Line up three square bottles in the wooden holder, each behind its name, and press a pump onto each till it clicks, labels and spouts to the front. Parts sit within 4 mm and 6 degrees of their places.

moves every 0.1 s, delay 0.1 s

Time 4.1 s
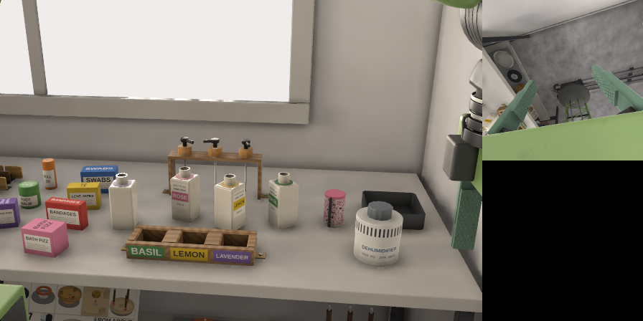C521 R560575365500600500491500400104e461453378

hold
B500500503
B500498509
B500496519
B500494529
B500493538
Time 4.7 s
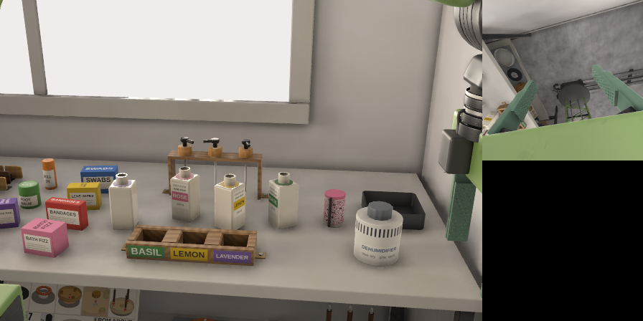C521 R561575372500600500495500400104e461453380

B499491547
B499489555
B499487561
B498486567
B496485573
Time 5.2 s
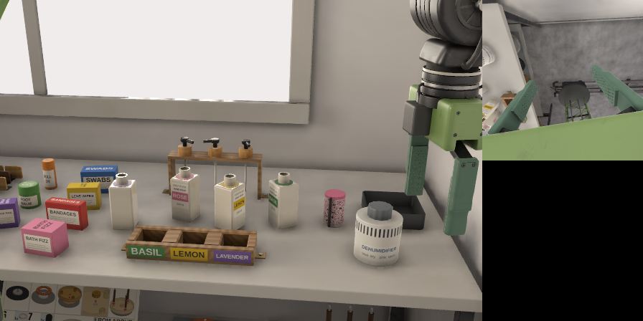C521 R560575406500600500514500401104e460453393

B495485577
B495484579
B494484581
B492484582
B492485581
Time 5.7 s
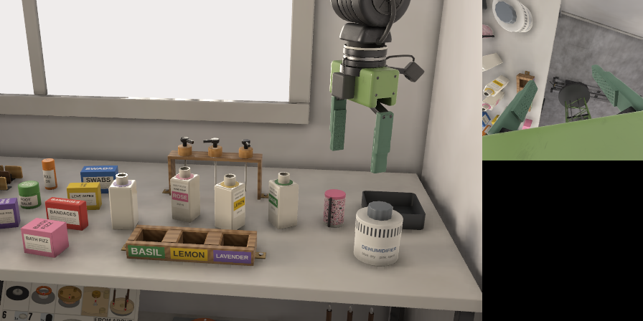C521 R546575450500600500540500408104e453453414

B491486579
B490487576
B491488572
B491490567
B491492560
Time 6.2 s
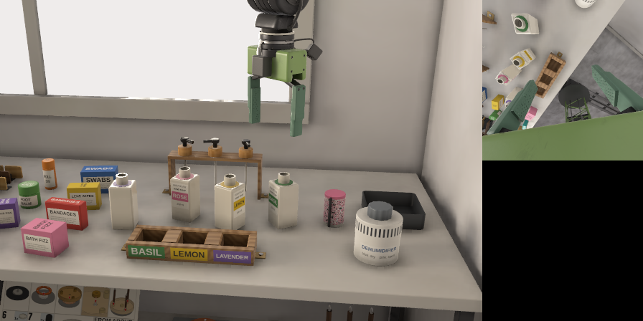C521 R515574493500600500565500424104e437453431

B492493553
B493494546
B494496538
B496497528
B497498518
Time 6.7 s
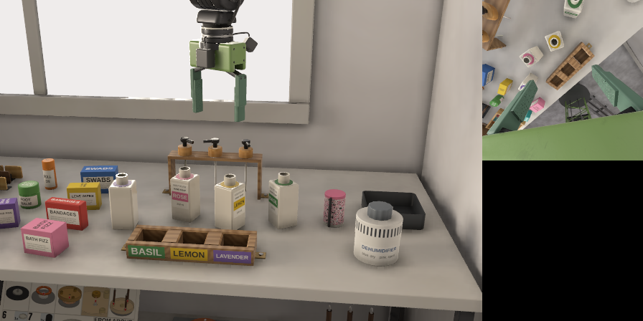C521 R487575515500600500578500437104e422453439

B498499509
hold
hold
hold
hold
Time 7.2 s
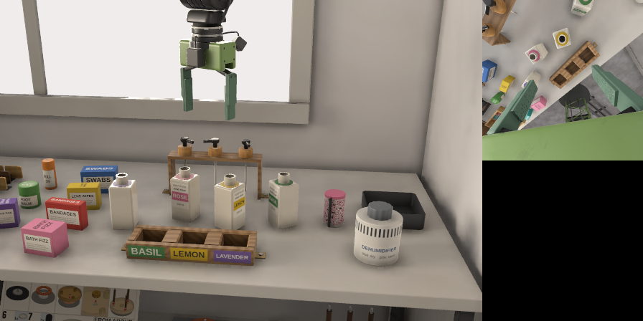C521 R482575519500600500580500440104e419453441

hold
hold
R504507503500500500466
R509516506
R516530510
R520539512
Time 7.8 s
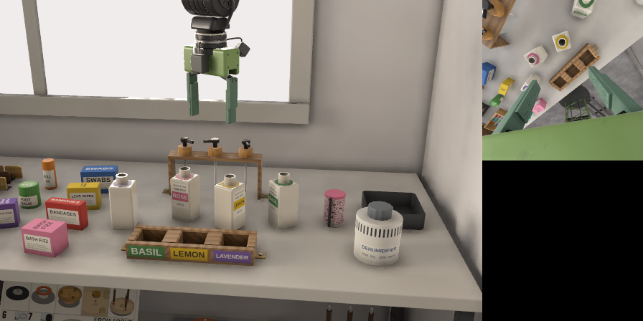C521 R485579520500600500580500440084e422455443

R521546514500499500500
R518548512
R514547508
R510543505
R505531503
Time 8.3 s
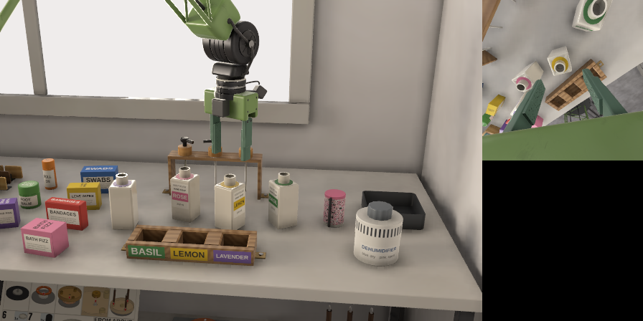C521 R493602526500600500581500441070e435468456

R501519502
R500509500
hold
hold
hold
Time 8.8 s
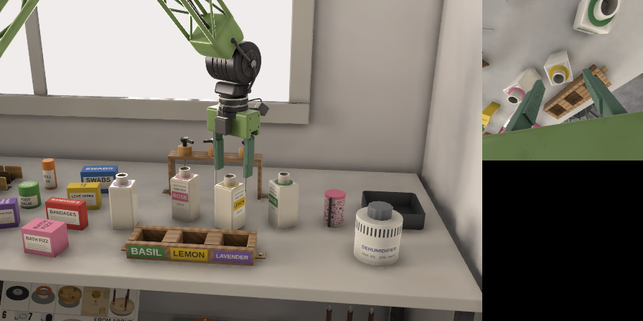C521 R495611527500600500581500441070e438473460

R496503502500499500500
R494508503500498500500
R495519502
R499528500
R500530500
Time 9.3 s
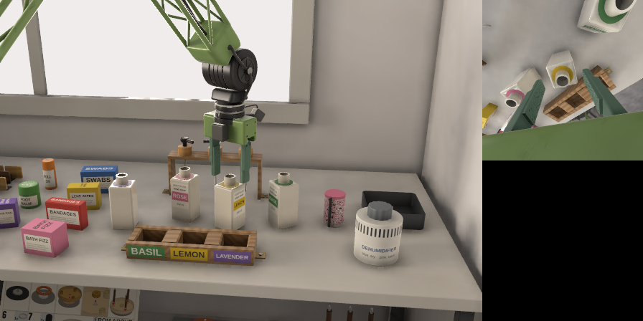C521 R493617528500600500582500442070e439474462

R500526500
R500519500
R500513500
R500506500
hold
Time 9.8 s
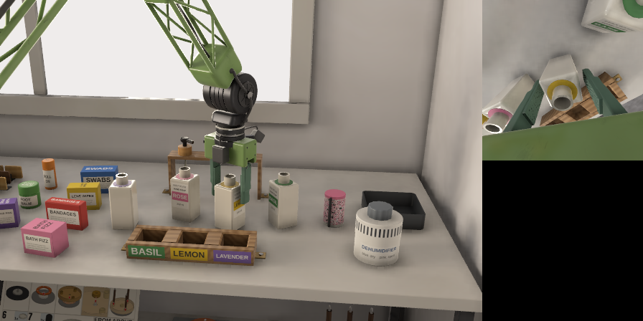C521 R493628528500600500582500442070e443480467

hold
R500500500500500500477
hold
hold
hold
hold
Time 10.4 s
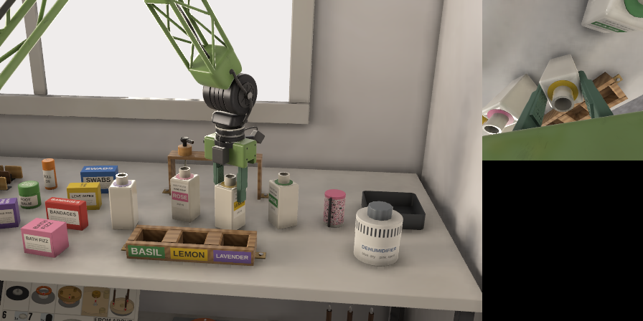C521 R493628528500600500582500442052e443481467

hold
R500500500500500500494
hold
hold
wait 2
R499491499500501500500
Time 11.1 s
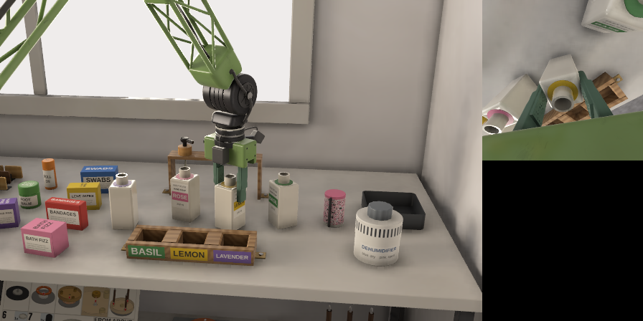C521 R493628528500600500582500442051e443481467

R498481496500504500500
R492474487500516500500
R487474478500528500500
R482478470500534500500
R480486466500536500500
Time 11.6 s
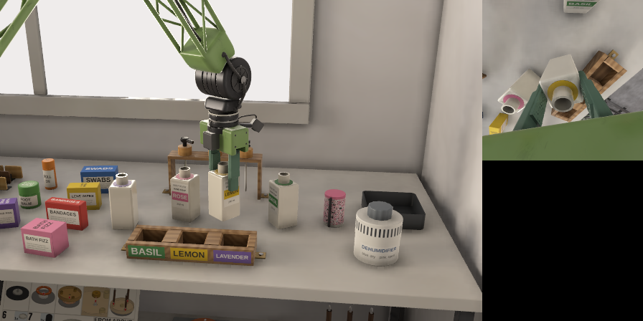C521 R490619523500600500566500425051e438473460

R479493465500537500500
R479494465500536500500
R479496465500533501500
R480499468500528501500
R486503477499517500500
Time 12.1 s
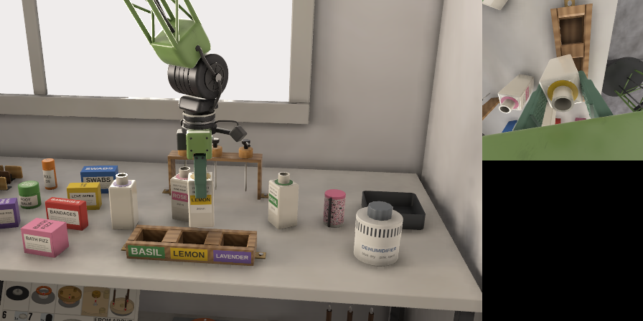C521 R478614502500600501501501400051e430462448

R492506487499507500500
R497506495
hold
hold
hold
R500504501
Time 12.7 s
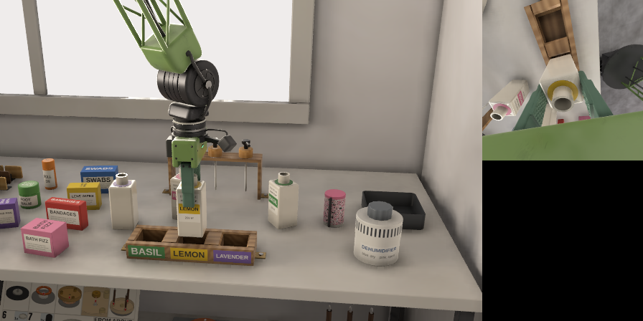C521 R475616497500600500490500400051e429460445

R500509501
R500514501
R500515500
R500515500
R500513500
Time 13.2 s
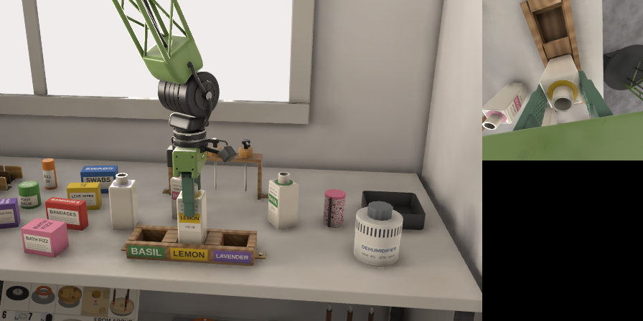C521 R475622497500600500490500400051e432462448

R500510500
R500508500
R500504500
hold
hold
R500500500500500500519
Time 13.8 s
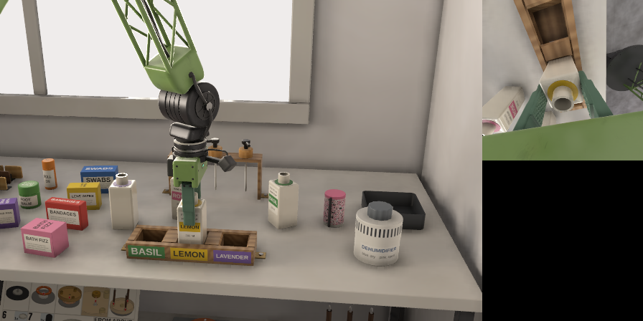C521 R474626497500600500490500400051e434465451

hold
hold
hold
R500499500
R500498500
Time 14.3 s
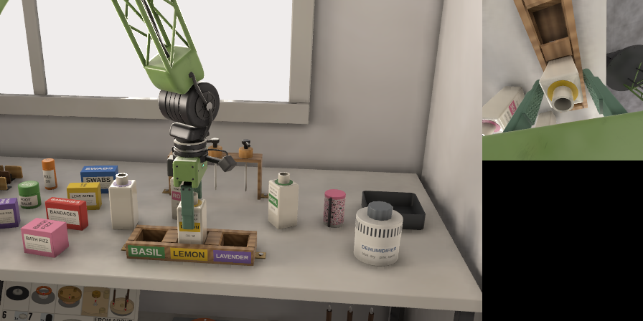C521 R474626497500600500490500400071e434465451

R500494500
R500486500
R492477502
R478470506501499500500
R464471511500498500500
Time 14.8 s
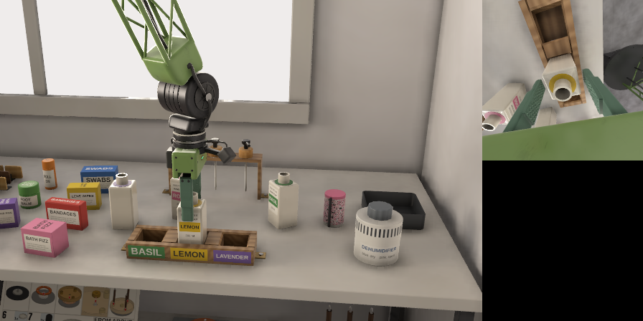C521 R473620497500600500490500400071e430462448

R456479516500498500500
R453487522500498500500
R453491526500498500500
R456495532500498501500
R460497537500498501500
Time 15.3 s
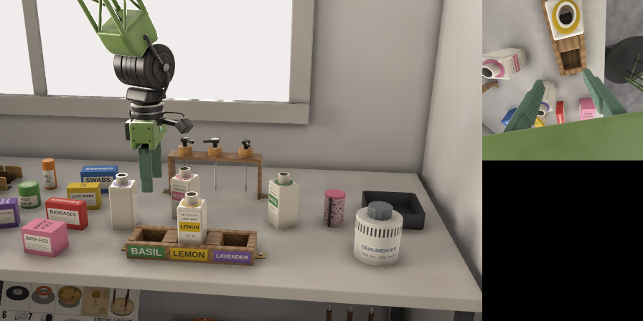C521 R451610507501600500494500400071e413455448

R465499538500498500500
R470500538500498500500
R480504530
R489507517
R496507507
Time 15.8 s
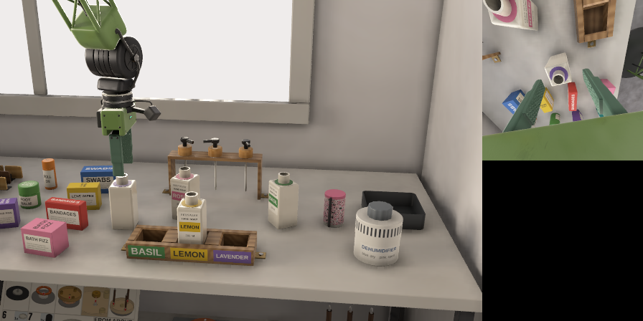C521 R433610526500600500497500400071e403458458

hold
hold
R500500499
hold
hold
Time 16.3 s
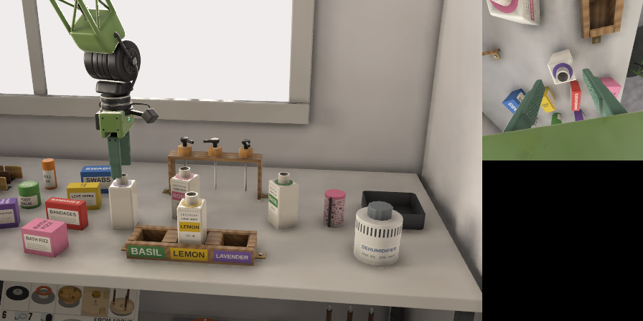C521 R432611528500600500497500400071e403459460

R501510500
R501521501500499500500
R501531501
R500534500
R500529500
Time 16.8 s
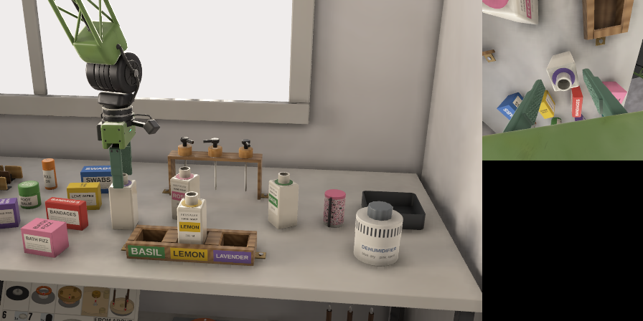C521 R432619528500600500498500400071e405463466

R500519500500500500477
R500508499
R500503500
hold
hold
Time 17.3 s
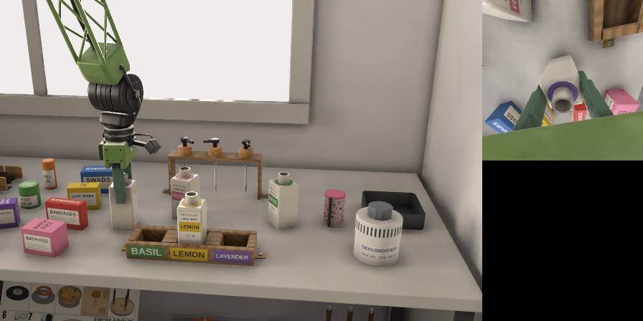C521 R432629528500600500498500400052e408467471

hold
R500491500500500500494
R501479499500498500500
R502464498501489500500
R504454498501479500500
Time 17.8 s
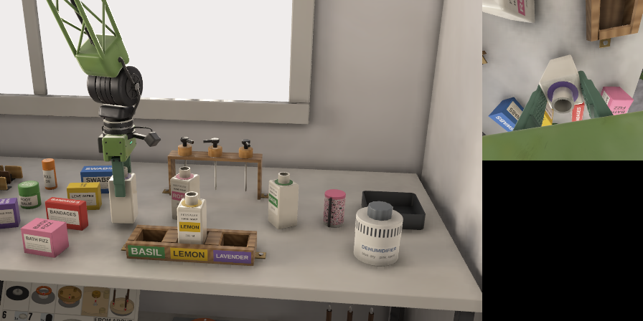C521 R433623528500600500501500400051e407465469

R507453496500471500500
R510459495499466500500
R515464493500464500500
R518467490500464500500
R523472488500465500500
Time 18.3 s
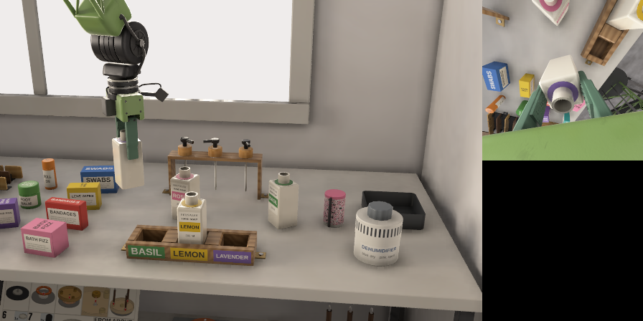C521 R438600525500600501556501417051e403455453

R526478488500465500500
R530485485500465500500
R531490483500465499500
R533494483500466499500
R533497483500466499500
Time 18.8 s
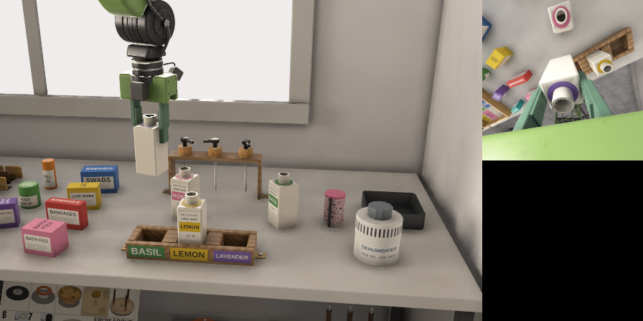C521 R453591517500600501595501469051e407451443

R534500483500465500500
R533501482500465500500
R533500482500466499500
R533500483500466499500
R534500483500465499500
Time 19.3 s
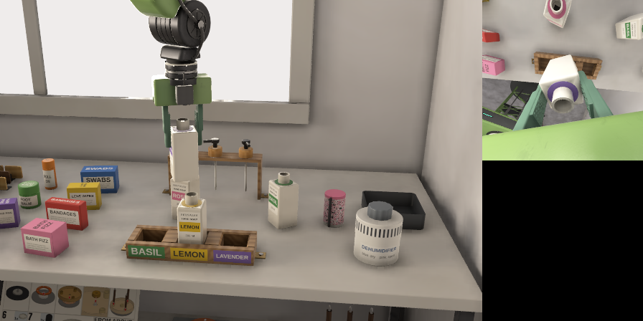C521 R471590507500600501595500532051e416451439

R534501483500465500500
R532504483500465500500
R532511484500464499500
R529520485500464499500
R524528488500464499500
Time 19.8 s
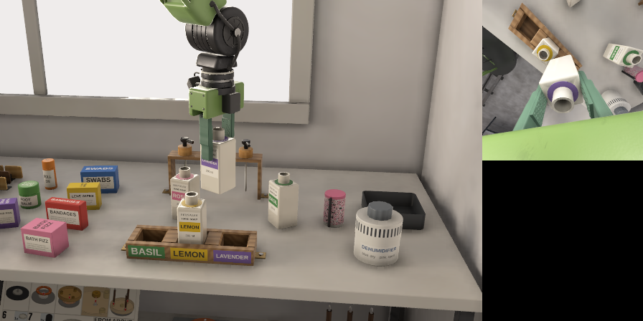C521 R489594499499600501554500584051e427454436

R518537491500467499500
R511542495500474499500
R506540497500483500500
R502529498500492500500
R501515499
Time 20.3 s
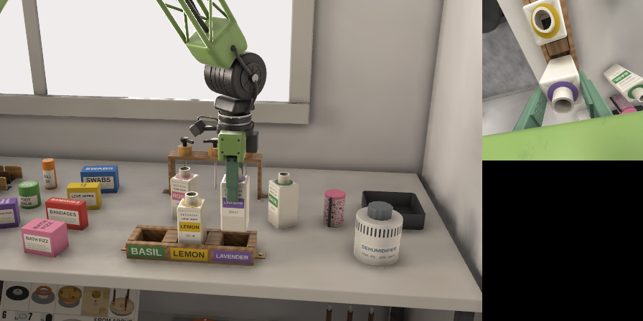C521 R496612495500600500512500599051e440463442

R499505500
hold
R500500500
hold
R500502500
R499506500
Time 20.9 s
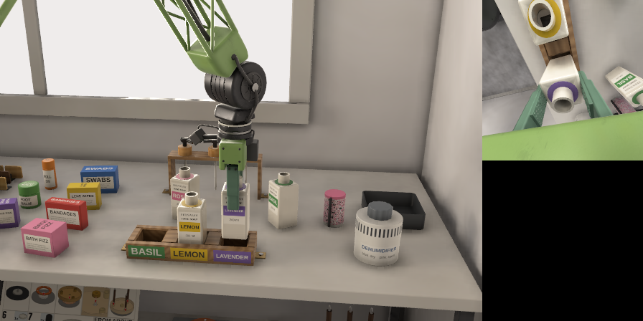C521 R496616495500600501510499600051e442465444

R499511500
R500514500
R500515500
R500514500
R500513500
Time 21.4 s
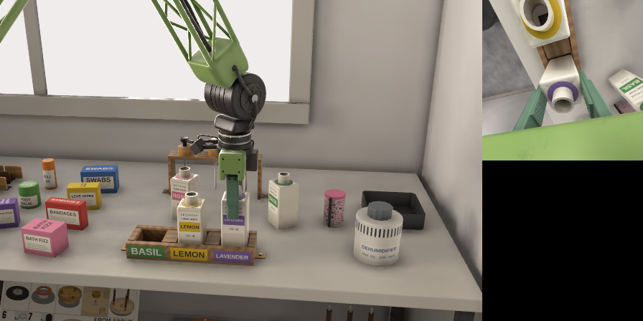C521 R496622495500600501510499600051e444468446

R500510500
R500506500
hold
hold
R500500500
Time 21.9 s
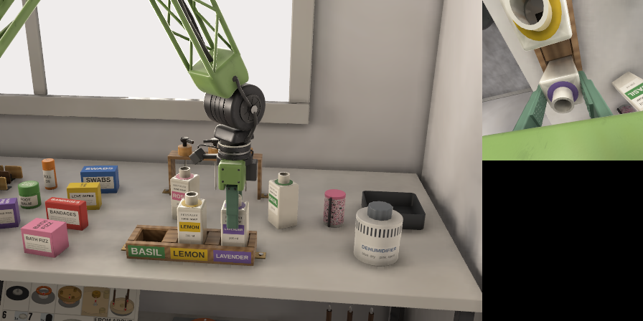C521 R496627495500600500510500600051e446470448

hold
hold
hold
R500500500500500500519
hold
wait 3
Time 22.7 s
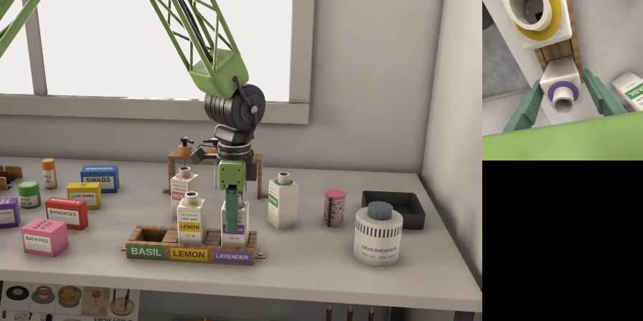C521 R496627495500600501510499600071e446470448

R501499500
R501496500
R500490500
R500480501
R502467503
R506459508499503500500
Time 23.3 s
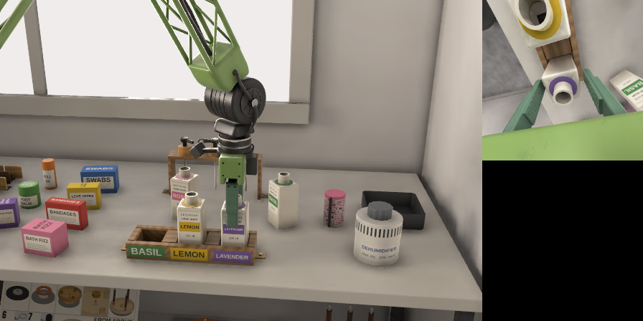C521 R496622495500600501510499600071e444468446

R513459516499511500500
R519467526500520500500
R525479533500528500500
R528489537500532500500
R530497539500533500500
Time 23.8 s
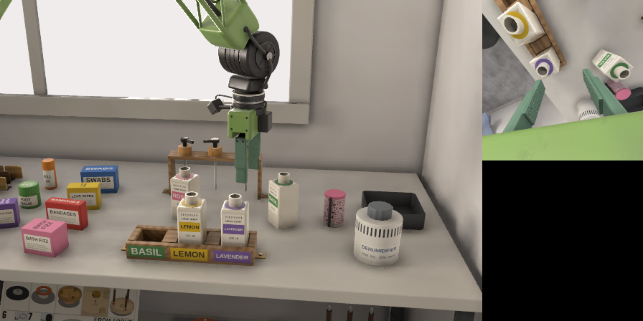C521 R504603505500600500536500593071e441465445

R529500540500533500500
R529502540501533500500
R527506537501530499500
R521514528500524499500
R514522518500517500500
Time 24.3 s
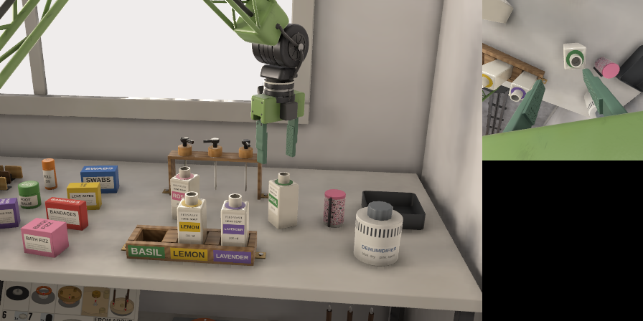C521 R520603526500600500583500556071e450479457

R508521508
R502514502501502500500
R500506501
hold
hold
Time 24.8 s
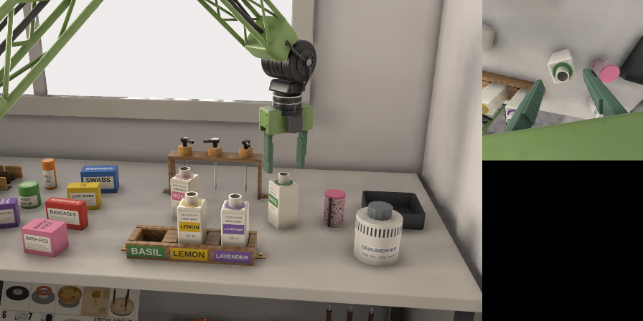C521 R523611531500600500591500542071e455486462

hold
R499510499
R499521499500499499500
R500532500
R500535500
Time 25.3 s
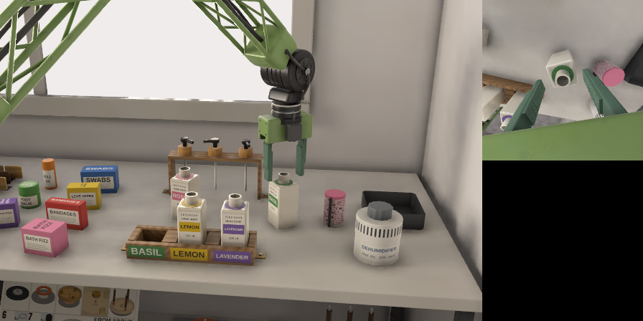C521 R523618531500600500590500543071e456487463

R500528500
R500518500
R500508500
hold
hold
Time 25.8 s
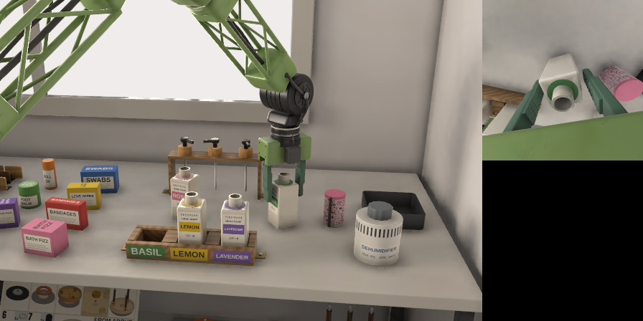C521 R523629531500600500590500543071e459493467

R500499500500500500477
hold
R500500500
hold
R500501500
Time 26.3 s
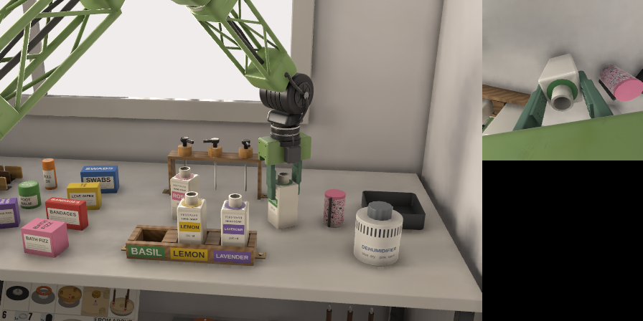C521 R523628531500600500590500543052e459493467

hold
R500501500500500500494
hold
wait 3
R500492500
R499480501500499500500
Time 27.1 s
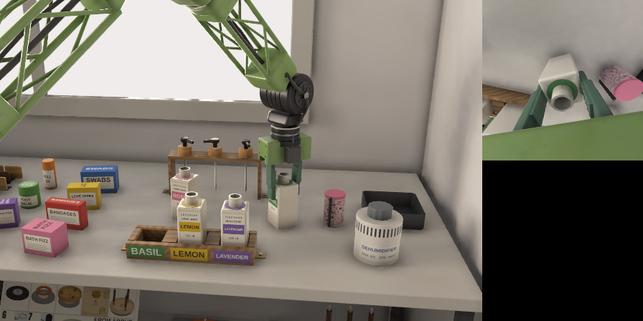C521 R523628531500600500590500543051e459493467

R493464501500496500500
R486455501500493500500
R476453502500488500500
R468457503500484500500
R459465502499483500500
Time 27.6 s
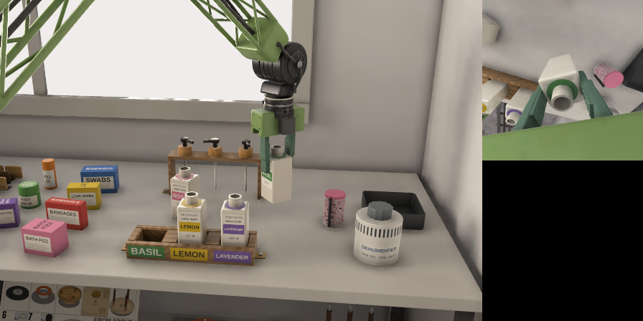C521 R518610532500600500585499553051e451482462

R454472498499483500500
R450479495500482501500
R449484491500483501500
R448489486500483501500
R449493481500483500500
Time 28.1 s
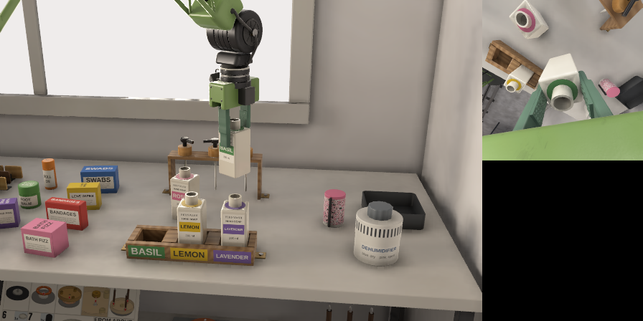C521 R493596530500600500564500577051e432467456

R452497475500483500500
R454500471499483501500
R457505467499482501500
R460510465500482500500
R465518464500483500500
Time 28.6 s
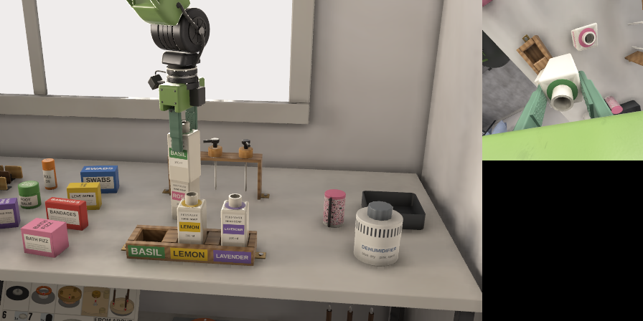C521 R467595516500600500535500594051e417455446

R471526466499485501500
R480535473499488501500
R487538481500492500500
R494532490500496500500
R498521497
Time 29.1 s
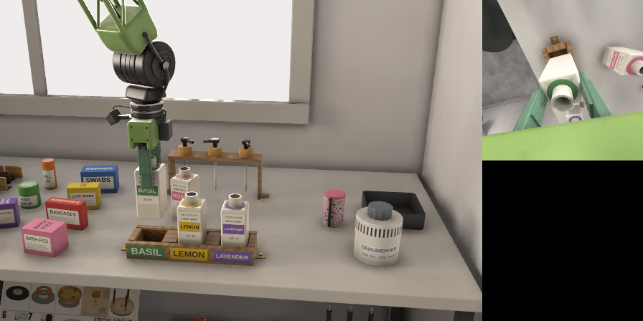C521 R453610500500600500511500599051e415453444

R500509500
hold
hold
hold
R500505500
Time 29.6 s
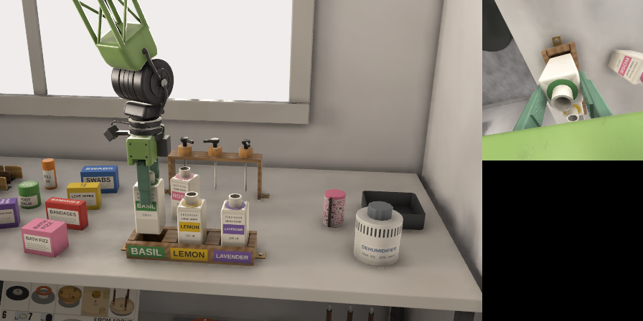C521 R453616499500600500510500600051e417456448

R500510499
R500514499
R500514500
R500515501
R500514500
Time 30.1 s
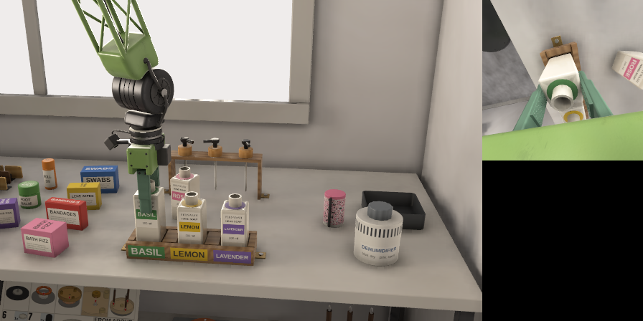C521 R453621499500600500510500600051e419458451

R500510500
R500507500
hold
hold
hold
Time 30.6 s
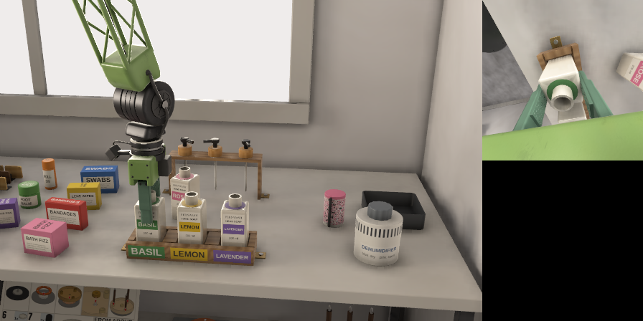C521 R453626499500600500510500600052e422461454

R500501500500500500519
R500500500
R500499500
R500497500
R500491500
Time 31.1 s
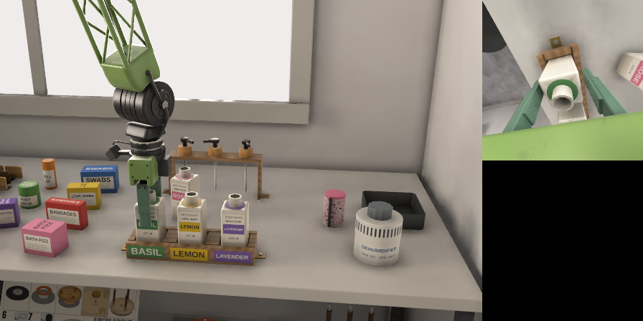C521 R453626499500600500510500600071e422461454

R500482500
R500467502500502500500
R501456506500505500500
R501452513500508500500
R503456522500511500468
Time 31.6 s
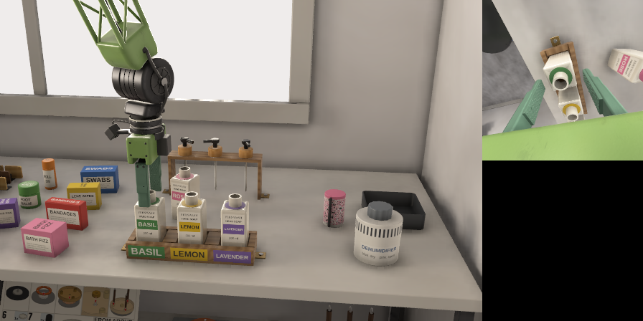C521 R453613500500600500513500599071e416455446

R505467534500512500500
R506479544500513500500
R506491551500513500500
R506498552500513500500
R507501552500513500500
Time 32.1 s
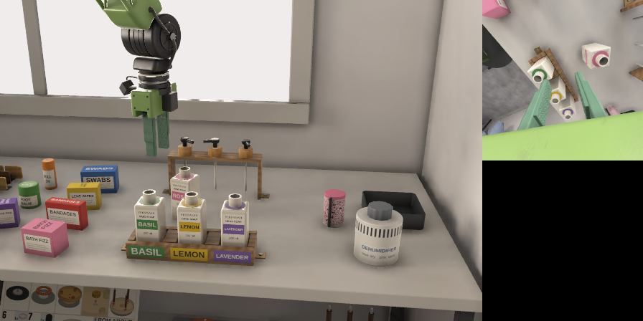C521 R455597520500600500535500594038e411454448

R507501552500513500500
R507500552501513500500
R506501552501513500500
R506501552500513500500
R507501552500512500500
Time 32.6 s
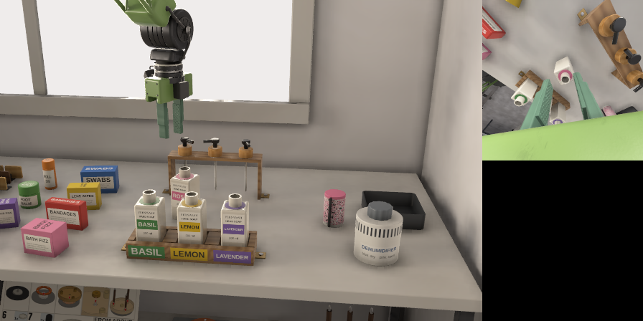C521 R459597548500600500557500582039e415466466

R507501551501512500500
R506503547501511500500
R504512537501507500500
R503521524501504500500
R502522511
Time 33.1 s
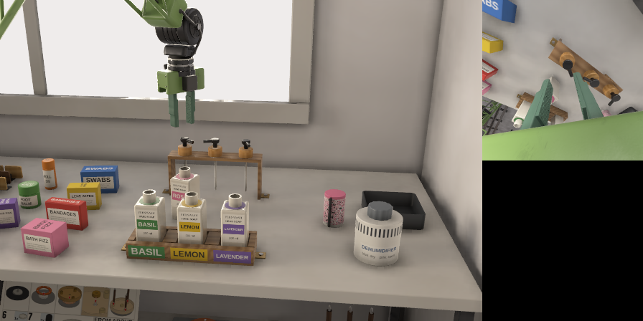C521 R462598572500600499572501570039e418480482

R501517504
R500508500
hold
hold
R500500500
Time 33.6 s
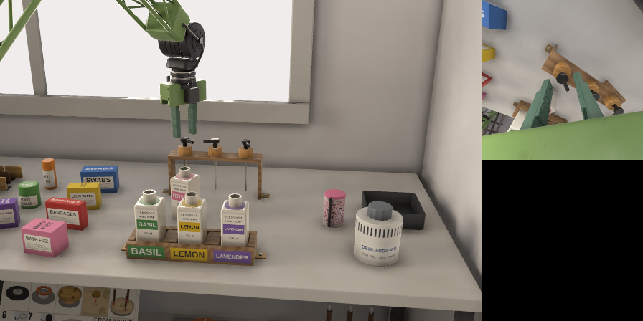C521 R462607576500600500573500568039e419485486

R500501500
R500506500500495500500
R500512500499490500500
R500515500499492500500
R500514500
R500508500
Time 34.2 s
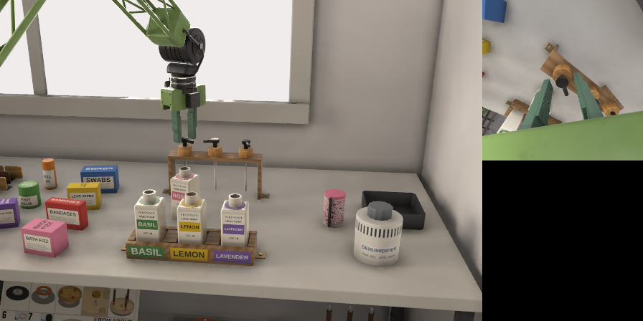C521 R462611576500600499566501575039e420487488

R500503500
R500500500
R500500500501500499472
R500501500
R500500500500500500500
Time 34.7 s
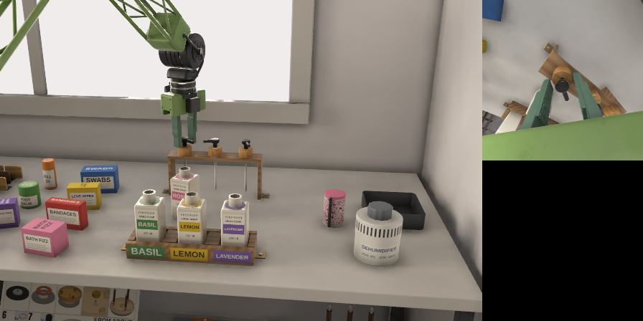C521 R462613576500600500566500575035e420487489

hold
hold
hold
hold
hold
R500491500
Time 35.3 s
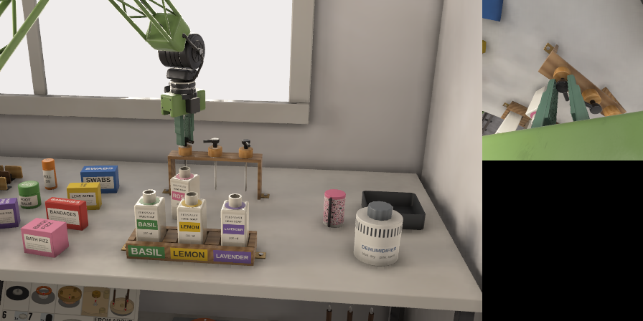C521 R462613576500600500566500575019e420487489

R500480500
R500465500500503500500
R500455500500506500500
R499450499500510500500
R499453497500513500500
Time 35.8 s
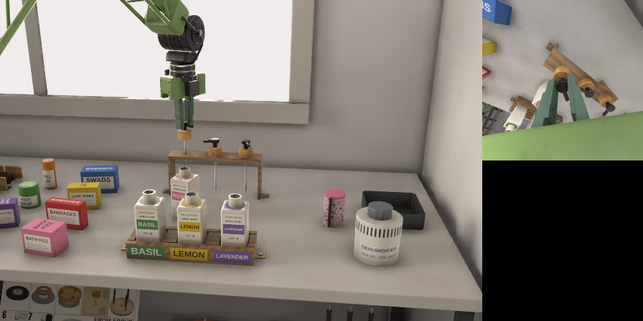C521 R462600576500600500569500572019e418482484

R498464486500514500500
R497473472500514500500
R495481459500515500500
R493488451500516501500
R493492447499517501500
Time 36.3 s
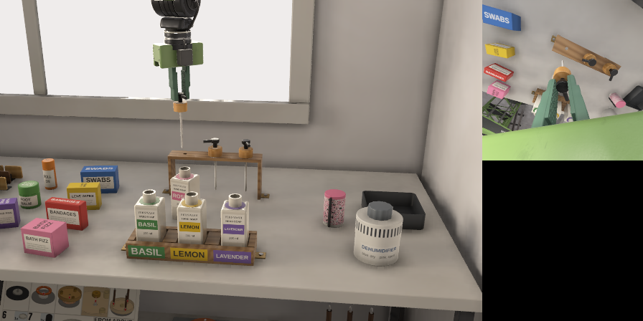C521 R461582565501600500586499552019e414469471

R493494446499517500500
R493496447499517500500
R493496447500517500500
R494498447500517500500
R493498446499517500500
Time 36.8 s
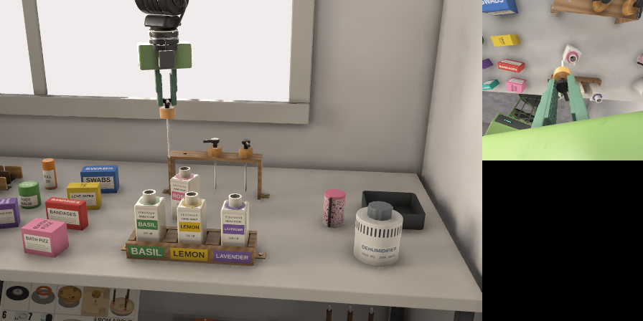C521 R457579539500600500597500525019e409455450

R492498447499516500500
R493499447499515501500
R494500450500512501500
R494501456500508500500
R495503470499504500500
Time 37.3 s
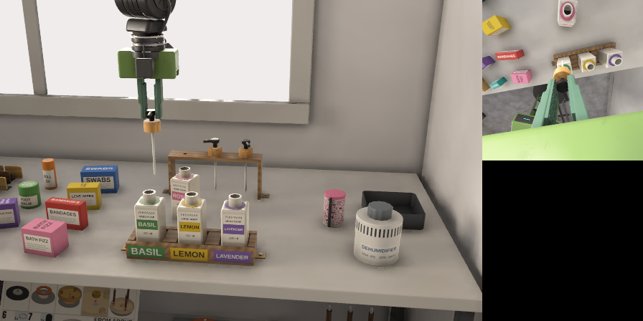C521 R454578511500600500600500495019e403444431

R498506485
R501506495
hold
hold
hold
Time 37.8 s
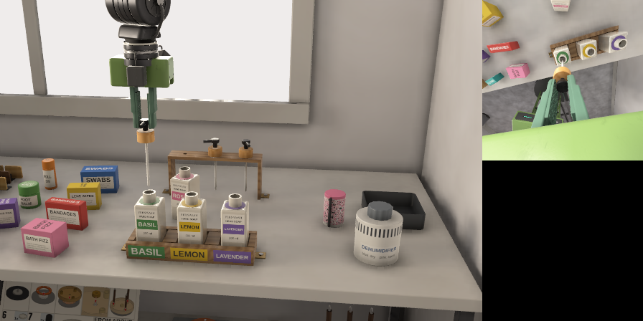C521 R453580499500600500599500490019e402443426

R499509500500501500500
R499520500500502500500
R500535500
R500545500
R500548500
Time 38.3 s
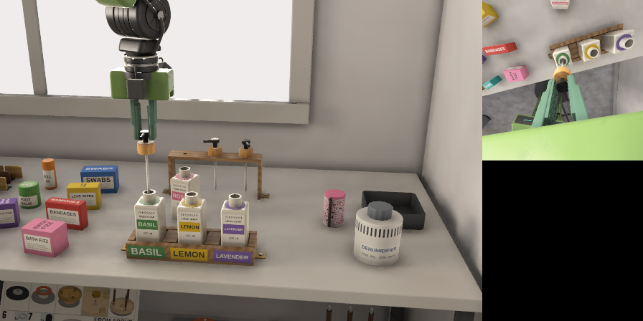C521 R452588499500600500599500488019e405445431

R500543500
R500531500
R500521500
R500516500
R500515500
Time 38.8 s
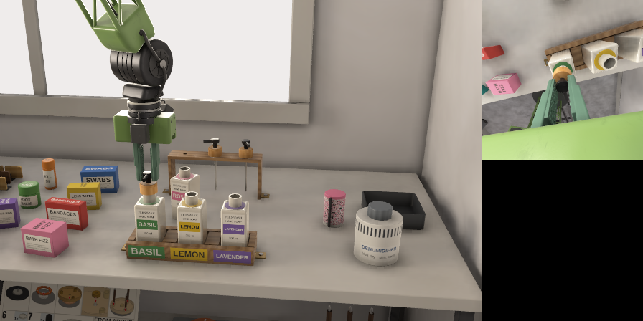C521 R452608499500600500599500488019e413452443

R500514500
R500513500
R500513500500500500500
hold
hold
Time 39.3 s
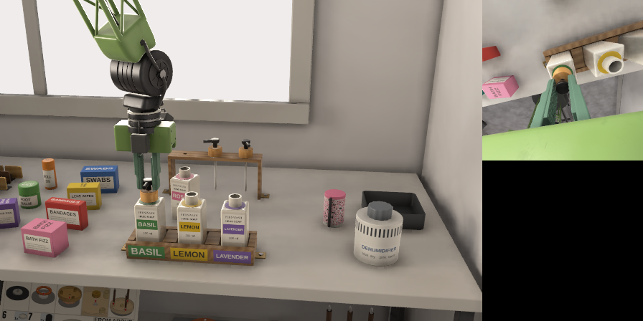C521 R452612499500600500599500488020e415454445

R500505500
R500501500500500500518
R500500500
R500499500
R500497500
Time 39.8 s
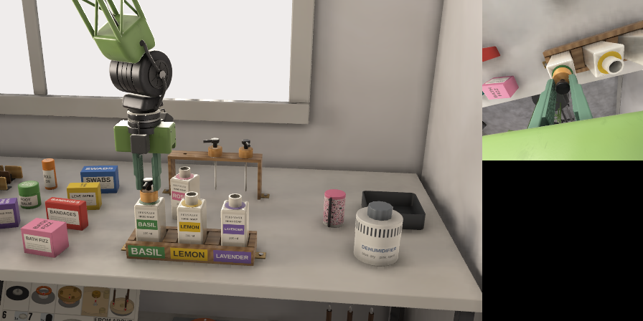C521 R452612499500600500599500488024e415454445

R500497500
R500490500
R501482503500501500500
R506478517500505500500
R512480532500511500500
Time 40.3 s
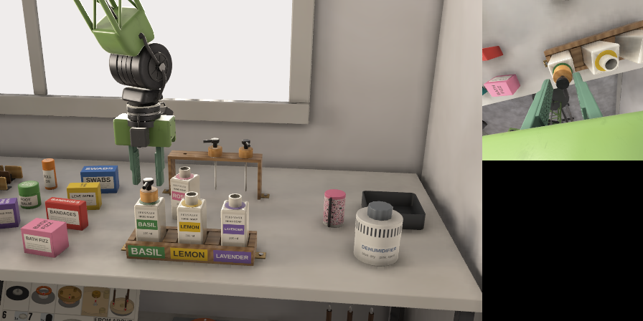C521 R452609499500600500599500488038e413452442

R517485543500519500500
R520490548500526500500
R521495552500529500500
R520497552500530500500
R520498552500530500500
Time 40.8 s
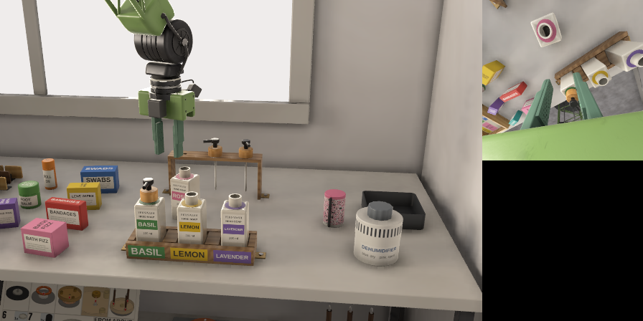C521 R461600522500600500588500452038e416458452

R521499552501529500500
R521500552501529500500
R520501552501529500500
R520503552500529499500
R520505551500529499500
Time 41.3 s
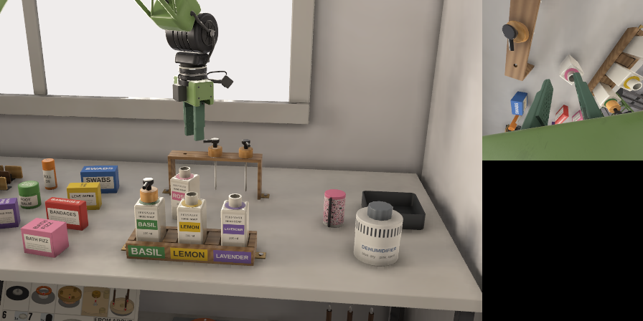C521 R471599548500600500554500416038e423471469

R519508548501523500500
R518511542501516500500
R511514527501509500500
R505514513
R501507503
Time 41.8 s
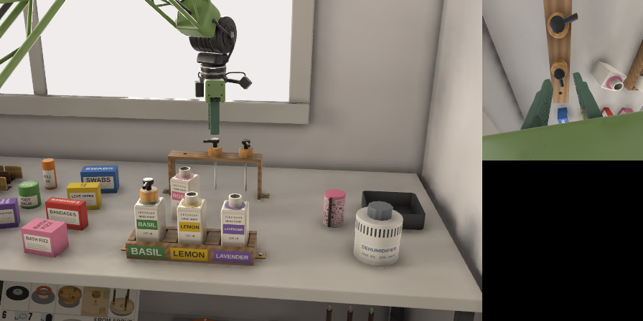C521 R481603573500600499515499401038e430488485

R500503500
hold
hold
R501507500500504499500
R501514500500507499500
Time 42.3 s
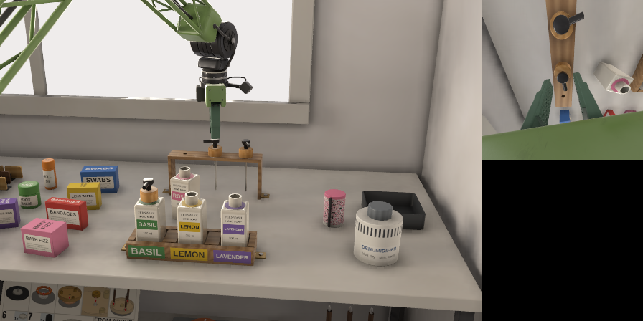C521 R482606574500600500514500401038e430490485

R500517500
R500514500
R500508500500500500500
hold
hold
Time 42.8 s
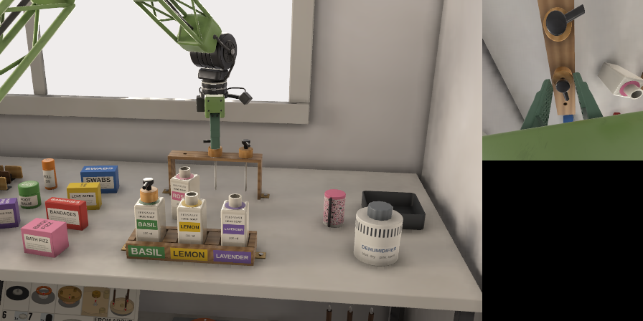C521 R482613574500600500507500400038e431492487

R500499500500500500472
R500501500
hold
hold
hold
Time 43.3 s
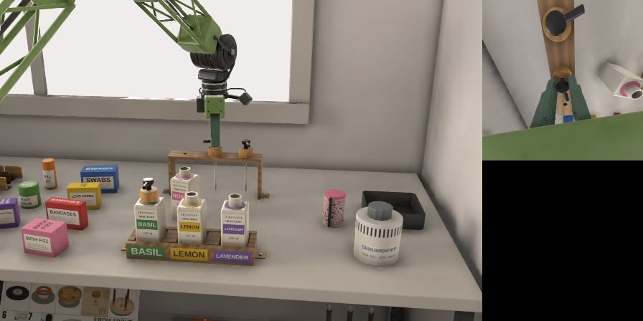C521 R482613574500600500507500400021e431492488

hold
hold
hold
R500491500
R500480500
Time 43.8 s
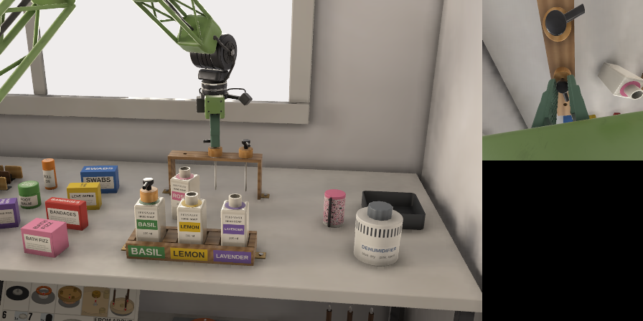C521 R482613574500600500507500400018e431492488

R500464500500496500500
R500455500500491500500
R500451500500485500500
R500453498500481500500
R498463486499479500500
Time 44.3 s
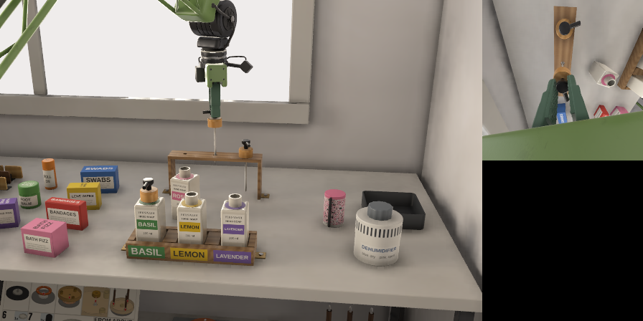C521 R482594574501600500520500402018e428485482

R497472471500479500500
R496482458500478501500
R496489450499476501500
R495492447499475500500
R494494447500475500500
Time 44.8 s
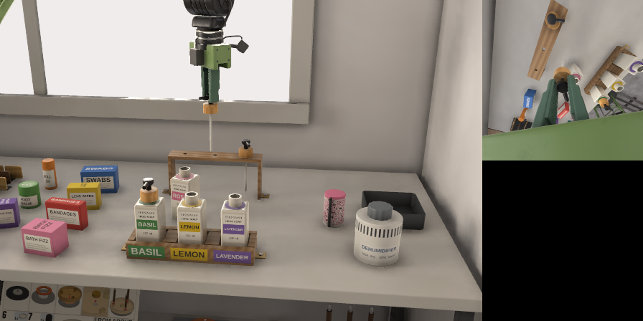C521 R480580555500600500562500422018e424471468

R494495446500475500500
R495497447499475500500
R494497447499475500500
R495498447499475500500
R494498446499475500500
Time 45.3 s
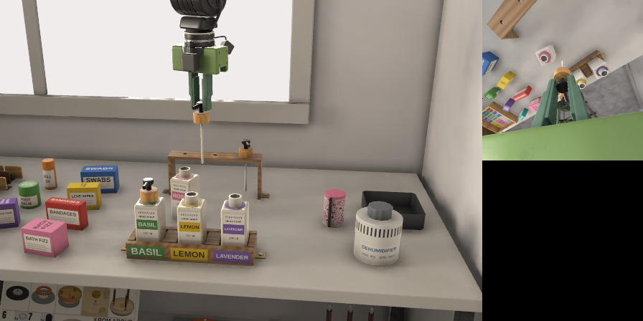C521 R477578529500600500589500454018e419457448

R495499447499477501500
R495500450499483501500
R496501456500489500500
R497504470500494500500
R498506484
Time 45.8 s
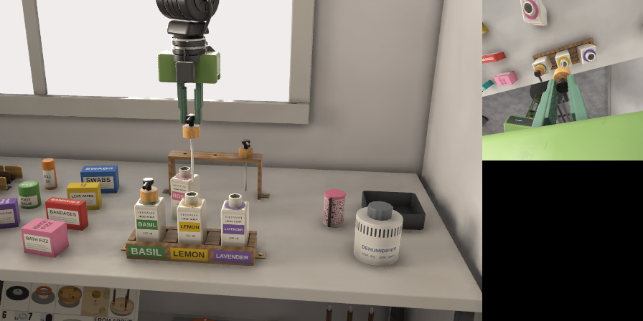C521 R475578501500600501599500488018e414447430

R499505495
hold
hold
hold
R501510500
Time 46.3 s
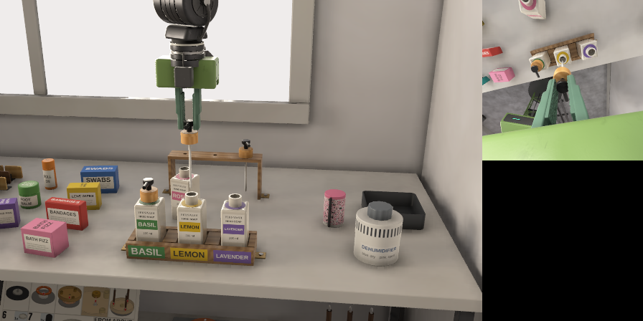C521 R474580497500600500600500490018e414446428

R501521500500501500500
R501537500
R500548499
R501549500
R500542500
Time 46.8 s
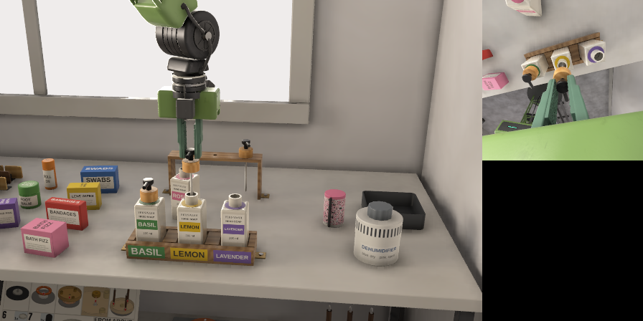C521 R475597497500600500599500489019e420451435

R499530500
R500521500
R500517500
R500516500
R500514500
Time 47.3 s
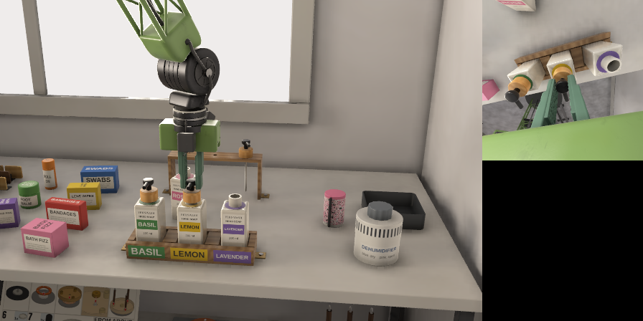C521 R475611497500600500599500489019e427457443

R500515500
R500516500
hold
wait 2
R500506500
R500501500499500500519
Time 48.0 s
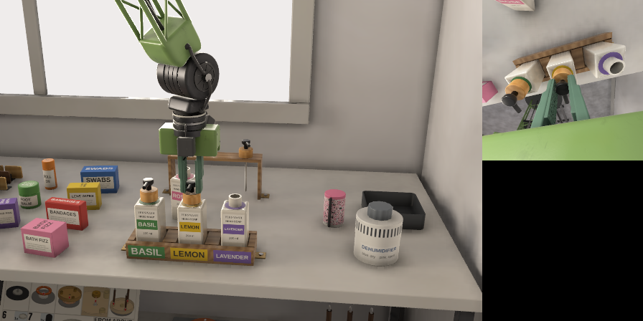C521 R474613497500600500599500489019e428458444

R500500500
hold
R500500500
hold
hold
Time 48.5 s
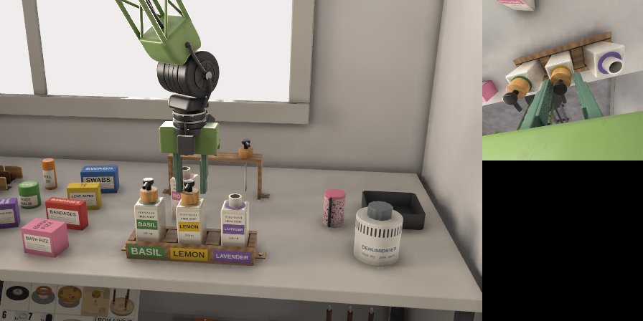C521 R474612497500600500599500489038e427458444

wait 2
R500499500
R501492500
R502483503
R506477516500499500500
R511478531500497500500
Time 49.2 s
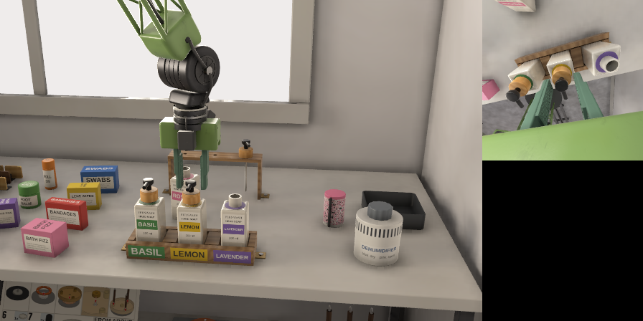C521 R475609498500600500599500489039e426457442

R516484544500494500500
R518490550500493500500
R519494552500492500500
R519496552501491500500
R519498552501491500500
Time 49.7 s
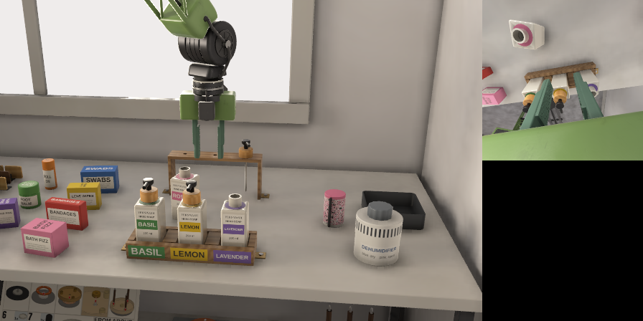C521 R483600520500600499600500500039e428463452

R519500552500492499500
R519501552500492499500
R519501552501492500500
R520502552501492500500
R519504551501492500500
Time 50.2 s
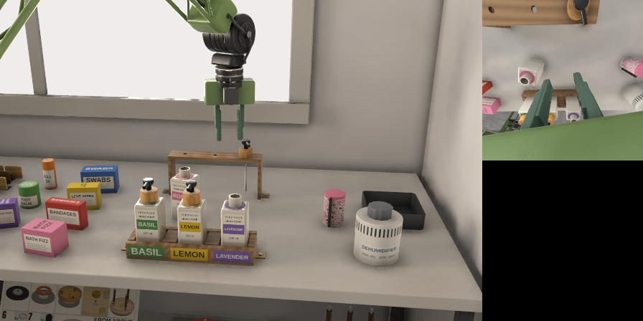C521 R492600546500600499599500514039e435477469

R517508548501493500500
R516512543500495500500
R510514528
R504514512
R502508502501500499500
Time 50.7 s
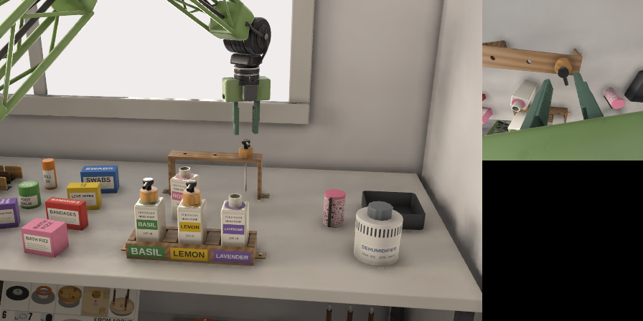C521 R501605572499600499596501526039e442496485

hold
hold
hold
hold
R499507500501501500500
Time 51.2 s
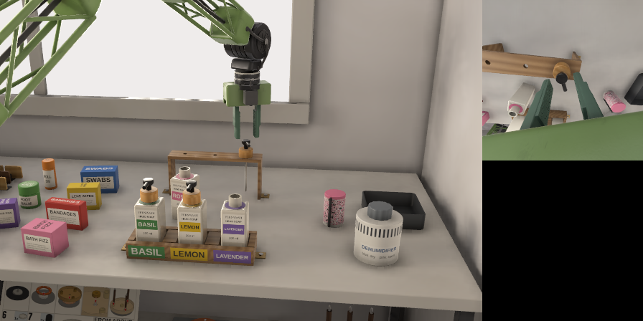C521 R502607572500600500596500526039e442497485

R499514500
R499516500500501500500
R500513500500501500472
R500508500
hold
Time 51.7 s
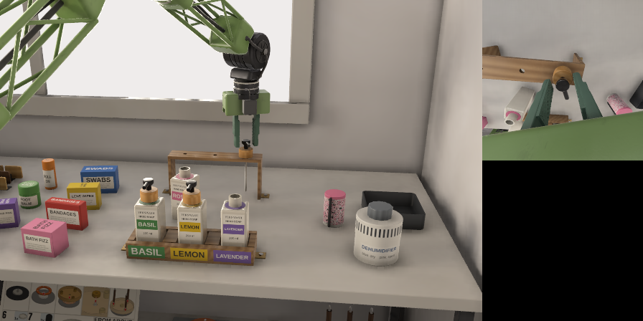C521 R502612572500600500597500525037e443499486

hold
hold
hold
hold
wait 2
R500491500
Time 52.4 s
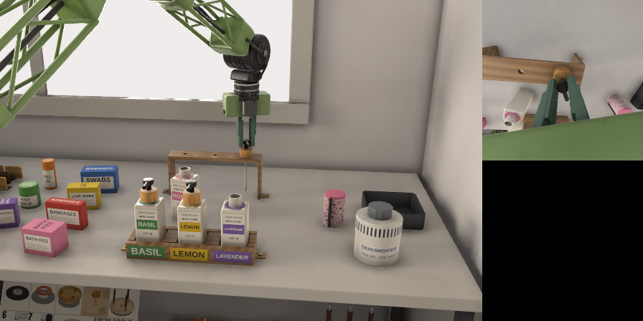C521 R502613572500600500597500525019e443499486

R500480500
R500465500500501500500
R500455500500502500500
R500449500500504500500
R499453497500505500500
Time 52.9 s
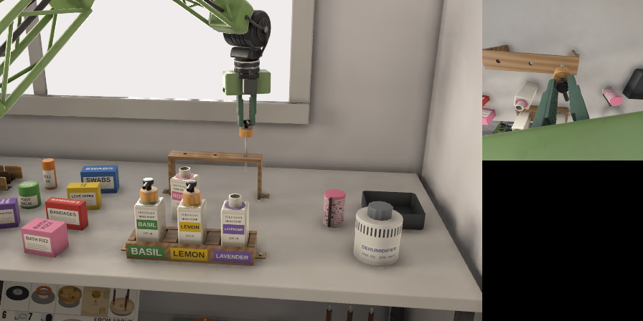C521 R502597572500600501597500523019e441494483

R499463485499505500500
R498473471500505500500
R498482459500505501500
R496488451500506501500
R496492447499507500500
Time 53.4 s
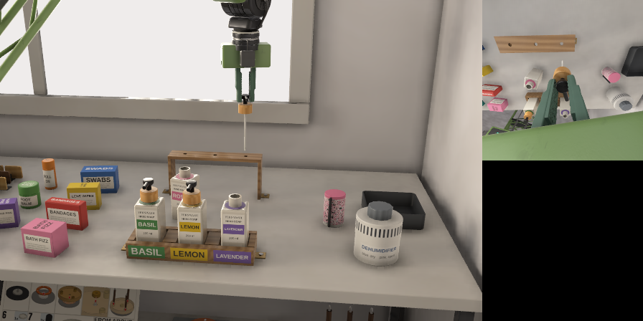C521 R501581558500600501599500513019e437481472

R496493446499506500500
R496496447499506500500
R496497446500506500500
R496497446500506500500
R497497446499506500500
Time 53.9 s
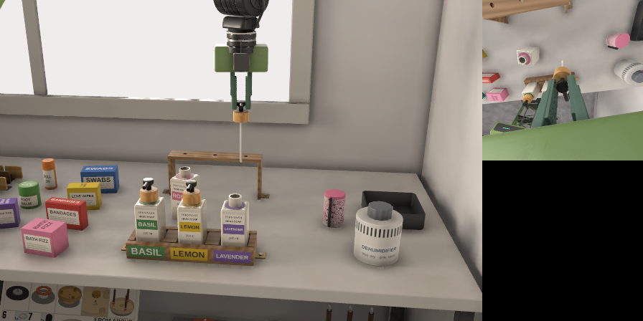C521 R499578529500600501600500501019e432465452

R496499447499506501500
R496499447499506501500
R497499450500505500500
R497501456500503500500
R498504470
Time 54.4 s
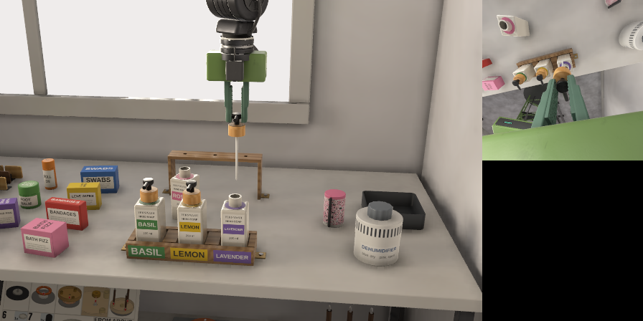C521 R497578504500600500600500491019e427454434

R499506484
R500505495499500500500
R500501498
hold
hold
R500509500500501500500
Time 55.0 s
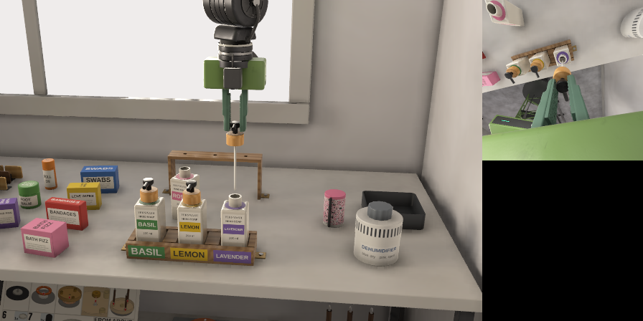C521 R496580495500600500600500490019e427452430

R499520499
R500536500
R500546500
R500549500
R500543500
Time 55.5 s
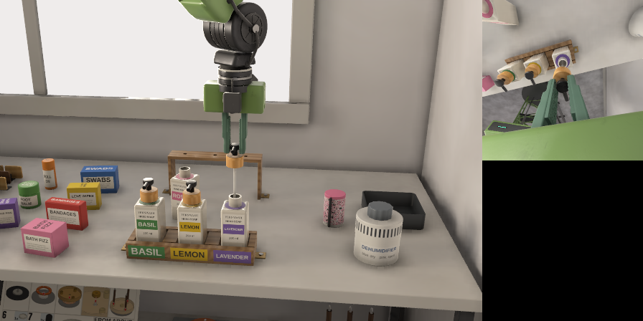C521 R496594495500600500599500489019e432456435

R500532500
R500522500
R499516499
R500515500
R501514500
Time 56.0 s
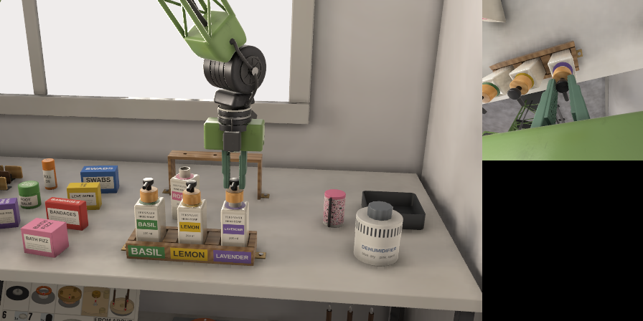C521 R496610495500600500599500489020e439462441

R500513500
R500514500
hold
hold
hold
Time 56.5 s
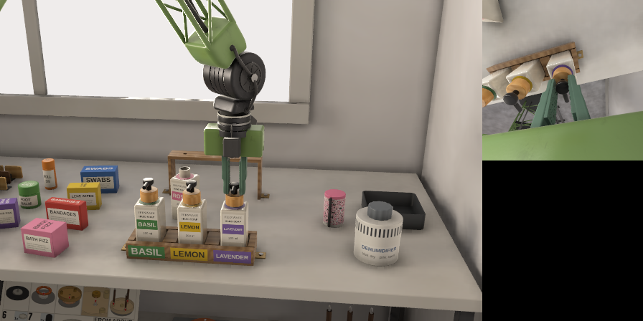C521 R496612495500600500599500489020e440463442

R500506499
R500501499499500500518
R500499499
hold
R501498500
R501497500
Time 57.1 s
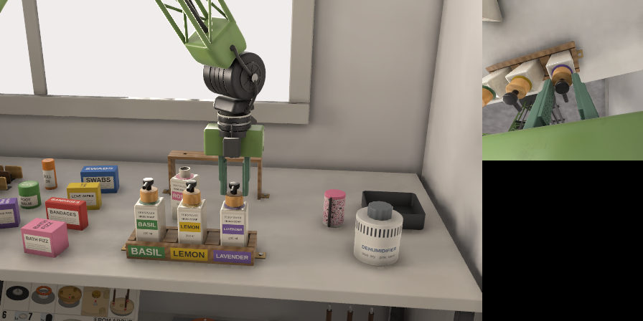C521 R496612495500600500599500489038e439463442

R500489500
R500479500
R500464498
R499455494500500501540
R497456484500500500540
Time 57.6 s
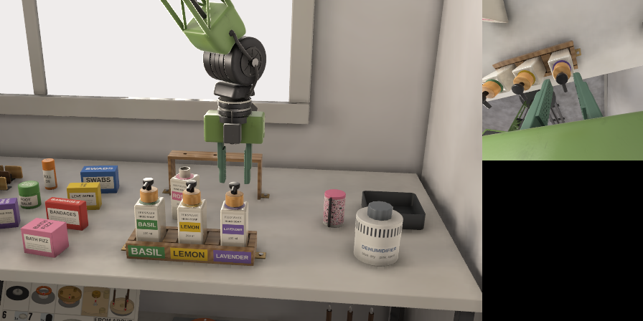C521 R497603494500600499599500489038e436459438

R498466476500500500539
R498481477
R498492482
R499500491
hold
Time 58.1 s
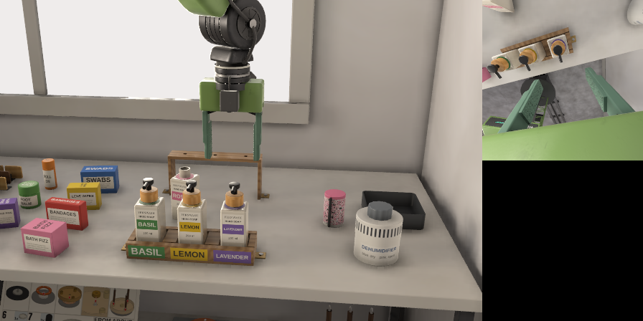C521 R495588485500600500599500489080e428451426

R500500500
hold
hold
hold
hold
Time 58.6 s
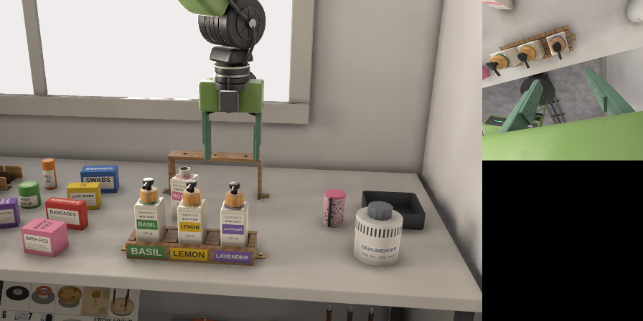C521 R495588483500600500599500489080e428451426

hold
hold
hold
hold
hold
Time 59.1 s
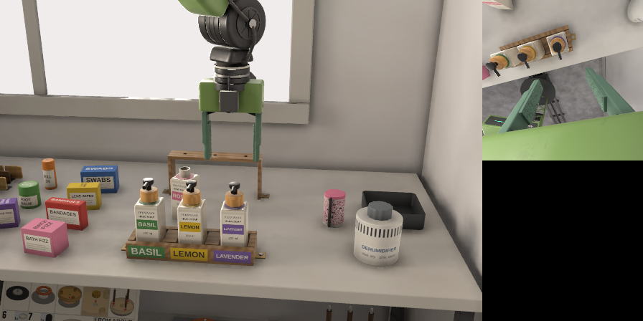C521 R495588484500600500599500489080e428451426

hold
hold
hold
hold
hold
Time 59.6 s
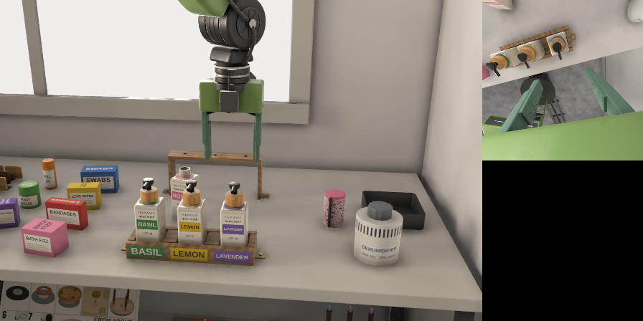C521 R495588484500600500599500489080e428451426

done
